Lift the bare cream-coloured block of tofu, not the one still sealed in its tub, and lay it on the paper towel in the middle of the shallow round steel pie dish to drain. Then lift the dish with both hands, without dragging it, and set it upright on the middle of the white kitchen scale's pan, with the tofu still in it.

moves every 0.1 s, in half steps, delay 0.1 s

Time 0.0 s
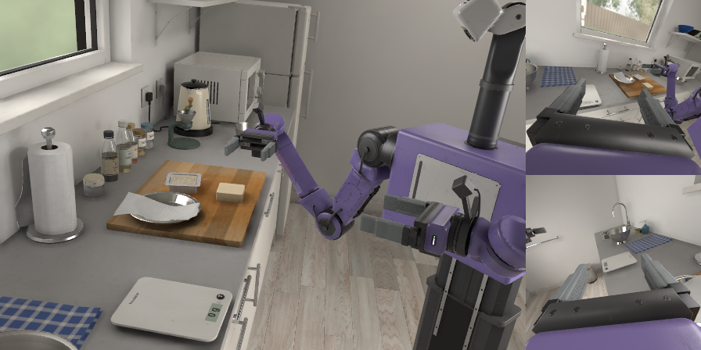C522 R495609558465507407407505535094e565662574 L555591444418507557557497582094e679577387

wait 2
R499496503498500501500
R496492506496500502500
R493482509493502503500
R489474515490504506500
R488462522484504509500
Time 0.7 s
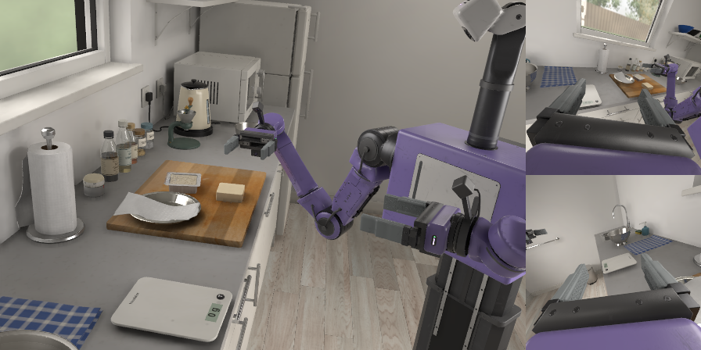C522 R495607559464504407407505536094e564662573 L555591444418507557557497582094e679577387

R484454530479504511500e455492475
R483444537475504512500e447488470
R481438544471506514500e438482465
R483430552466506518500e434476464
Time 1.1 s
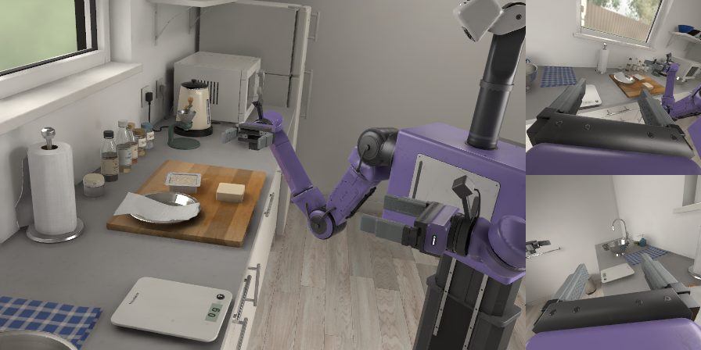C522 R492599564462491408407504538094e555660569 L555591444418507557557497582094e679577387

R486424562461504520500e428472462
R492420570457502522500e423464460
R495418578453502523500e419454460
R501418586449500527500e418444458
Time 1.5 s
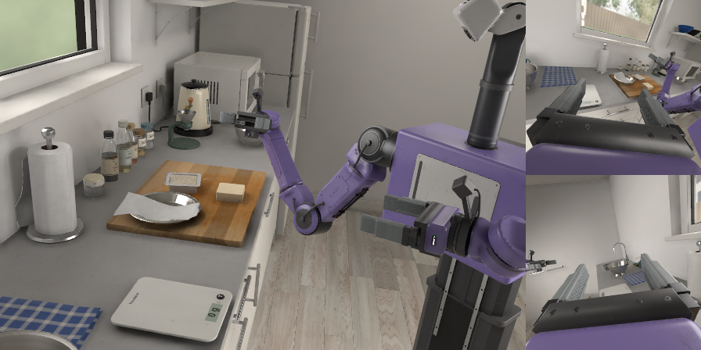C522 R490587575463466414408501539094e543654563 L555591444418507557557497582094e679577387

R506422595446498531500e416436459
R513426601442496532500e416426459
R520434608439494536500e419416462
R525442613436490539500e423404465
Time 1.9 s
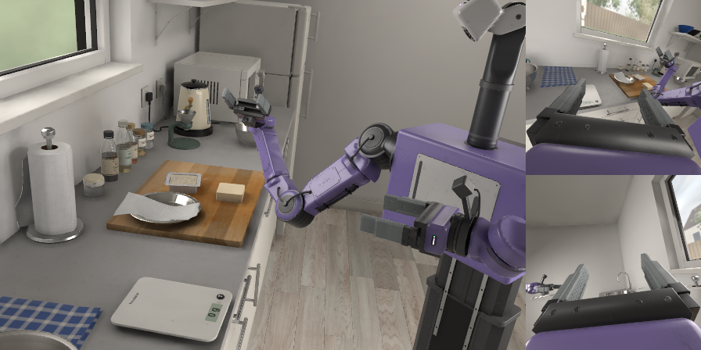C522 R491574591473435429407497538094e529642556 L555591444418507557557497582094e679577387

R530454615435486542500e427394469
R532466615434484544500e434388475
R534478614434482549500e442380480
R533492612432480551500e452376487
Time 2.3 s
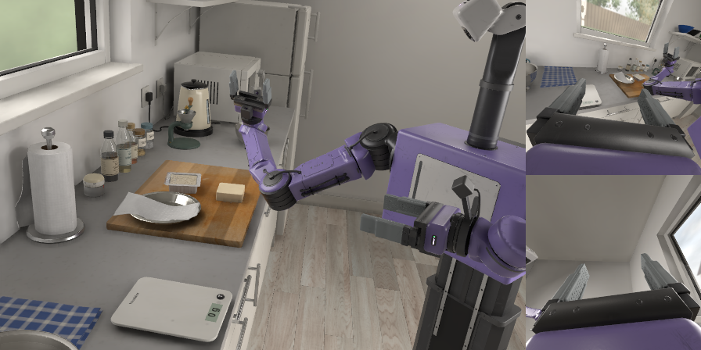C522 R496566610497410457406487533094e517624552 L555591444418507557557497582094e679577387

R529506609434478555500e462372496
R523526603433474558500e472370501
R513546594431472558500e480370510
R499566582430470561500e492372516
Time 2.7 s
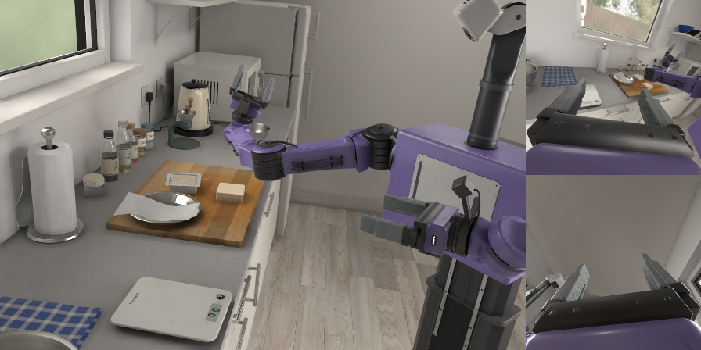C522 R501568628531405496409469529094e511603553 L555591444418507557557497582094e679577387

R485576564430470561500e499380520
R473576546433470564500e509384527
R462568529437470567500e517390530
R453556513442470569500e521398537
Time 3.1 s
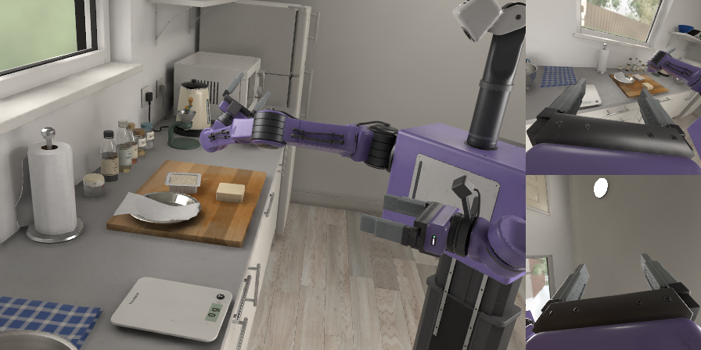C522 R499581639559429538419449530094e512583557 L555591444418507557557497582094e679577387

R450544499445474572500e526408537
R446528490450476572500e533414538
R448514484451480572500e534422540
R449500480454482568500e536430541
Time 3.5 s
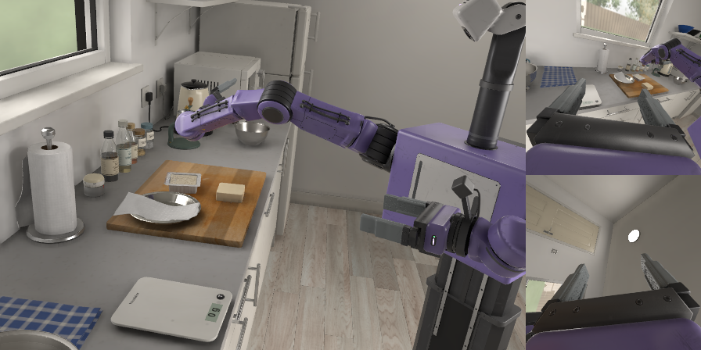C522 R490588639572474565440430539094e517569563 L555591444418507557557497582094e679577387

R455490480457486565500e538438541
R459480480460490562500e538448541
R465474482465492557500e535456538
R470470484468494554500e534462536
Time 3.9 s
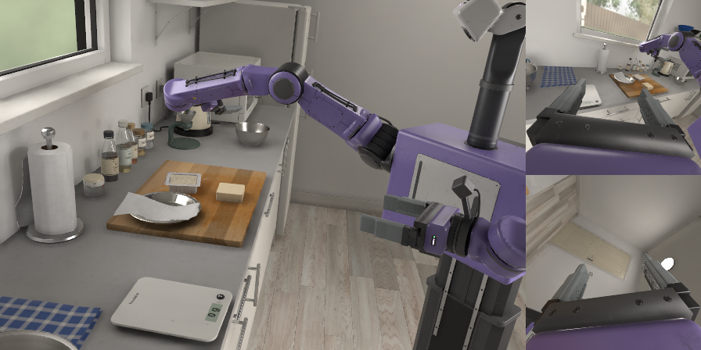C522 R482586636568519571465423553094e523559570 L555591444418507557557497582094e679577387

R475470486472496548500e533468532
R479470487474496543500e529474529
R485474489478498535500e525480524
R490478491482498529500e519484520
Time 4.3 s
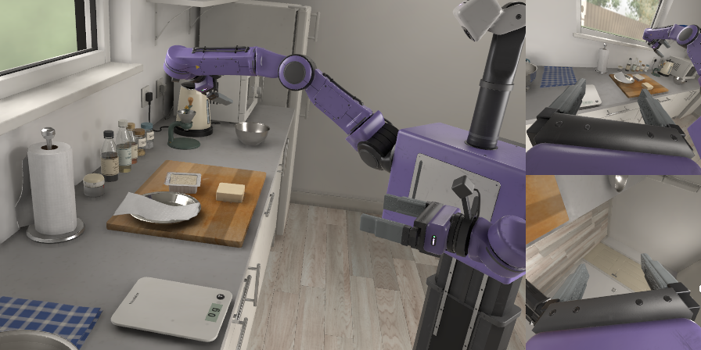C522 R477581633556548567486426565094e528554575 L555591444418507557557497582094e679577387

R493482494487500521500e515488515
R494488496491500515500
hold
hold
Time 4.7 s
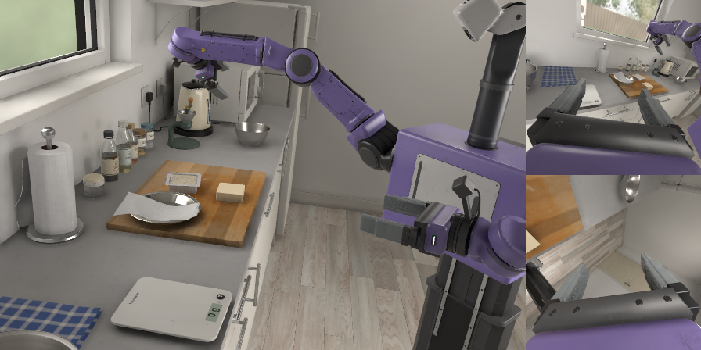C522 R476578632549560563494430571094e530553577 L555591444418507557557498582094e679577387

hold
hold
R497502499500498500500
R488514496500494500500
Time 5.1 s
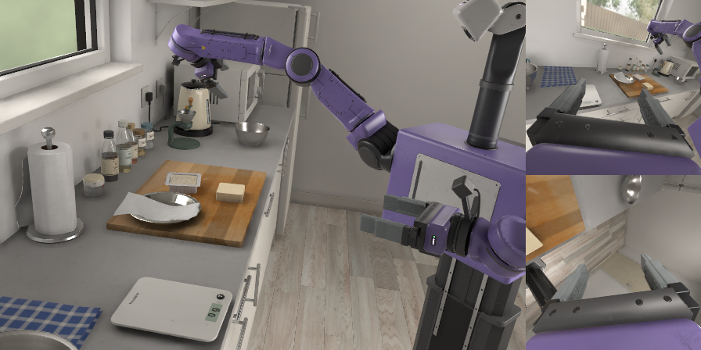C522 R476578632549560563495430571094e530553577 L555591444418507557557497582094e679577387

R471532492500488500500
R453554487498482501500
R433578480498476501500
R417600471495470504500
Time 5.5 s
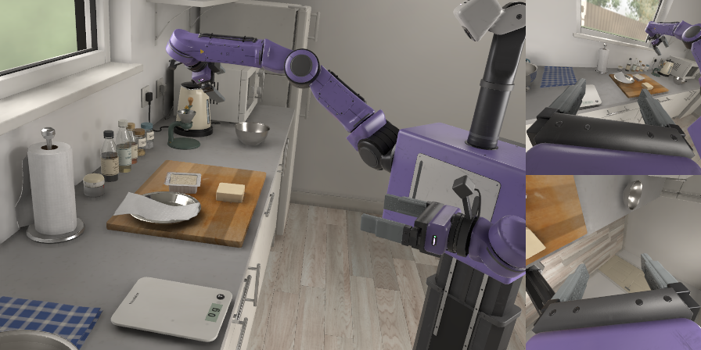C522 R471584631544561566490430571094e528556578 L555591444418507557557497582094e679577387

R403622464492464507500
R395642454486462514500e471558503
R390658443481460523500e473558507
R390668431472462531500e475562512
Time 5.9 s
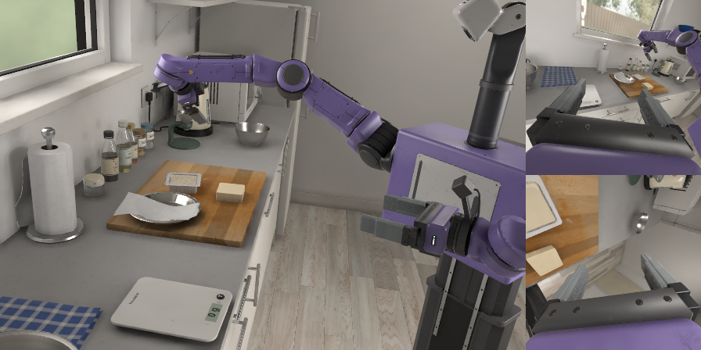C522 R455605624528565570479433571094e522566578 L555591444418507557557497582094e679577387

R389670420466466538500e482566520
R394662414458474545500e487570527
R399648412452482552500e495568535
R404626414447490556500e500564537
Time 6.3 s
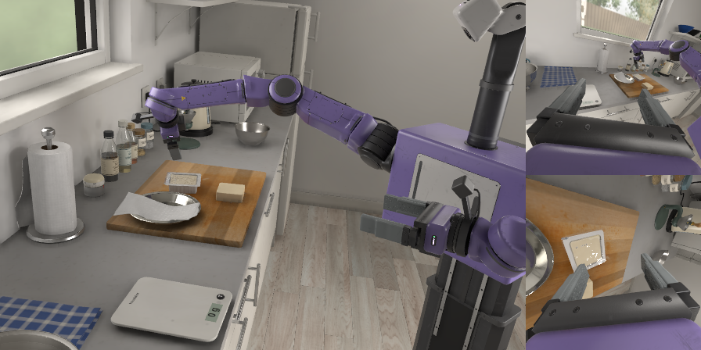C522 R437633611500581559478443579094e519577581 L555591444418507557557497582094e679577387

R411600420444498559500e503558540
R417570430444506559500e510552541
R423542445445512557500e514548540
R431518459448514553500
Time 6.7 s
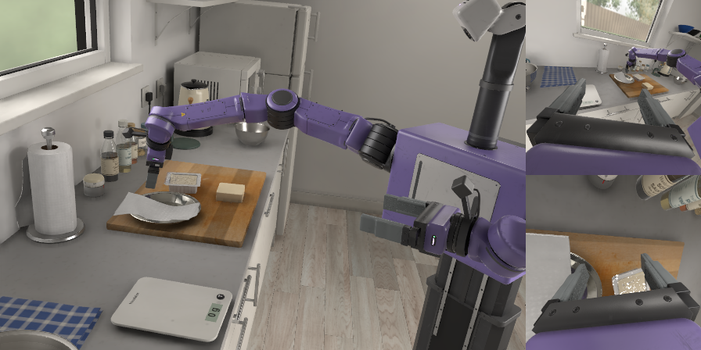C522 R422650599472590533494464593094e520587586 L555591444418507557557497582094e679577387

R440500475453516549500
R449488486459514543500
R459482495467514535500e512518525
R470480499476510525500e512518519
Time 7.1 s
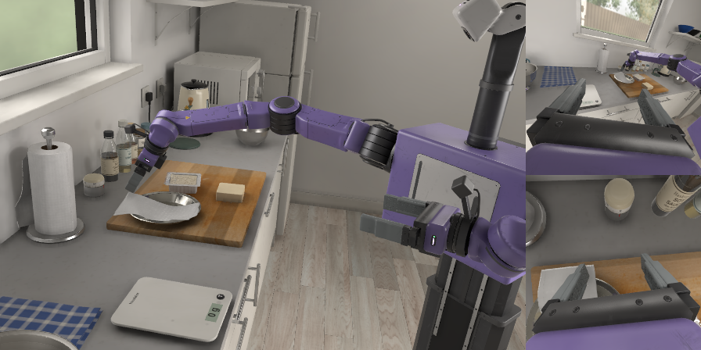C522 R412650594449585513509490599094e523590591 L555591444418507557557497582094e679577387

R481486501485508517500
hold
hold
hold
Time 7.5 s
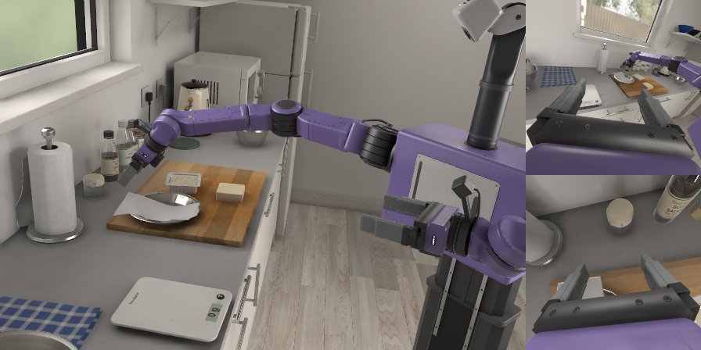C522 R409648595442581508514500599094e524592593 L555591444418507557557497582094e679577387

hold
R499516503500500500460
R496536506501500502460
R492556507501500502460
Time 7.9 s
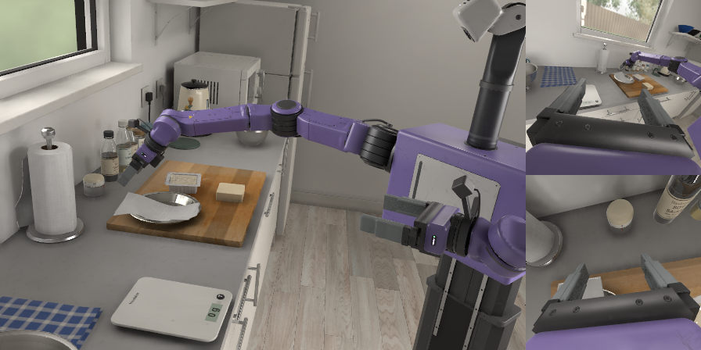C522 R409649595442581508514500599070e523593592 L555591444418507557557497582094e679577387

R489564509501500502460
R483562505501498502460
R478558505499500503460
R477548503499500503460
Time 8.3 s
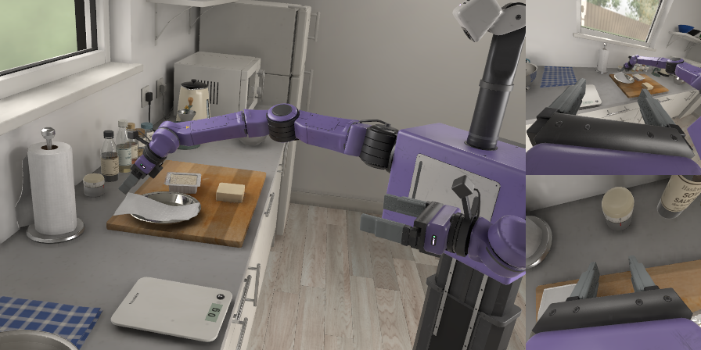C522 R406660596441580509514500599054e520597587 L555591444418507557557497582094e679577387

R484538502500500500500
R496522500500500500470
R510512494
R519502492
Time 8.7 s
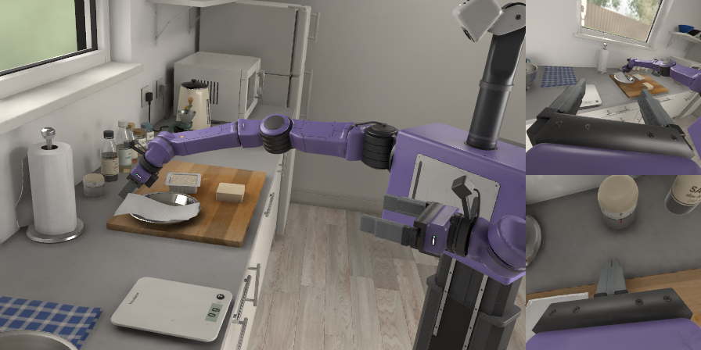C522 R404666596441580508514500599000e518601582 L555591444418507557557497582094e679577387

R522500491
R519500492
hold
hold
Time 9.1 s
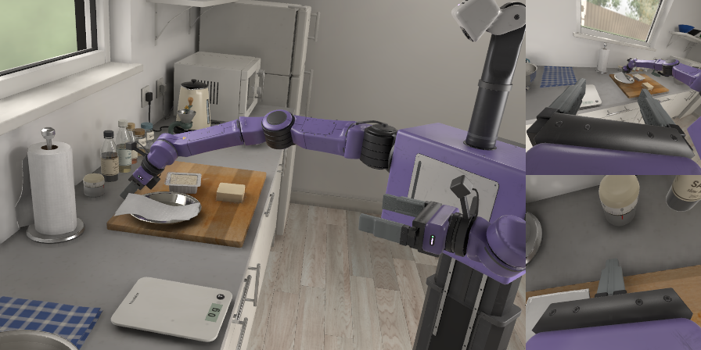C522 R406666595440579508514500599000e520598587 L554591444418507557557497582094e679577387

hold
hold
hold
hold
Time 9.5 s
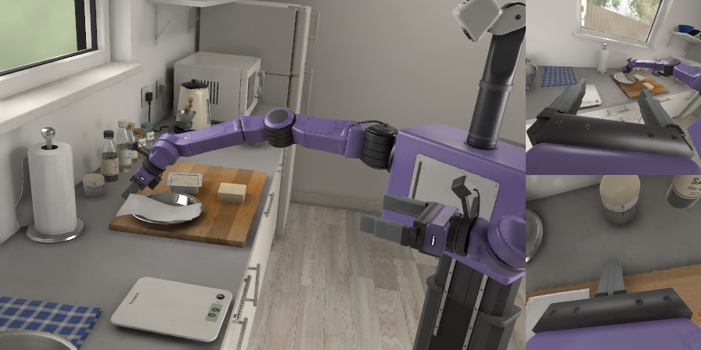C522 R406665595440579508514500599000e520598587 L555591444418507557557497582094e679577387

hold
hold
R517504493500498496500
R526504485500494494500
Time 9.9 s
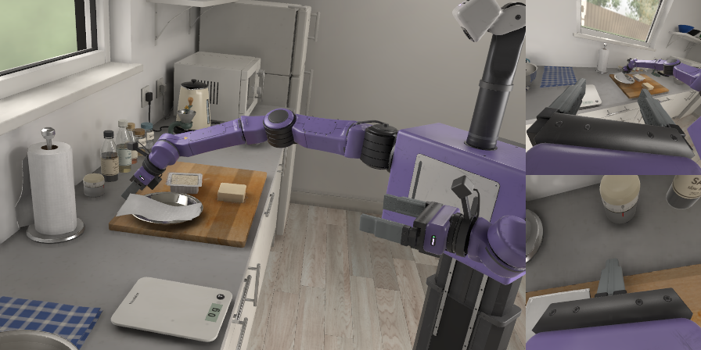C522 R406665595440579508514500599000e520598587 L555591444418507557557497582094e679577387

R541504473498490490500
R552504464497488488500
R559504459499486487500
R564504455500484485500
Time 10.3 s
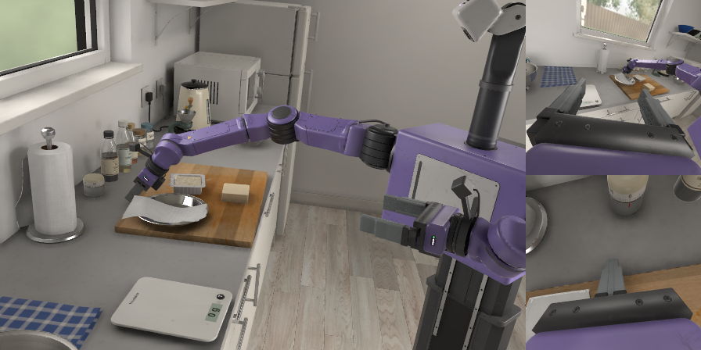C522 R412666590443582505508500600000e524596594 L555591444418507557557497582094e679577387

R570506450500482483500
R575506446500482483500
R575506446500480483500
R573506446501480482500
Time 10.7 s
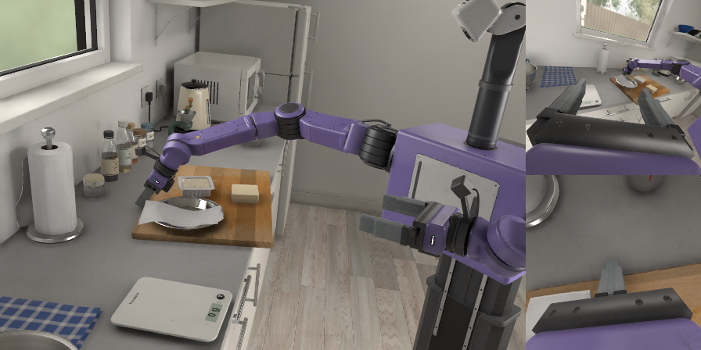C522 R422666582449586499498500600000e530596601 L555591444418507557557497582094e679577387

R572504449501480487500
R569504448501482491500
R569502448500482496500
R568502449498482496500
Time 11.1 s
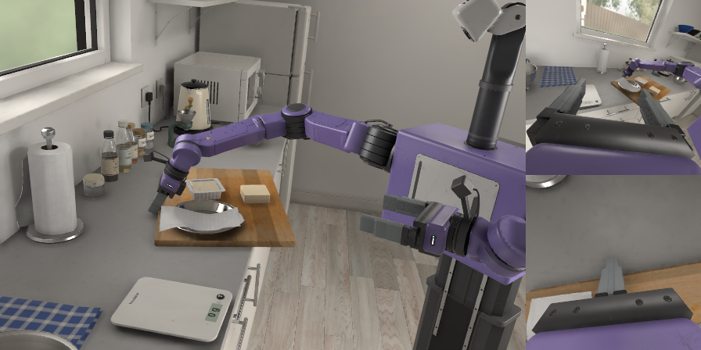C522 R435666572456589494486499599000e535597606 L555591444418507557557497582094e679577387

R563502453499482498500
R558502457499484498500
R550502464499488498500
R540502471499490498500
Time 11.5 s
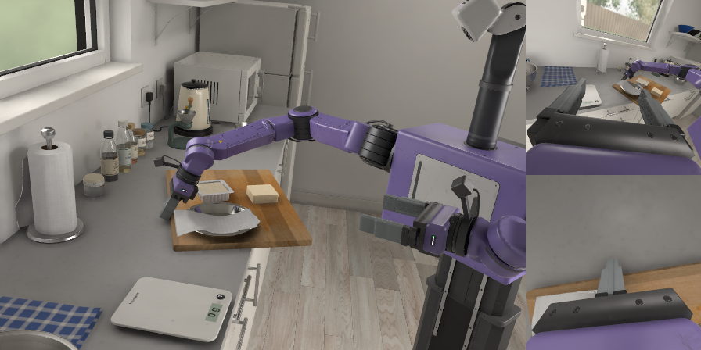C522 R443666566456589490477499597000e540600610 L555591444418507557557497582094e679577387

R527502480
hold
hold
hold
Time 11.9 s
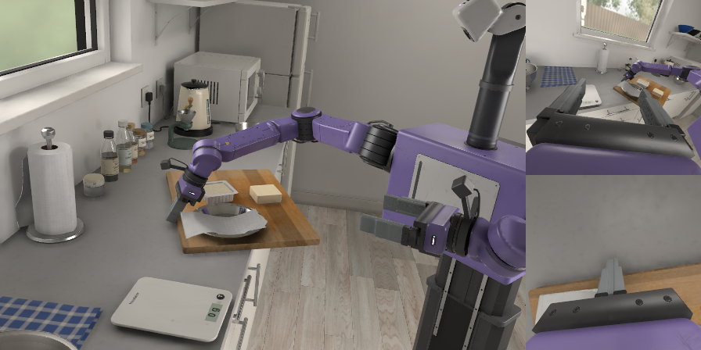C522 R446666563457589489474500597000e541600611 L555591444418507557557497582094e679577387

hold
hold
hold
hold
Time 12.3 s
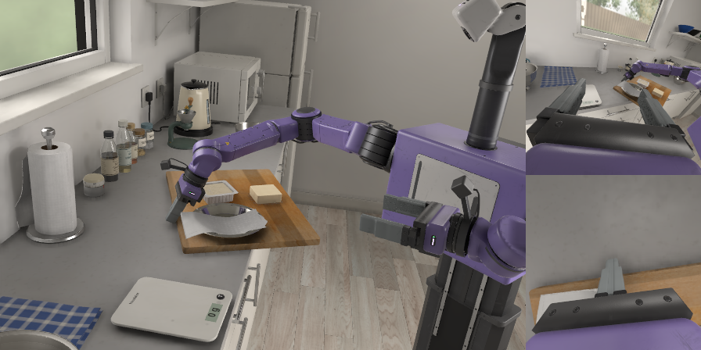C522 R446666563457589488474500597000e541600611 L555591444418507557557497582094e679577387

hold
hold
hold
hold
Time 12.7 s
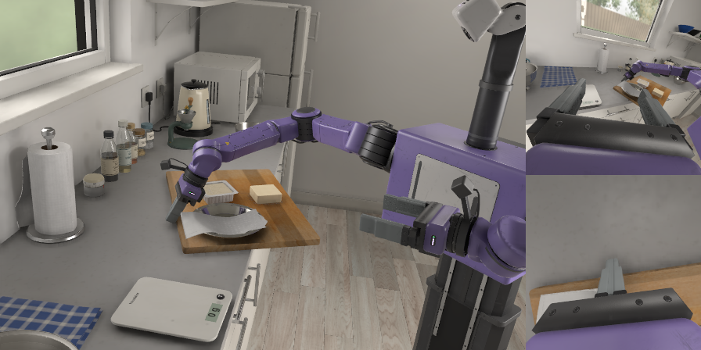C522 R446666563457589488474500597000e541600611 L555591444418507557557497582094e679577387

hold
hold
hold
hold
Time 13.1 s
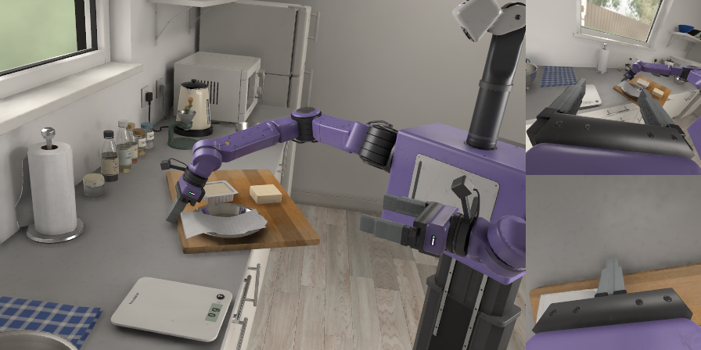C522 R446666563457589488474500597000e541600611 L555591444418507557557497582094e679577387

hold
hold
hold
hold
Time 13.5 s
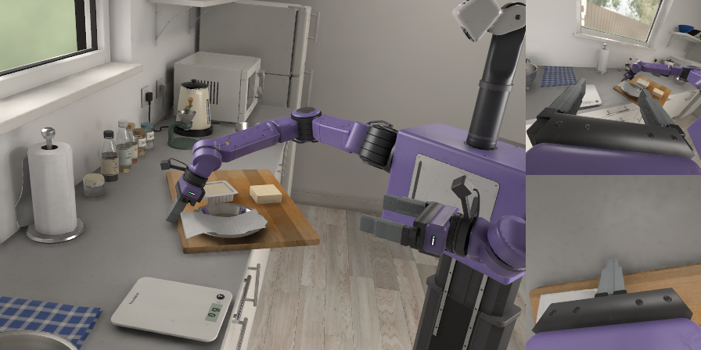C522 R446666563457589488474500597000e541600611 L555591444418507557557497582094e679577387

hold
hold
hold
hold
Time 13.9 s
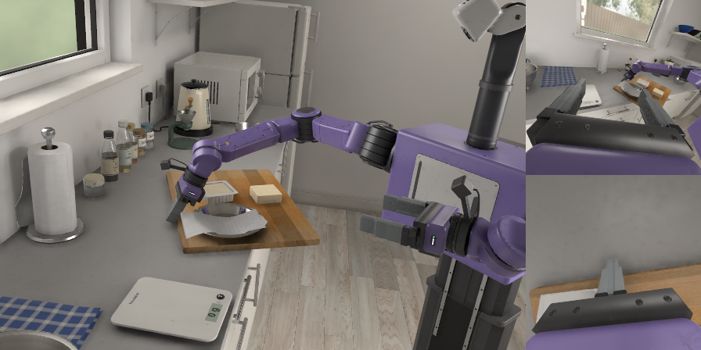C522 R446666563457589488474500597000e541600611 L555591444418507557557497582094e679577387

hold
hold
hold
hold
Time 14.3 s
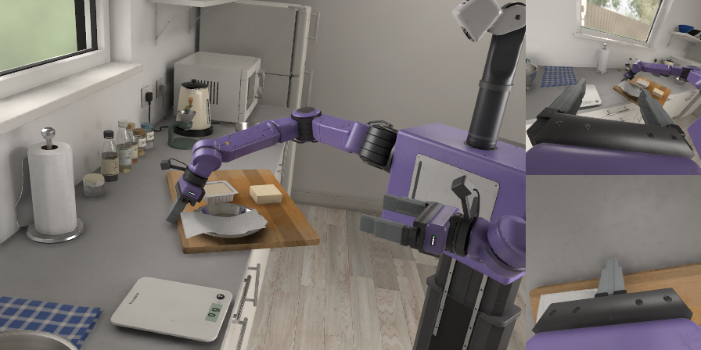C522 R446666563457589488474500597000e541600611 L555591444418507557557497582094e679577387

hold
hold
hold
hold
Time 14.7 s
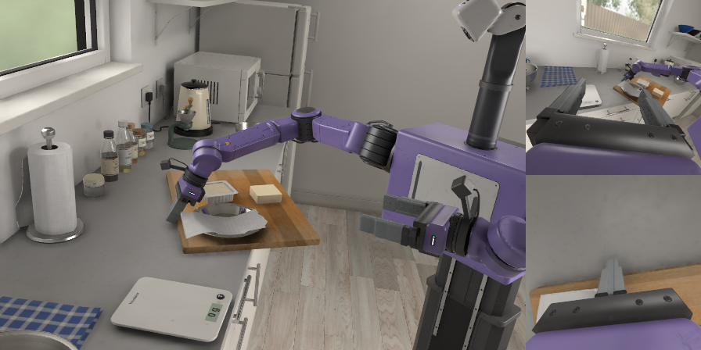C522 R446666563457589488474500597000e541600611 L555591444418507557557497582094e679577387

hold
hold
hold
hold
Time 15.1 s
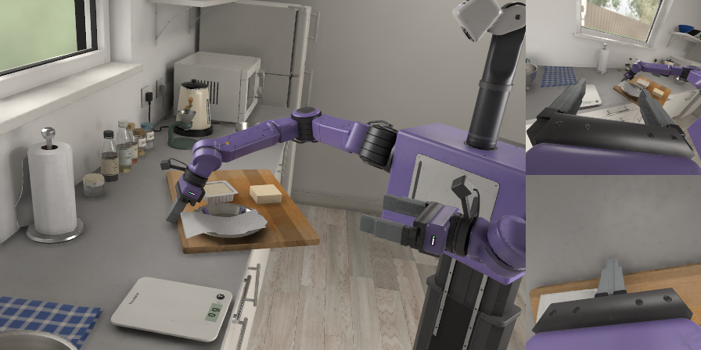C522 R446666563457589488474500597000e541600611 L555591444418507557557497582094e679577387

hold
hold
hold
hold
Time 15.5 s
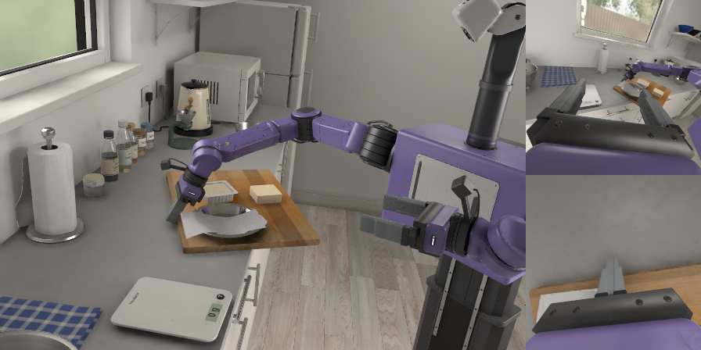C522 R446666563457589488474500597000e541600611 L555591444418507557557497582094e679577387

hold
hold
R520504496501498497500
R532504493501496497500
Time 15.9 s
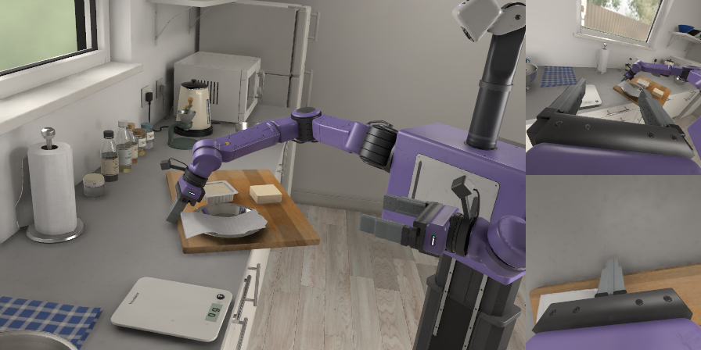C522 R446666563457589488474500597000e541600611 L555591444418507557557497582094e679577387

R543504489501494497500
R544504491501494497500
R523504493
R502500495
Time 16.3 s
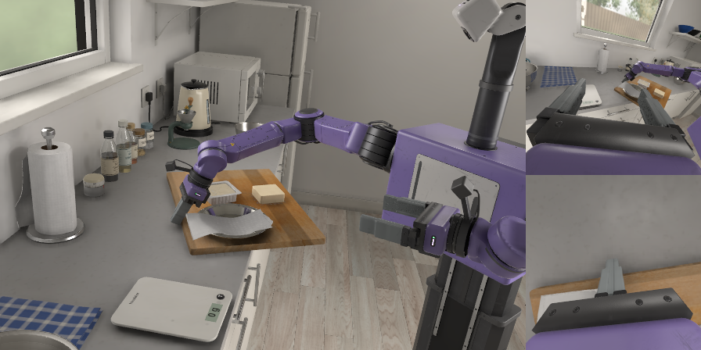C522 R451666560457589487471499596000e544601613 L555591444418507557557497582094e679577387

R490484496498498496500
R488464496
R490462496
R497478499500500500500
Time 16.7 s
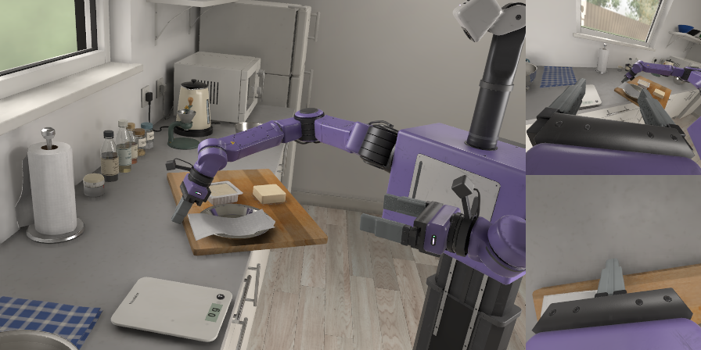C522 R450662560458590486470500595000e543601612 L555591444418507557557497582094e679577387

R500492500
hold
hold
hold
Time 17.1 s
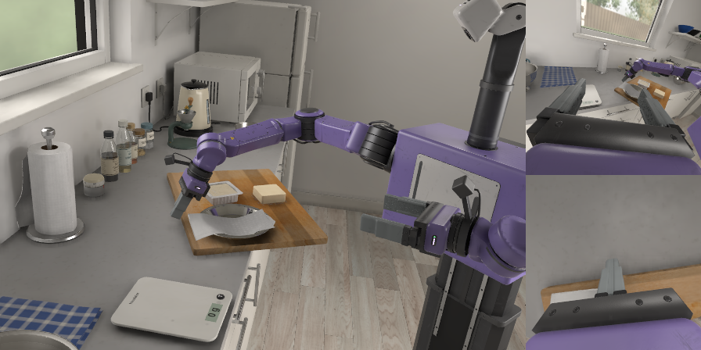C522 R450661560458590486470500595000e543601612 L555591444418507557557497582094e679577387

hold
R500494500e497490499 L500494500e500494500
R500480500e497476499 L500480500e500480500
R500462500e500462500 L500462500e500462500
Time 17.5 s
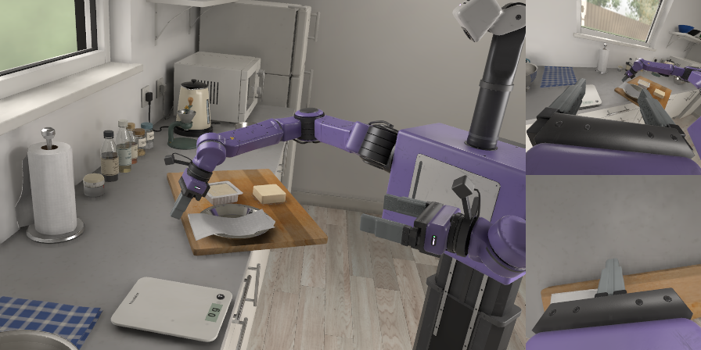C522 R450660560458590486470500595000e543599612 L555591444418507557557497582094e679576387

R500448500e500452500 L500446500e501448502
R500442500e500452500 L503442501e501446502
R502448499e500450500 L502448499e500448500
R500462500e499454498 L502464499e499460498
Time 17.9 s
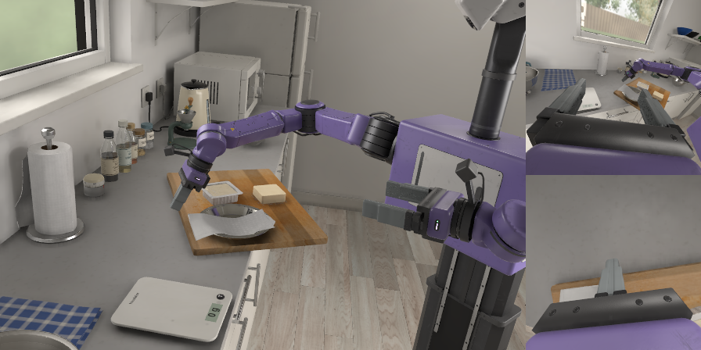C522 R450651560458590486470500595000e543592612 L555581444418507557557498582094e679567387

hold
R500496500 L500496500
hold
hold
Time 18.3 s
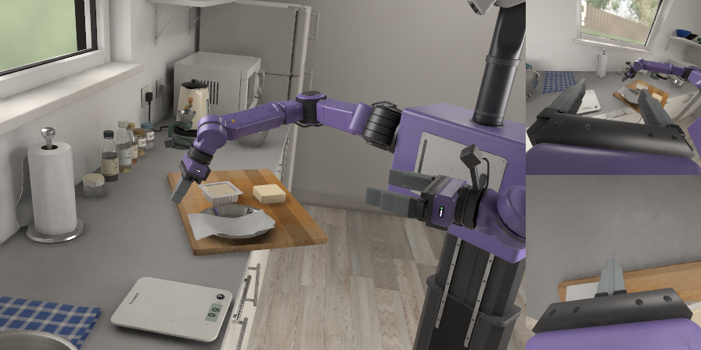C522 R450649560458590487470500595000e543588612 L555579444418507557557497582094e679564387

hold
hold
hold
hold
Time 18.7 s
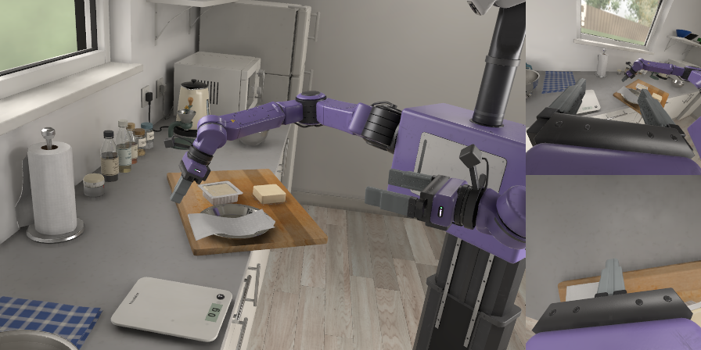C522 R450649560458590487470500595000e543588612 L555579444418507557557497582094e679564387

hold
hold
hold
hold
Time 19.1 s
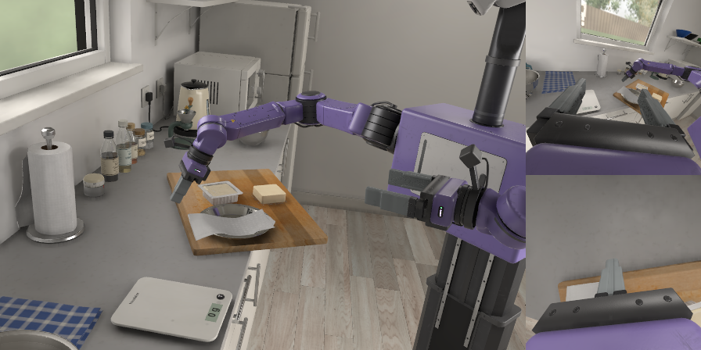C522 R450649560458590486470500595000e543588612 L555579444418507557557497582094e679564387

R528492521500518496540
R558486541501538491540
R586480562499556487540
R600478571499564487540 L503498501
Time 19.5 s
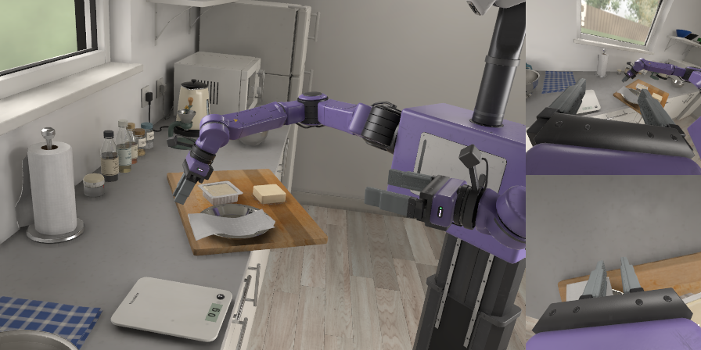C522 R455647563460591492482501598052e549590615 L555579444418507557557497582094e679564387

R606478575502568488540
R606480575503570490515
R606484575503572492500
R607488577505572496500e583500524
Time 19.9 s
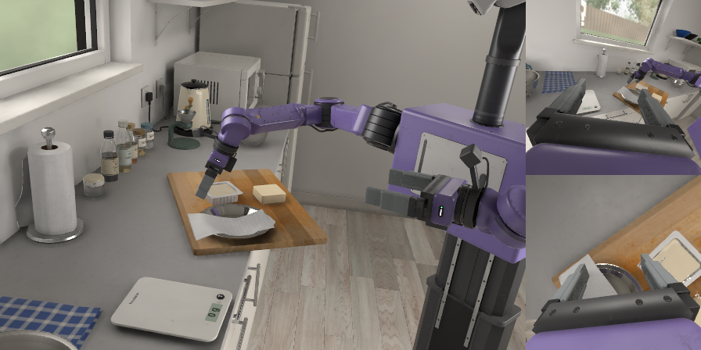C522 R473644576465593507521501598094e563593621 L555579444418507557557497582094e679564387

R610490578506572498500
R612492578506572500500
R612494578507572501500
R612496578509570505500
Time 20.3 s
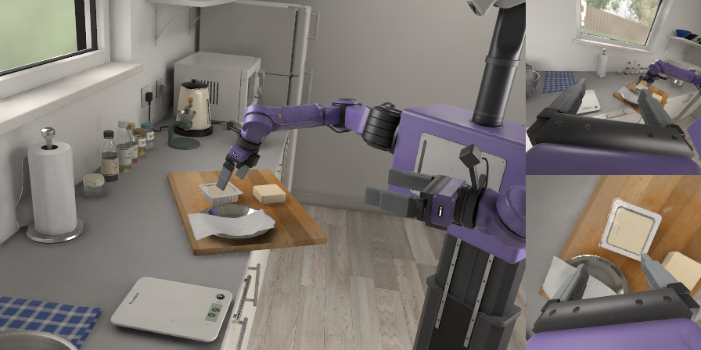C522 R491642589471593522559499581094e578593624 L555579444418507557557497582094e679564387

R610500578511570506500
R606502574512568508500
R587502560509554507500
R563502543507536506500
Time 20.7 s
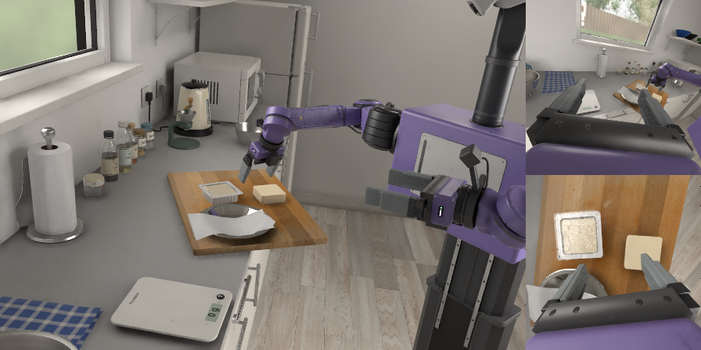C522 R509642601479590537586498552094e594592623 L555579444418507557557497582094e679564387

R546502533506522504500e550478495
R538504530506516504500e533408497
R531504522503514503500e514374498
R520502511e504396498
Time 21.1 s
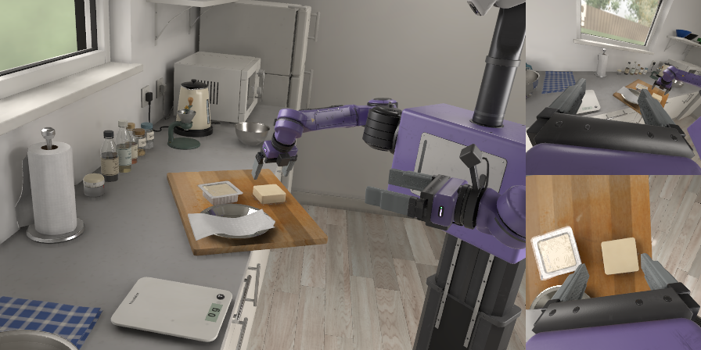C522 R517642607482588543592499539094e601581623 L555579444418507557557498582094e679564387

hold
hold
hold
hold
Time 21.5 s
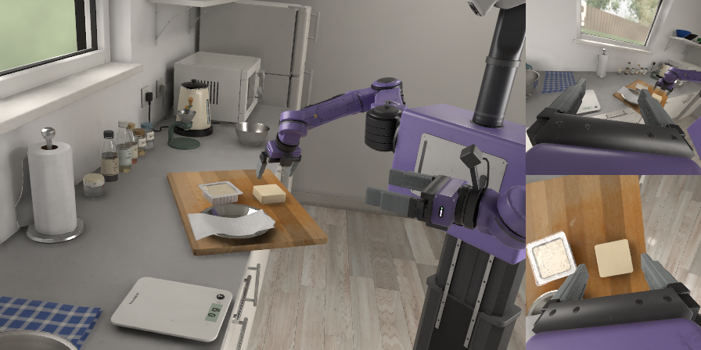C522 R519642608483588544593500536094e601575622 L555579444418507557557497582094e679564387

hold
hold
hold
R497520503
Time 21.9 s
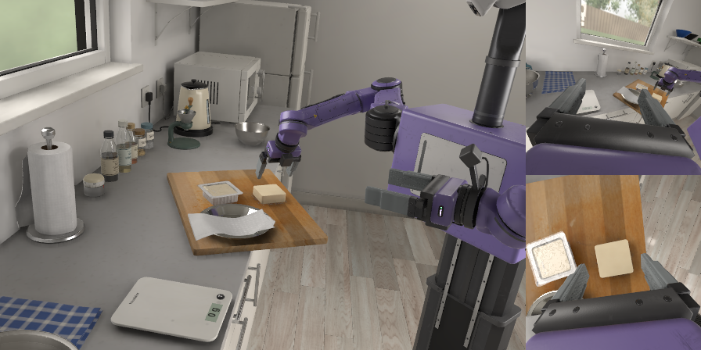C522 R519642608483588544593500536094e601575622 L555579444418507557557497582094e679564387

R493542509500498500500
R490562513
R491568515500496500500
R492566512
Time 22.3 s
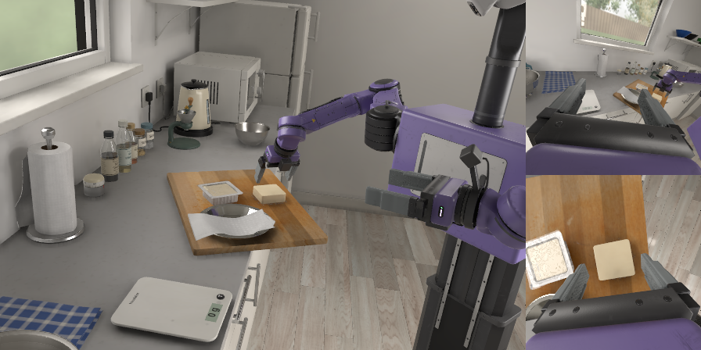C522 R518649609483588544593500537094e598578623 L555579444418507557557497582094e679564387

R496560510
R497550508
R499540507
R498526505
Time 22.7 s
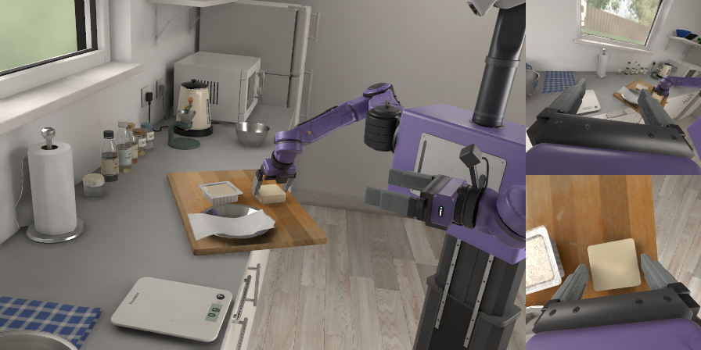C522 R517659611482588544593500538094e596581624 L555579444418507557557497582094e679564387

hold
hold
hold
R502500499500500500497
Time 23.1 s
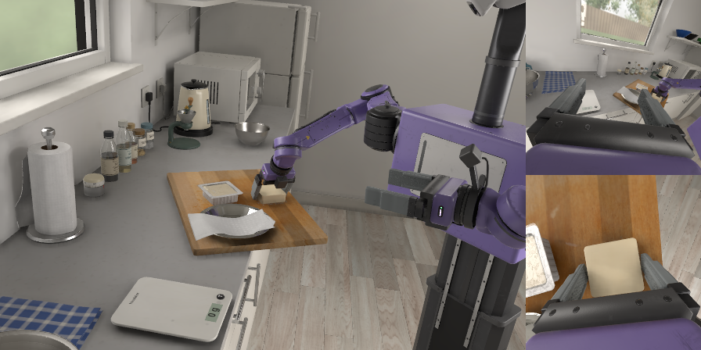C522 R517662612482588544593500538094e595582624 L555579444418507557557497582094e679564387

hold
R500500500500500500497
hold
R500498500500500500497
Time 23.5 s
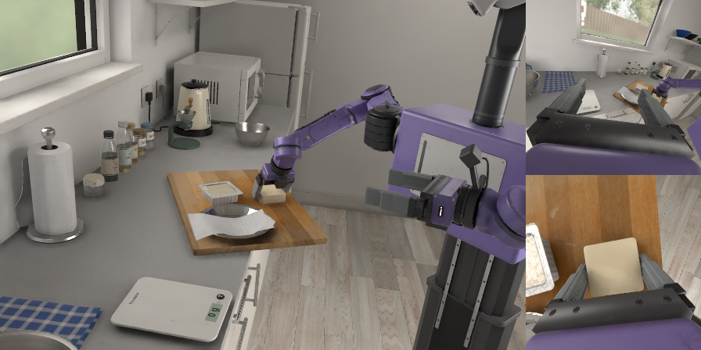C522 R517662612482588544593500538088e595582624 L555579444418507557557497582094e679564387

hold
R502500499500500500497
hold
R500500500500500500497
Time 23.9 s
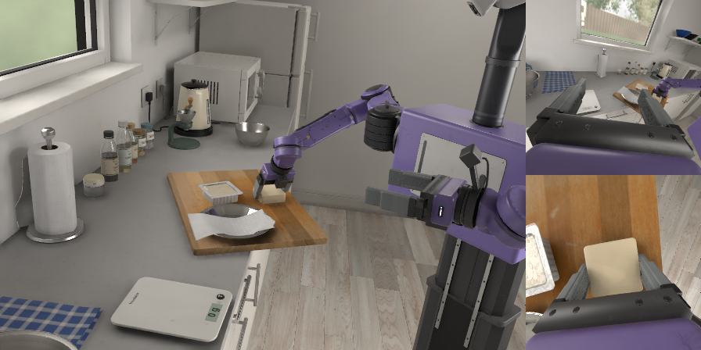C522 R517662612482588544593500538082e596581624 L555579444418507557557497582094e679564387

hold
R500500500500500500497
hold
R500500500500500500497
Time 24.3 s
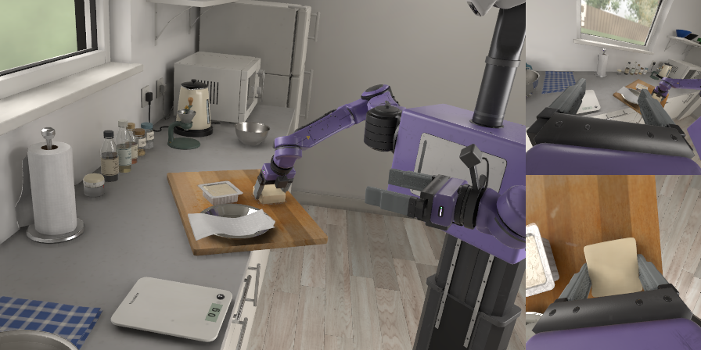C522 R517662612482588544593500538078e596581624 L555579444418507557557497582094e679564387

hold
R500498500
R500486500500500500497
R499470498
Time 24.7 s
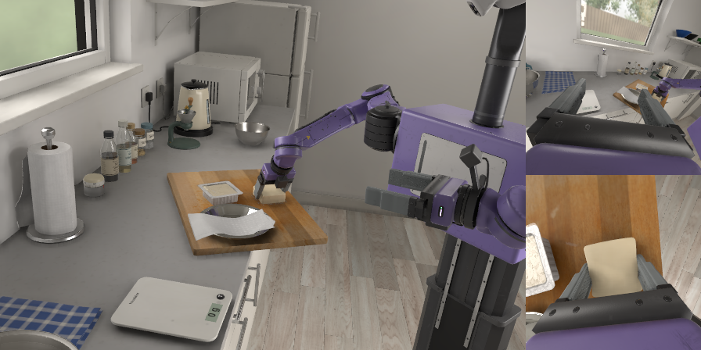C522 R517661612482588544593500538075e596581624 L555579444418507557557497582094e679564387

R498452496499494498500e516478498
R497440493497488497497e517472495
R493436483496476495500e519472494
R486440471493466494500e517482495
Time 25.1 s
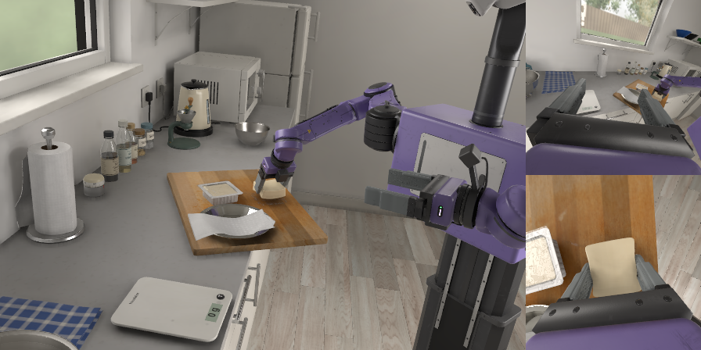C522 R517654611482589542591499542073e599578623 L555579444418507557557497582094e679564387

R481454458493458494500
R474466448493456494500
R473482440495456493500
R470490437496456495500
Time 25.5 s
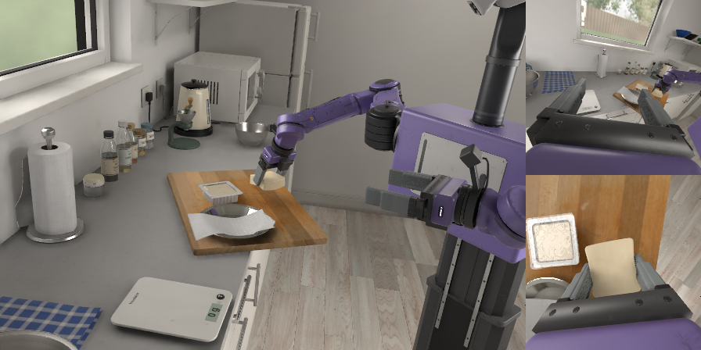C522 R513646604476591533579498562073e598576623 L555579444418507557557497582094e679564387

R471498434494454496500
R469498435495454498500
R472500436496454500500
R471500434496456502500
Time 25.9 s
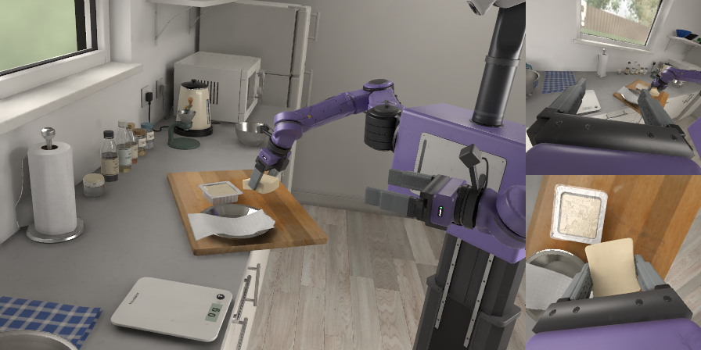C522 R508646593471593524559498580073e593577624 L555579444418507557557497582094e679564387

R471500434496456502500
R471498434496456502500
R471498434499454503500
R471498434499454503500
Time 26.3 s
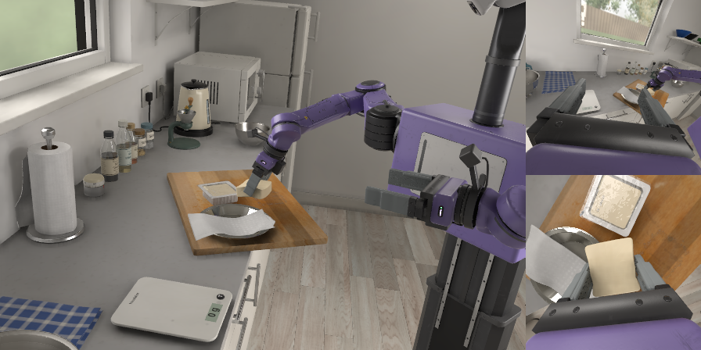C522 R503646582465593513537500593073e587579625 L555579444418507557557497582094e679564387

R471498434498454505500e461504499
R472498436499456507500e460502497
R472500436499456509500
R472500436499456509500
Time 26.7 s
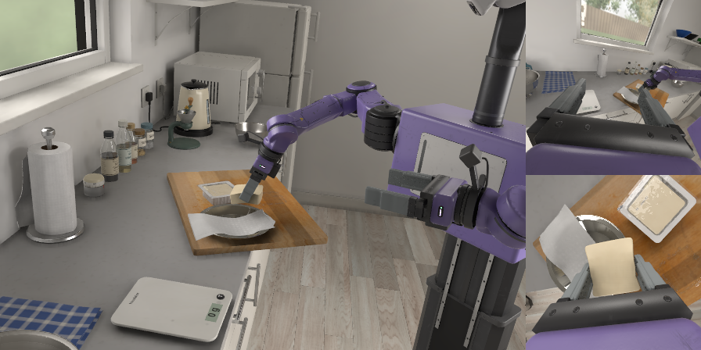C522 R498646571460592503511501599073e580580625 L555579444418507557557497582094e679564387

R472506436499456509500
R472512438500456511500
R479526448502462510500
R485536463501470508500
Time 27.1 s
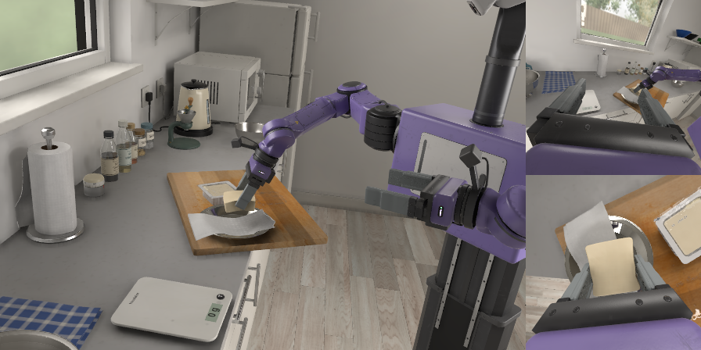C522 R492648559456589491482500598073e573581624 L555579444418507557557497582094e679564387

R494530479
R497518493499492503500
hold
hold
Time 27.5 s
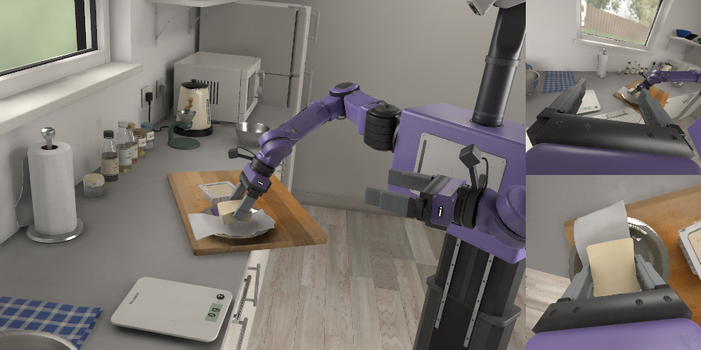C522 R491652557455588488474500597073e570582623 L555579444418507557557497582094e679564387

hold
hold
R500518500
R500536500
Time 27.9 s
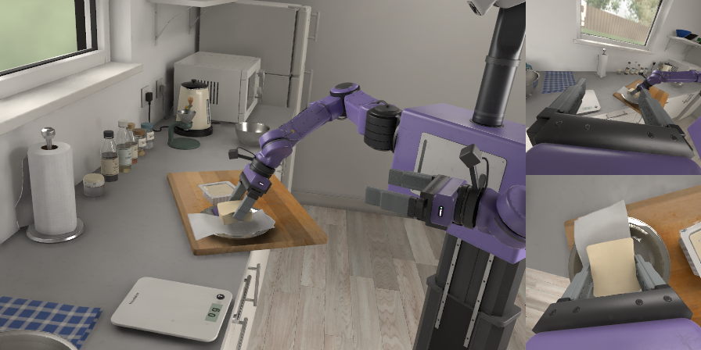C522 R491652557455588488474500597073e570582623 L555579444418507557557497582094e679564387

R502548499
R500542500
R500526500
R502512499
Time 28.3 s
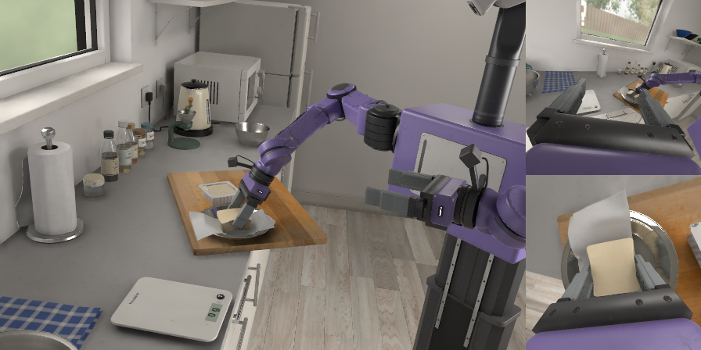C522 R491660557455588488474500597073e568583623 L555579444418507557557497582094e679564387

hold
hold
hold
hold
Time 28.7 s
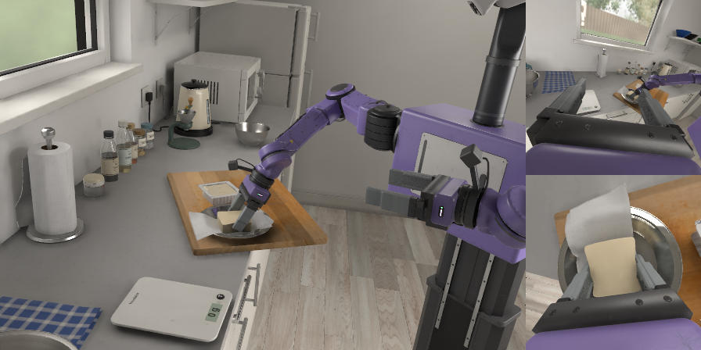C522 R491661557455588488474500597073e568583623 L555579444418507557557497582094e679564387

R500500500500500500521 L500500500500500500460
L500500500500500500460
L500500500500500500460
L500500500500500500467
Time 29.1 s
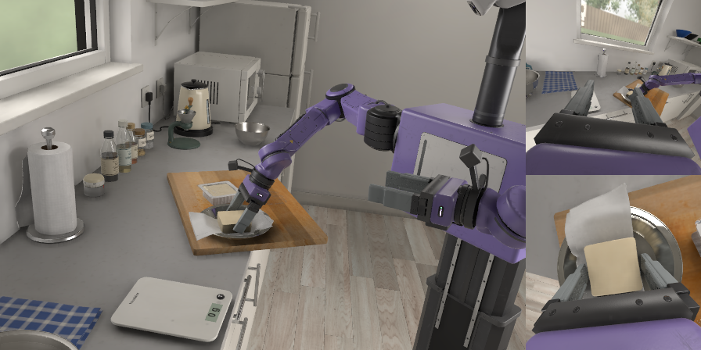C522 R491661557455588488474500597094e568583623 L555579444418507557557497582043e679564387

hold
hold
R500498500 L498502505501500497500
R503486501 L484518530510502487500
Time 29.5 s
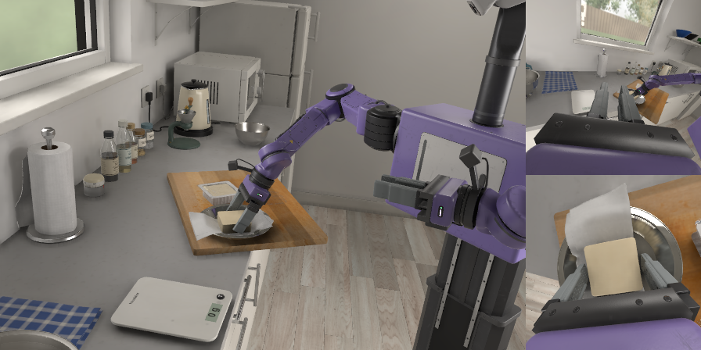C522 R491661557455588488474500597094e568583623 L555579444418507557557497582022e679564387

R505472502 L468538560518502475500
R507456501e519488503 L451560591528504463500
R508446503 L441572610533504454500
R509438507495502498500 L437578621535502449500
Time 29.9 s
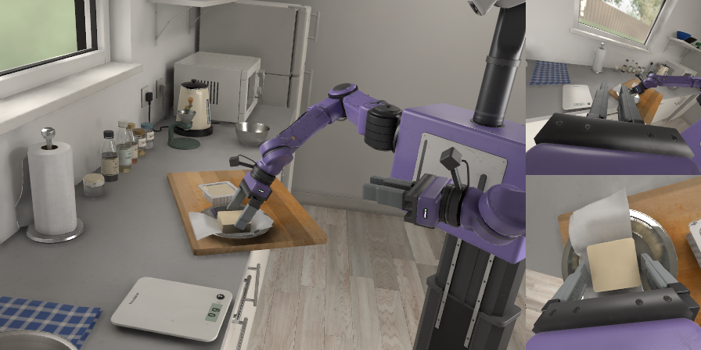C522 R492656557454588488474500597094e571581624 L549585454420513559556480580022e664565383

R513434510486506493500 L437580625536500446500
R514436518478512488500 L439578624536498446500
R514442529470516484500 L439578624535496447500
R513454542466518479500 L439578624534494445500
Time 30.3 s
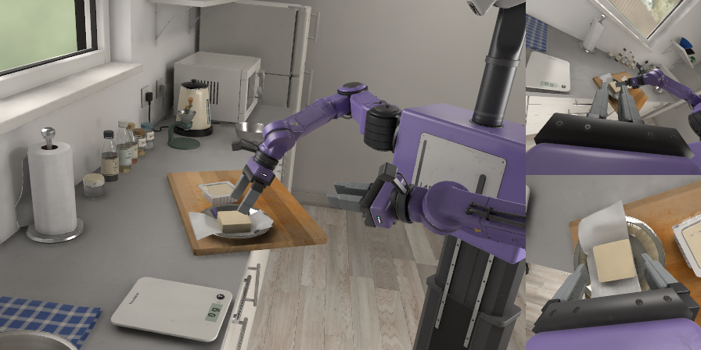C522 R494645559458589483479509597094e580582625 L539599475427524563545448573022e637578385

R510466552463520478500 L436580623532492446500e361562561
R508476557464520476500 L436580623531492444500e367550576
R507480560464520476500 L436580623529490445500
R508482562466518475500e529512497 L436580623529488443500
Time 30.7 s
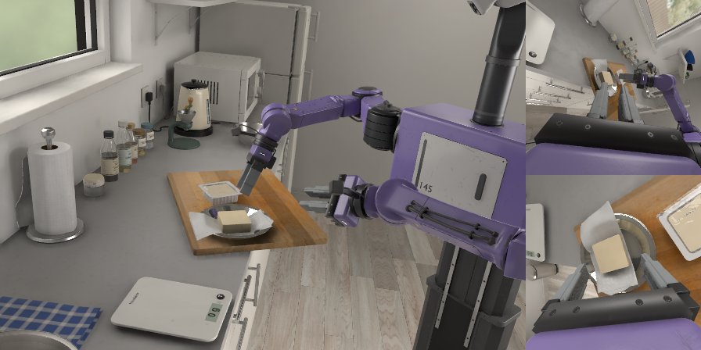C522 R496639569467588467495534594094e589585624 L527614499435536567519423560022e614587396

R509482563465518473500 L438578623527486444500
R509484563467518472500 L438578623526484442500
R509484563468518470500 L441578619523484445500
R506484558471516471500 L443572610519486451500
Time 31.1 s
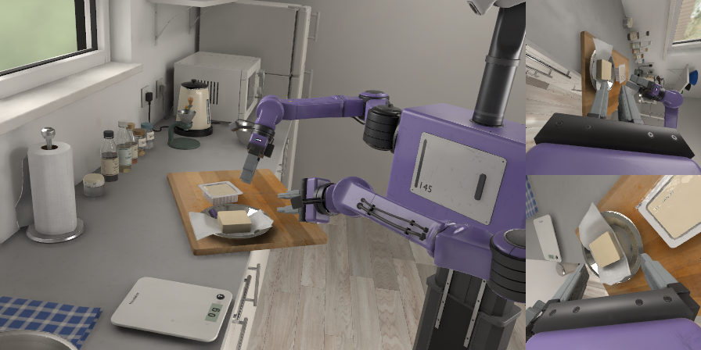C522 R498636578475585454509549587094e593586624 L517625517442545568491414549022e598594415

R506484552476514473500 L452560593515488462500
R505490533484510483500 L468540559508492477500
R504494516 L483520528
L495506504
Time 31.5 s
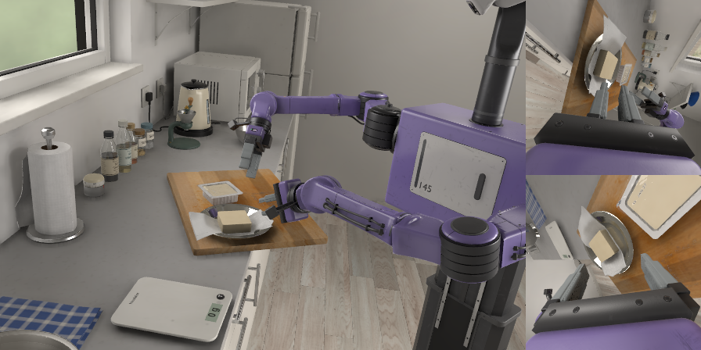C522 R498634587483581444523558578094e592586624 L510635532448551569470414541022e592598430

L501500497500498500500
L500500496
hold
hold
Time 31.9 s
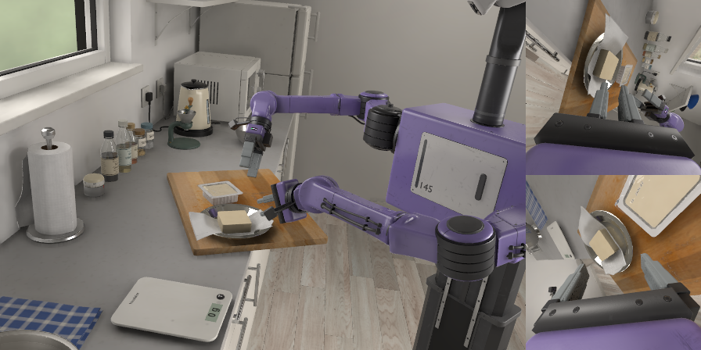C522 R499633586483581444523559578094e592586624 L510635532448551568469414541022e592598430

hold
hold
hold
R500510500e498506501 L500510500e498508501
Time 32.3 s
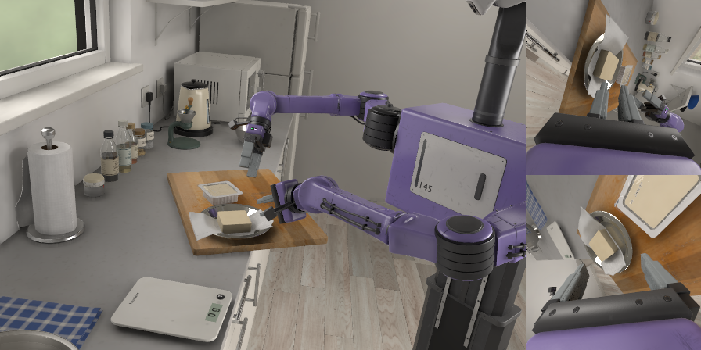C522 R499634586483581444523558578094e592586624 L510635532448551568469414541022e592598430

R500526500e498524501 L500526500e498524501
R500546500e500542500 L500546500e500544500
R500558500e500554500 L500558500e501556502
R500560500e500554500 L500562500e501558502
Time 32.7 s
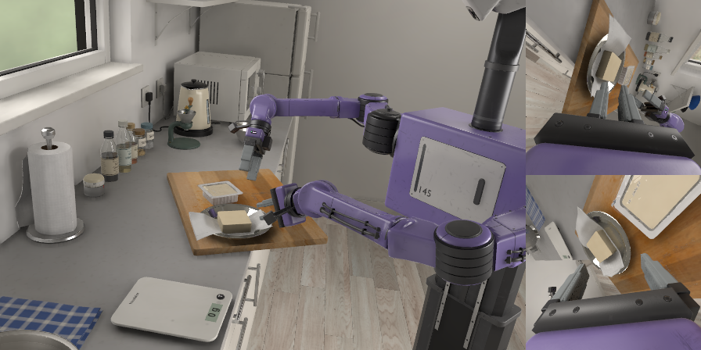C522 R499639586483581444523558578094e592591624 L510640532448551568469414541022e592604430

R500556500e500554500 L500556500e501554502
R500544500e500548500 L500544500e500546500
R502528499e500536500 L500526500e499532498
hold
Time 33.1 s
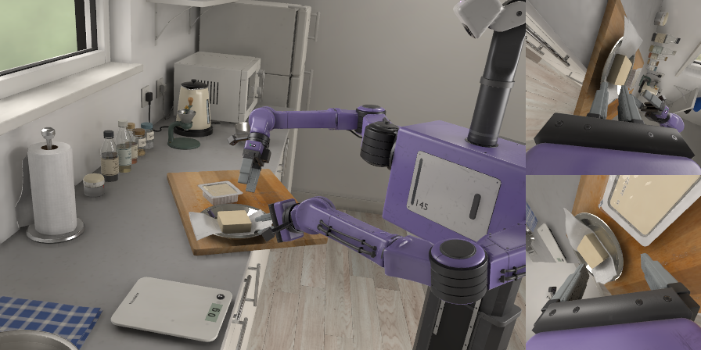C522 R499648587483581444523559578094e591600624 L510650532448551568469414541022e592613430

R502502499
hold
L502500499
hold
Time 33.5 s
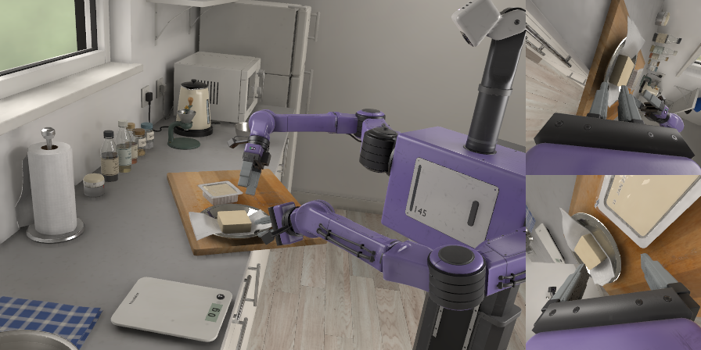C522 R499648586483581444523558578094e592600624 L510650532448551568469414541022e592613430

hold
R501514493500500500460 L499514507
R505528487500500500460 L498526516
R507542480500500500460 L495536526
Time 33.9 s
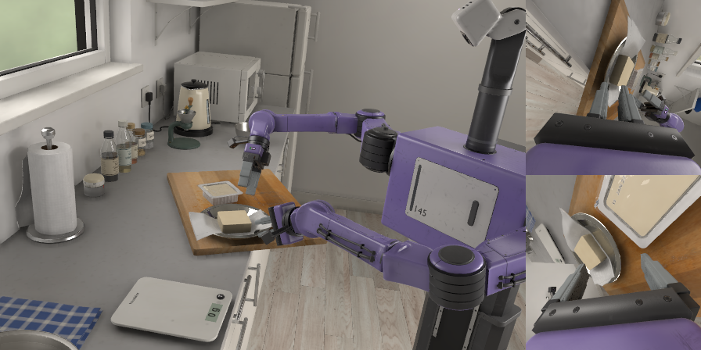C522 R499649586483581444523558578067e592601624 L510651532448551568469414541022e591614431

R504546479500500500468 L492536529
R502544478 L488532529
R498538479 L486528525
R499532481 L485522521
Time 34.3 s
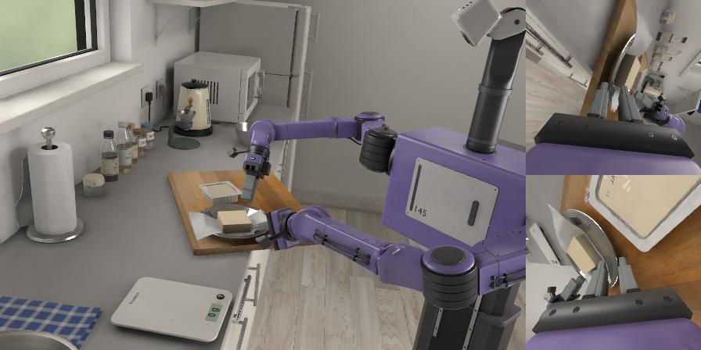C522 R499658582483581444523558578022e591603624 L508658538448551568469414541022e590617437

R498526484 L488518518
R498516490 L491510510
hold
R499502498
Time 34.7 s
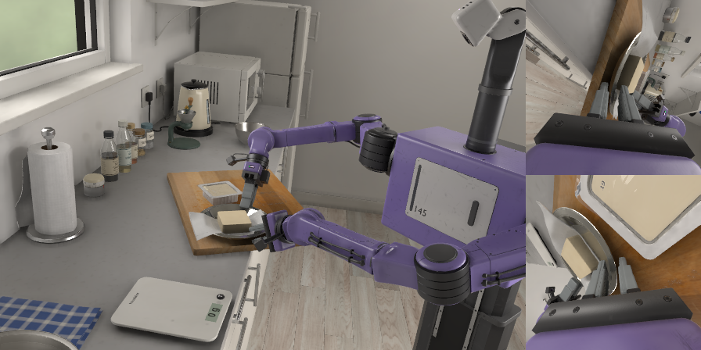C522 R499661580483581444523558578022e590605624 L506660540448551568469414541021e590618441

hold
hold
R497502499500500500478 L498502501500500500479
hold
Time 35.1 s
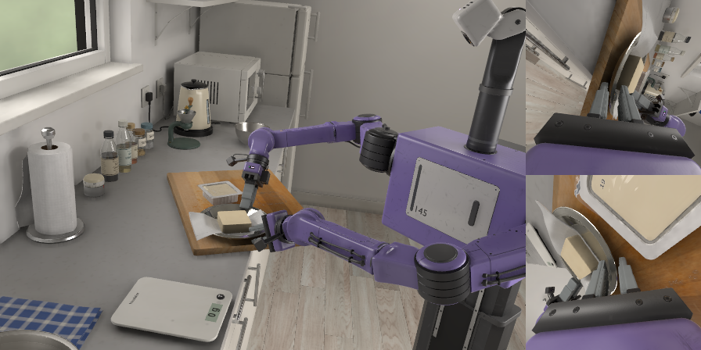C522 R499661580483581444523558578020e590605624 L506660540448551568469414541021e590618441

hold
R500502500
R500494500 L498494501
R500480500 L498480501
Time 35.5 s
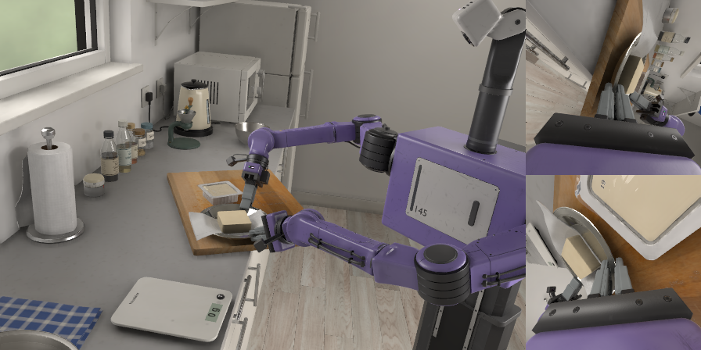C522 R499661580483581443523559577012e590605624 L506660540448551569469414540008e590619441

R498460496 L498460496
R495442489503498501500 L497442488498498501500
R489440468503496501500 L493440468498496501500
R478450440503494501500 L485450443498494501500
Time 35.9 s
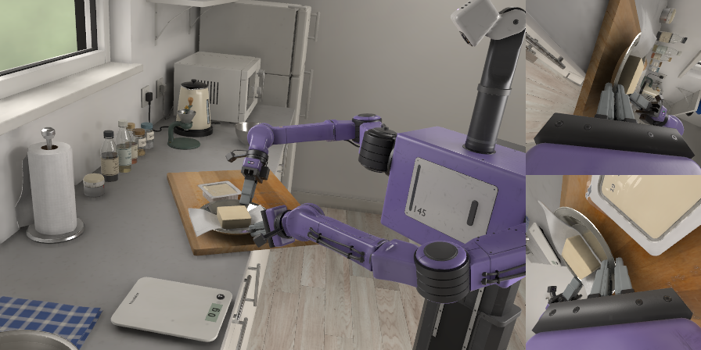C522 R498655579483580443523559577012e590604624 L506653539447551568469414540008e590615438

R466468417503492501500e441490503 L477468418498494501500
R460484402503490501500 L471484404498492501500
R458494396504490500500 L469494398496492500500
R460498396504490500500 L471498397496492500500
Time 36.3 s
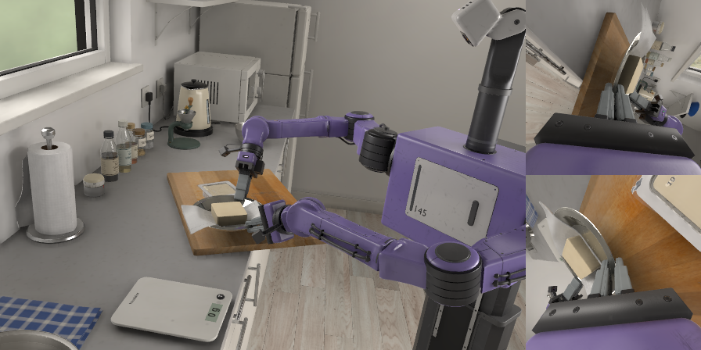C522 R493649565486580442520560578012e578603624 L502648526445550566467414538008e592613429

R460498396503490501500 L469498398496492500500
R460498396503490503500 L469500398496492502500
R459498394503490501500 L468500396496492502500
R459498394503488501500 L468500396496490502500
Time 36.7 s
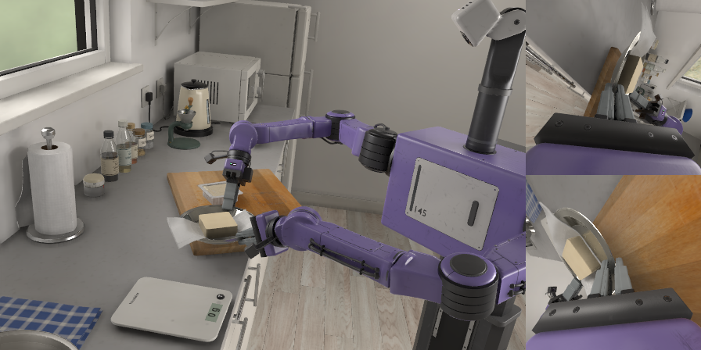C522 R485649548488581442517559579012e562603621 L496648509442550564465414536008e595614422

R459498394503488501500 L468500396496490500500
R461498395503488501500 L469502398496490500500
R461498395503490501500 L469502398496492500500
R461498395503490501500 L469502398496490502500
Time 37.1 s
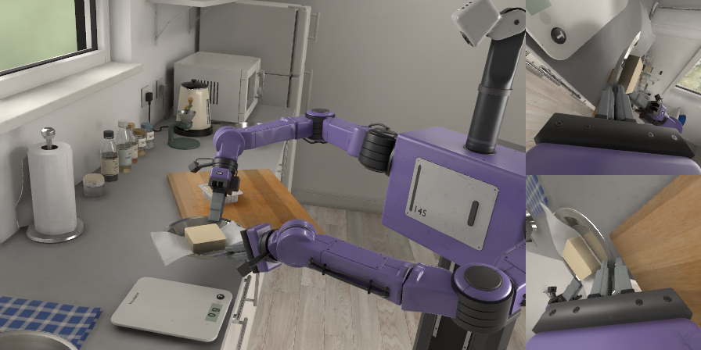C522 R478649530492581442512559580012e546601614 L491648492439551561463414534008e599615417

R459498394503490501500 L468500396494490502500
R459498394503490501500 L467500397494490502500
R460498396503490501500 L467500397494490500500
R460498396503490501500 L467502399496490500500
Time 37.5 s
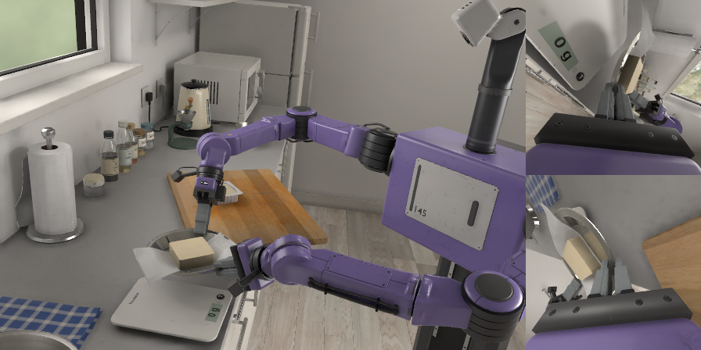C522 R471649512494581441509559580012e531597602 L486648474436550558462414532008e600616414

R463502399503490501500 L471504402496490500500
R465506404503490501500e441494414 L471510408
R472518421503492501500 L477520423496494500500
R479530444 L482534445496494500500
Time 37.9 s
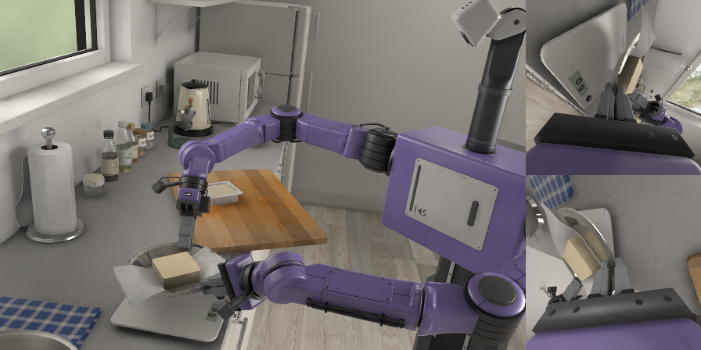C522 R464650495497581441505559581012e520596588 L481649458433550555460414530008e600617415

R489534468501494502500 L489534468
R495522487 L495524487
hold
L500502500
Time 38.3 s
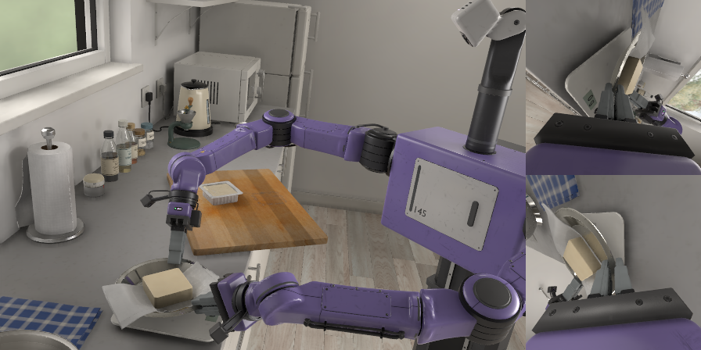C522 R461655489498581441503559580012e518597583 L479654452432550553459414530008e600619417

hold
hold
hold
R503510501 L498512501
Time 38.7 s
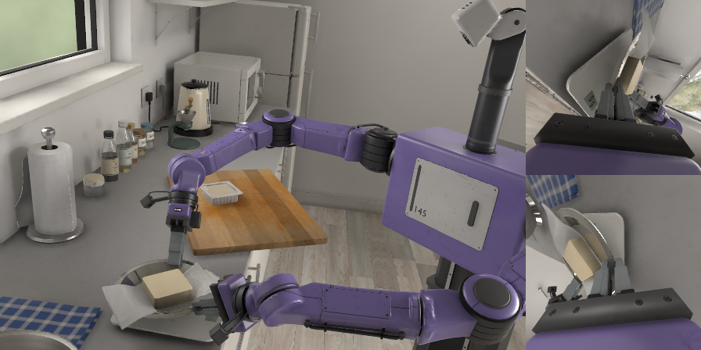C522 R461655489498581441503559581012e518597583 L479654452432550553459414530008e600619417

R503520503 L500522500
R503528503 L500530500
R503528501 L500528500
R501524502 L499524503
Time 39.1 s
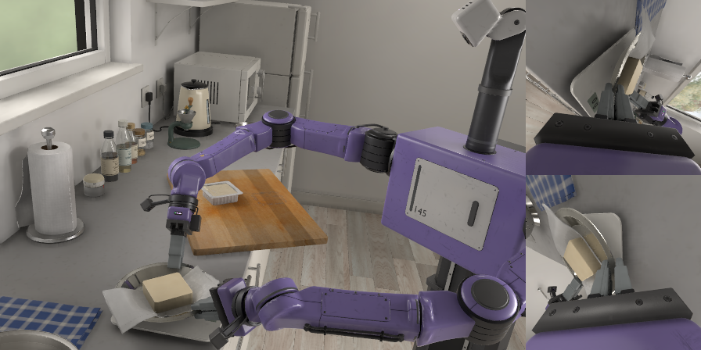C522 R461658489498580441503559580012e518598582 L479657452432550554459414530008e600621418

R503520503 L499520503
L499512503
hold
R503502503
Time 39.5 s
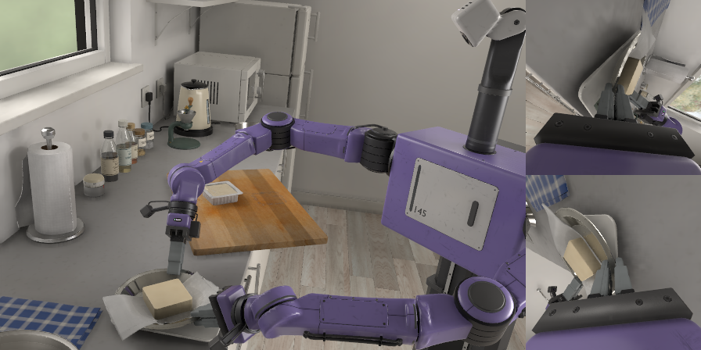C522 R461661489497580440503560580012e518599582 L479660452432550553459414530008e599622419

hold
hold
R503502501504498498512 L498502501496500500516
hold
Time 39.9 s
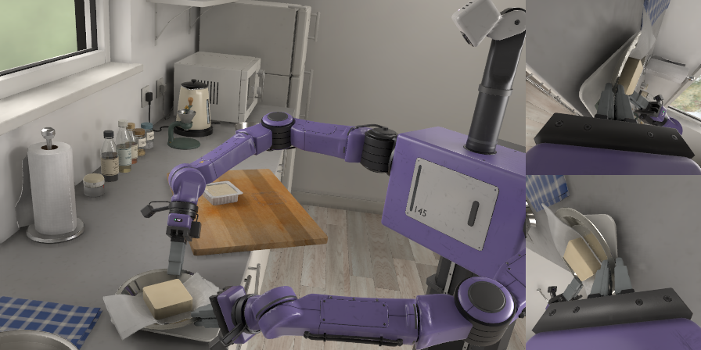C522 R461661489497580440503560580012e518599582 L479660452432551553459414530010e599622419

L500502500
L500504500
R499500503
R499488509 L508496493
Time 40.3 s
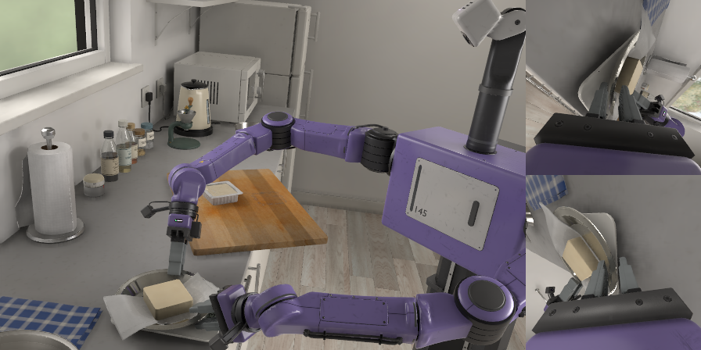C522 R462662489498581441502559581024e517599582 L479660452432551552460414532023e599621419

R499470520 L521484483
R499448530 L534466473
R503428538 L545448467
R503412538 L547432468
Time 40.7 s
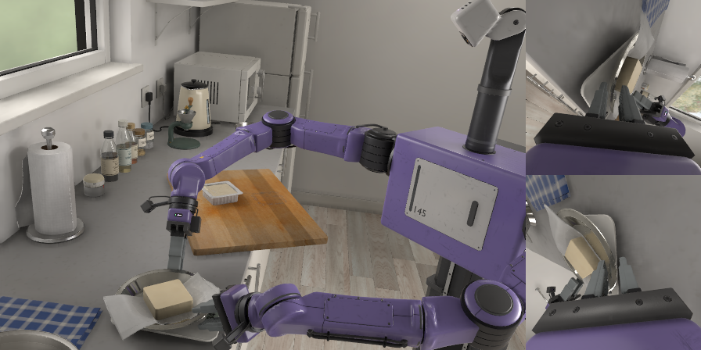C522 R461656492498581442502558581024e519597586 L482657449432552552459414532024e604620411

R502404536 L545422468
R502404532 L538418471
R501410528 L531422476
R501434519 L522442485
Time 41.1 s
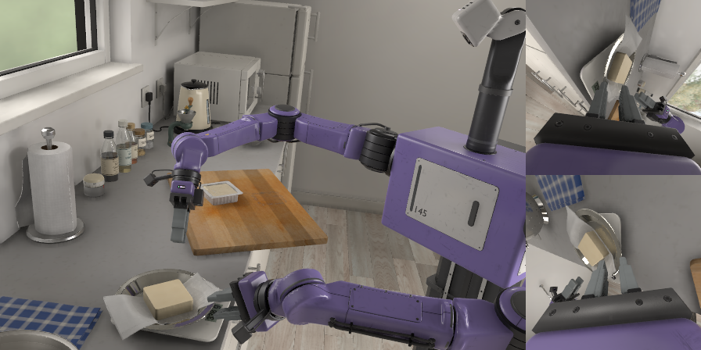C522 R462641498498581441502559581024e522593590 L489644444432552552459414532024e610614402

L511466491
R501488502
hold
L500500500
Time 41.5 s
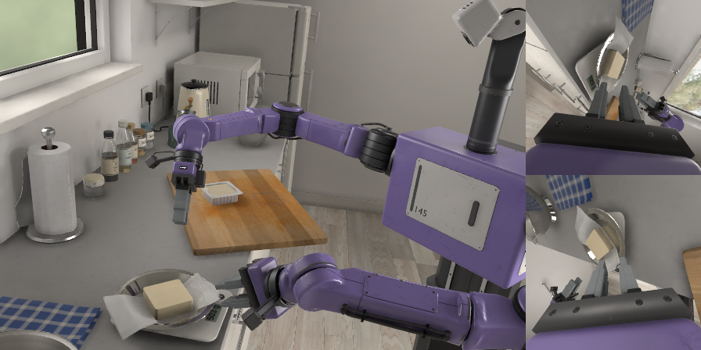C522 R462634500498581442502558581024e523593591 L491638442432552552459414532024e612612400

hold
hold
hold
hold
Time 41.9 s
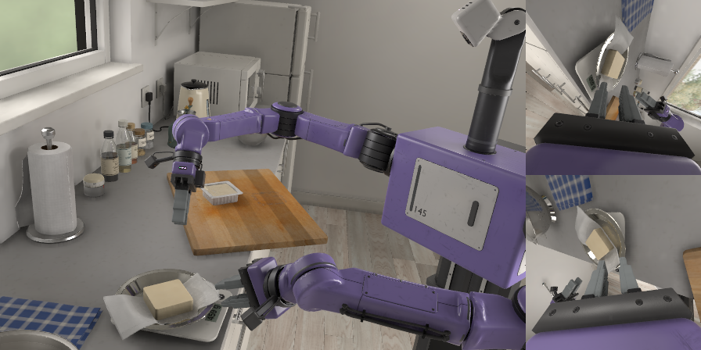C522 R462634500498581442502558581024e523593591 L492638442432552552459414532024e612612400

hold
hold
hold
R525504520496500500500
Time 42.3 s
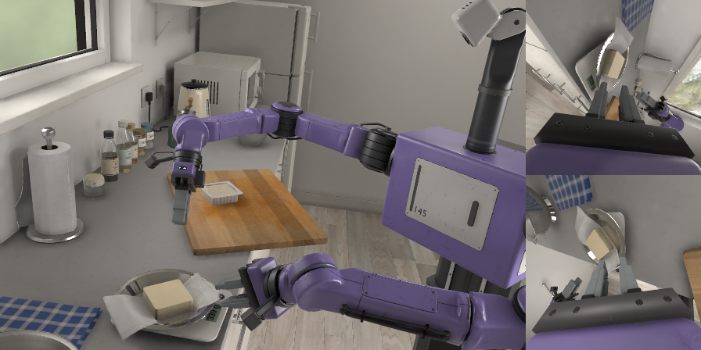C522 R462634500498581442502558581024e523593591 L491638442432552552459414532024e612612400

R551510540489498500500 L500500500
R579518561482498499500
R594520572478496498500
R603522577476496499500
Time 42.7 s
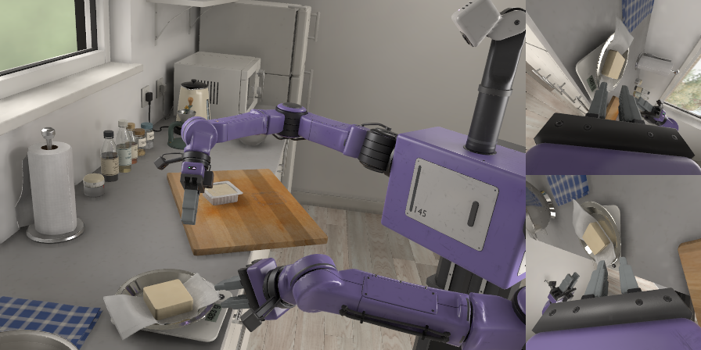C522 R470636506499577436502564577024e532597603 L491638442432552552459414532024e612612400

R605522578473496498500
R607522577473496498500e626532580
R607522577473496498500
R607522577473496498500
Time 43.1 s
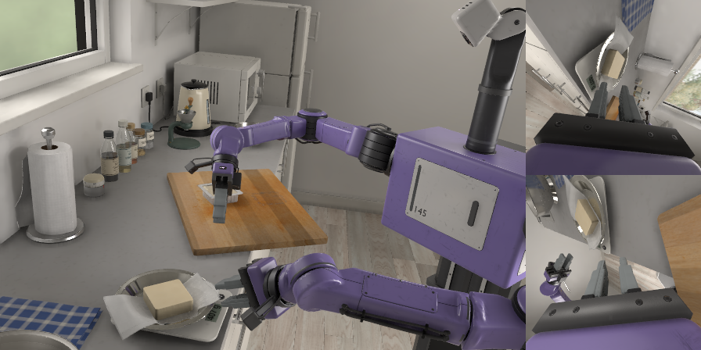C522 R488640519500567426501574567024e553603618 L491638442432552552459414532024e612612400

R606522580473494498500
R605522578473494498500
R606522580473494498500e649522517
R607520577473496498500
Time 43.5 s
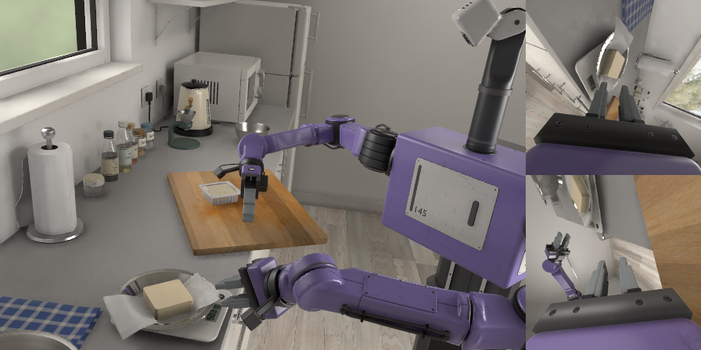C522 R506644533502555416500584555024e579608624 L491638443432552552459414532024e612612400

R608520579473496498500e642496494
R603518577473496498500e617460491
R599516574474494500500e578394494 Le500500500
R597514575474494500500e527338493
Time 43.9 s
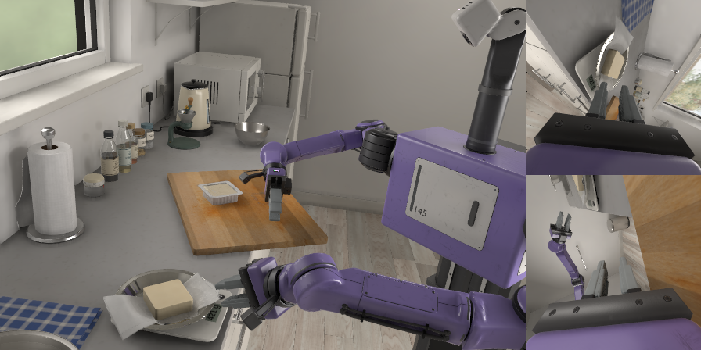C522 R523647546503541409499591541024e600603623 L492638442432552552459414532024e612612400

R599512578476496499500e492316486
R601512582480498499500e470330475
R601512584485500500500e457356468
R598510581e452388468
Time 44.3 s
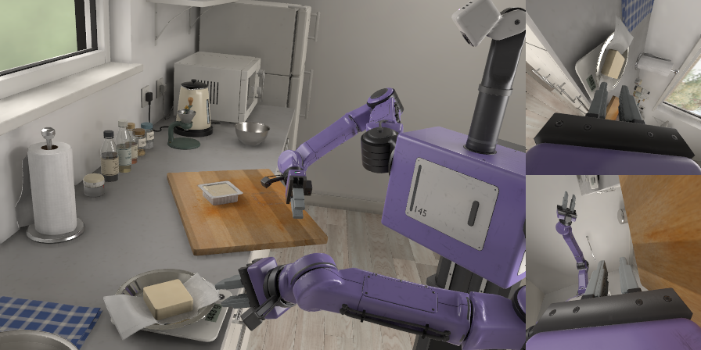C522 R540649558505529404498596529024e598574619 L491638442432552552459414532024e612612400

R589508574e458416472
R574506560e468446479
R559508549e477468486
R540516529e481492497
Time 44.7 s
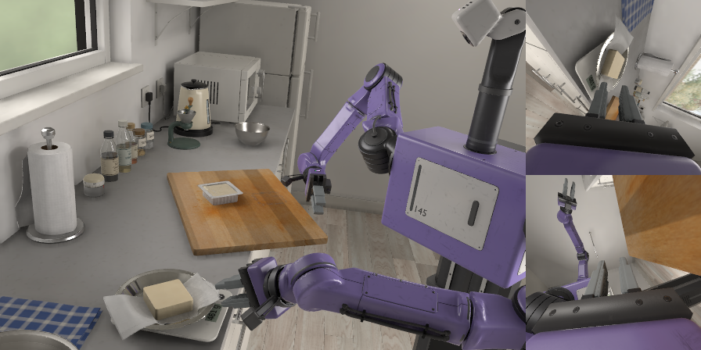C522 R555651570505526404498596526024e593563615 L491638442432552552459414532024e612612400

R523528508e481510508
R510540492
R504548483
R502548484
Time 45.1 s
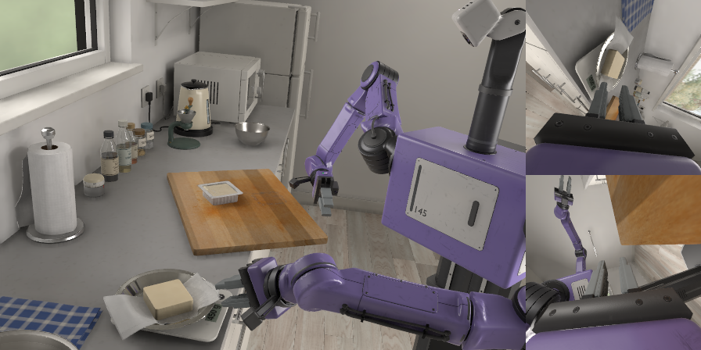C522 R559655572505526404498597526024e590566617 L491638442432552552459414532024e612612400

R501540487
R501526491
R502514495
hold
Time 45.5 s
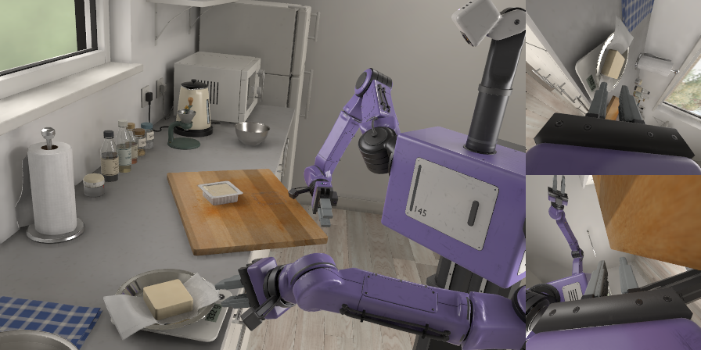C522 R559662570505526404499597526024e588570619 L491638442432552552459414532024e612612400

hold
hold
hold
hold
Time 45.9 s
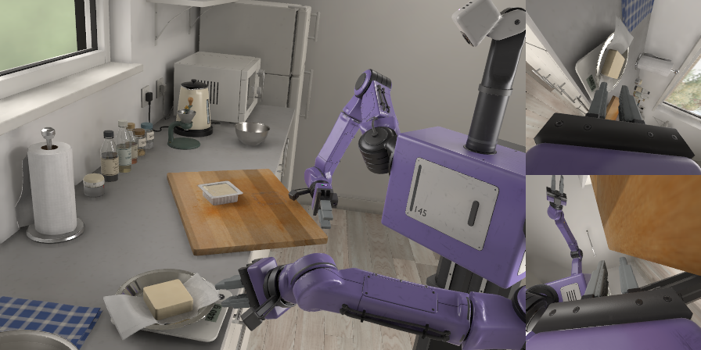C522 R559662569505526404498597526024e588570619 L491638442432552552459414532024e612612400

hold
hold
hold
hold
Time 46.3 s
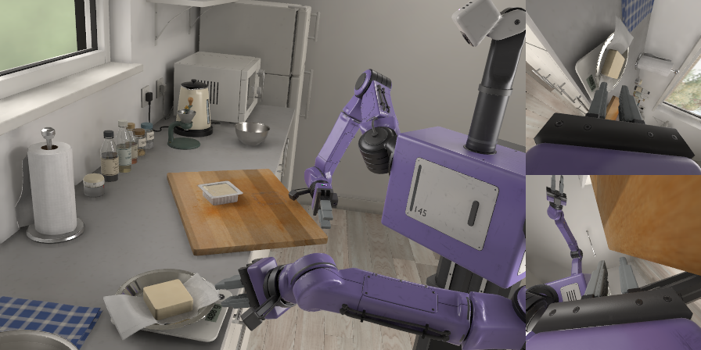C522 R559662569505526404498597526024e588570619 L491638442432552552459414532024e612612400

hold
hold
hold
hold
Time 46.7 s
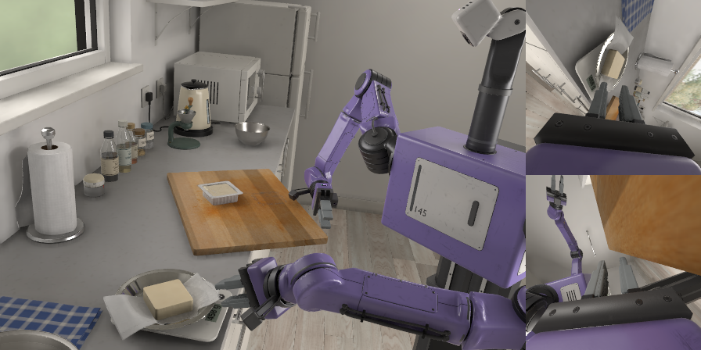C522 R559662569505526404498597526024e588570619 L491638442432552552459414532024e612612400

hold
hold
hold
hold
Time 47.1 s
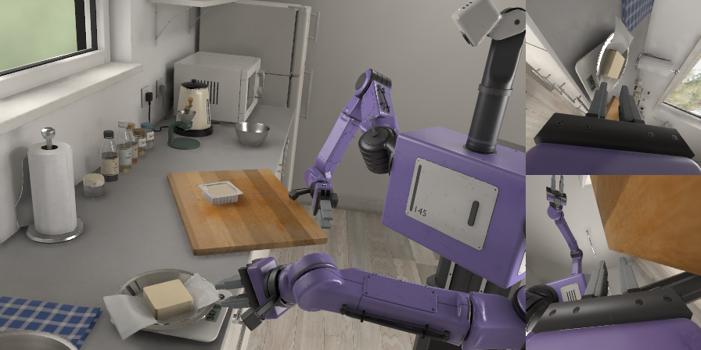C522 R559662569505526404498597526024e588570619 L491638442432552552459414532024e612612400

hold
hold
hold
hold
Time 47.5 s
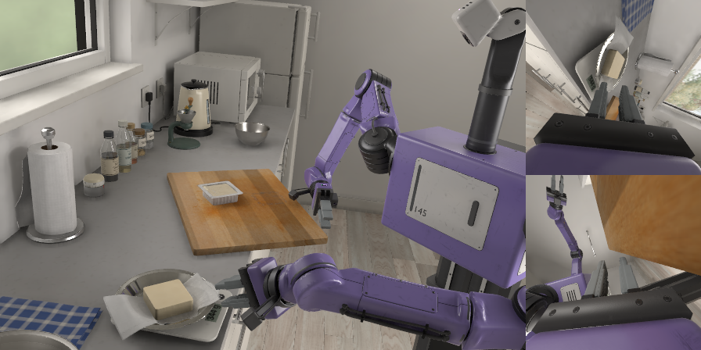C522 R559662569505526404498597526024e588570619 L491638442432552552459414532024e612612400

R488500496503502501500
R475500491506504500500
R457500485511506500500e492490497
R447502481515508500500e490488496
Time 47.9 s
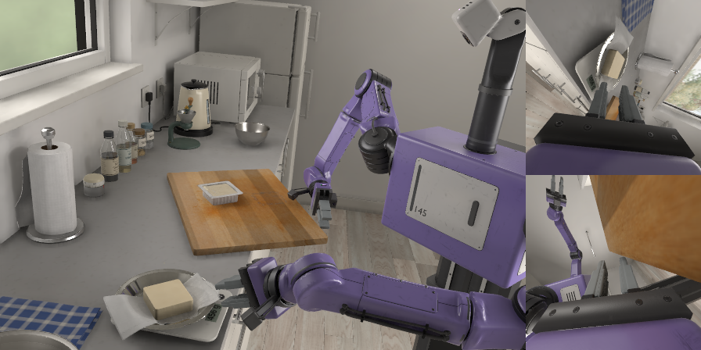C522 R557662569504528404499596528024e588570619 L491638442432552552459414532024e612612400

R434502475518510501500e490488496
R423504471520512501500e490490496
R415502468522514500500e497494497
R411502467522514500500e505506502
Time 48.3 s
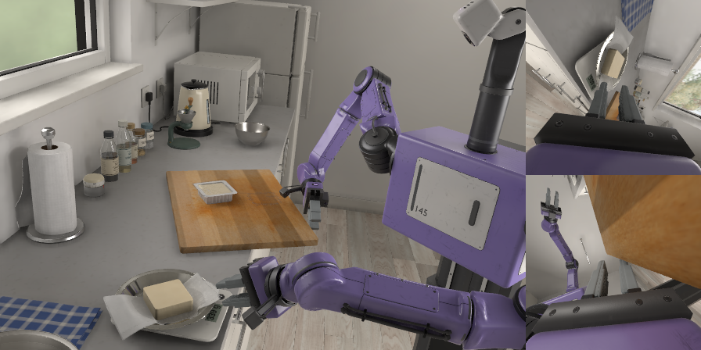C522 R547663565499538407501593538024e586568618 L492638443432552552459414532024e612612400

R412502469522516500500e511514506
R412502469522516500500e513526510
R410502470523516499500e505528511
R410502470523514499500e496532512
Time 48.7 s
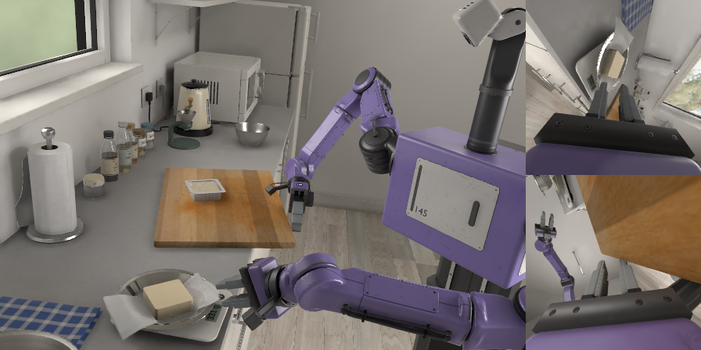C522 R533663560493549413505587549024e587571620 L492638442432552552459414532024e612612400

R412502469523514499500e483530511
R413502471522514500500e474528511
R417502471521514498500e464524508
R420502474521514498500e459522506
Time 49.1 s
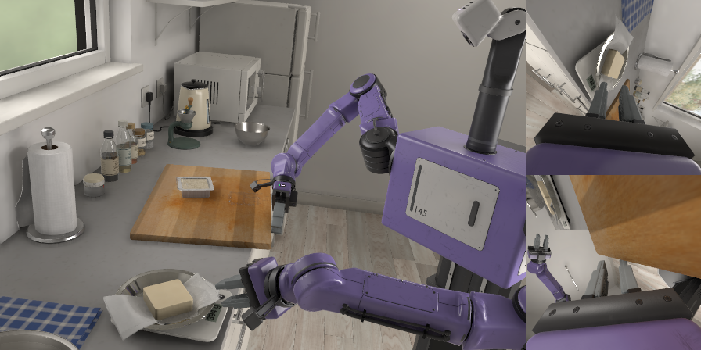C522 R518663554487560421510580559024e583576621 L492638442432552552459414532024e612612400

R430500477518512497500e458518502
R438500480514510498500e460512501
R449502486512508497500e460504497
R459502489510508498500
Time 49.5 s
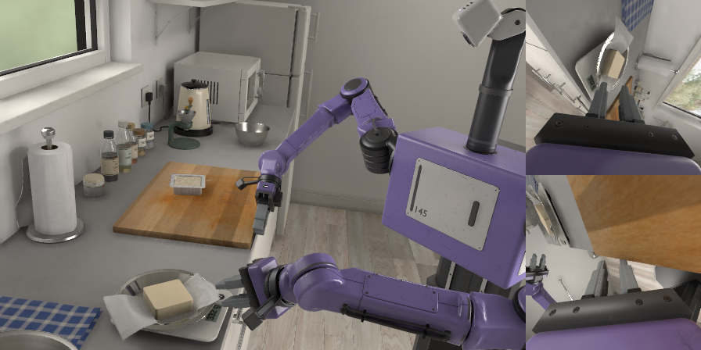C522 R507664551484568429516573566024e576578622 L492638442432552552459414532024e612612400

R472502494
hold
hold
hold
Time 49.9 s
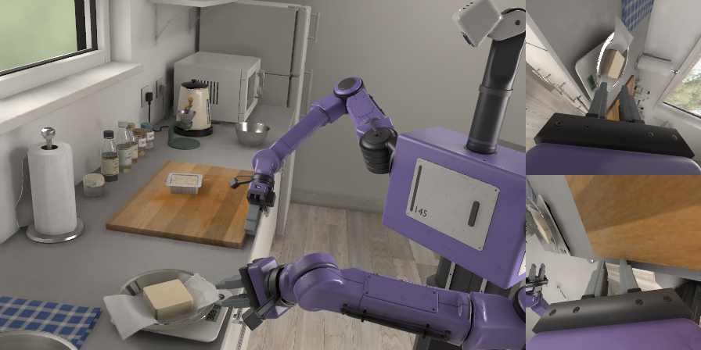C522 R503664549483571432519570568024e573578621 L492638442432552552459414532024e612612400

hold
R514494498
R533482495
R541448494
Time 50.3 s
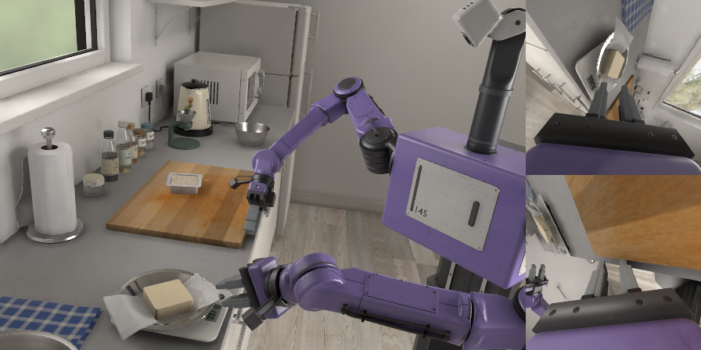C522 R504663549482571432518571568024e575577621 L491638442432552552459414532024e612612400

R535416496
R525394498e568456487
R516396498e562468488
R510426498e545482493
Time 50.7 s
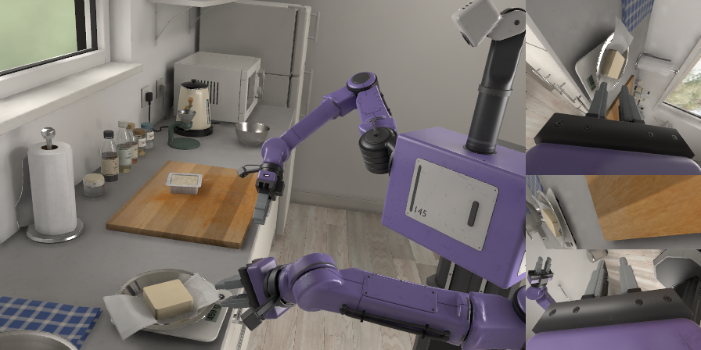C522 R509650549482571432518570569024e586570619 L492638442432552552459414532024e612612400

hold
hold
hold
hold
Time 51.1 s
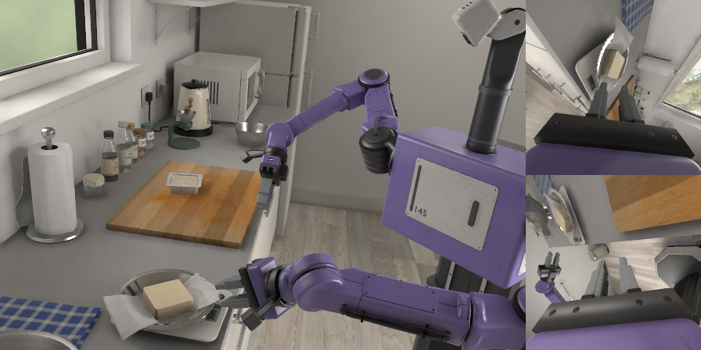C522 R510643548482571432518571568024e589570619 L491638443432552552459414532024e612612400

hold
hold
hold
hold
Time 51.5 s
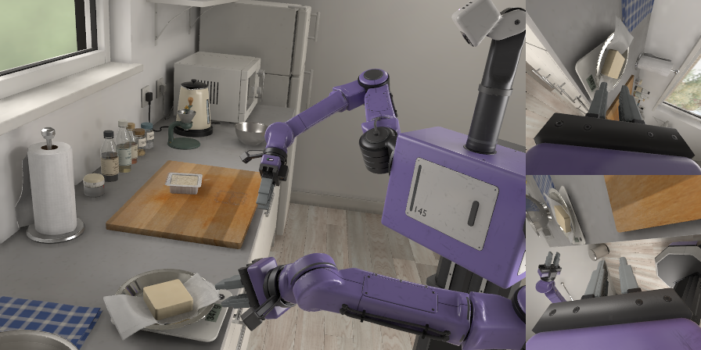C522 R510643548482571432518571568024e589570619 L491638442432552552459414532024e612612400

hold
hold
hold
hold
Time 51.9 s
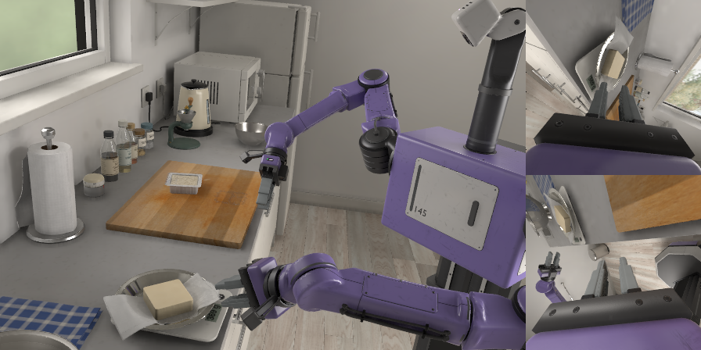C522 R510643548482571432518571568024e589570619 L491638442432552552459414532024e612612400

hold
hold
hold
hold
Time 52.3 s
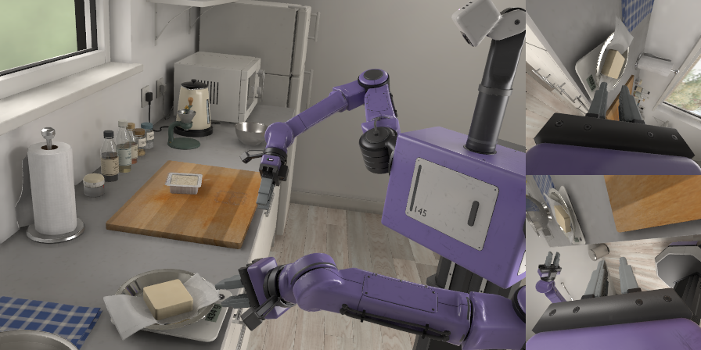C522 R510643548482571432518571568024e589570619 L491638442432552552459414532024e612612400

hold
hold
hold
hold
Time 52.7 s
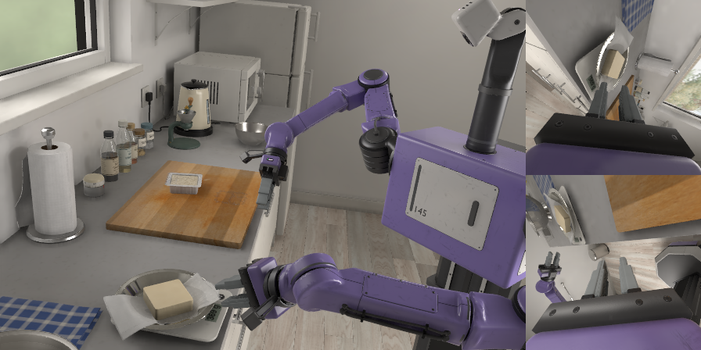C522 R510643548482571432518571568024e589570619 L491638442432552552459414532024e612612400

done
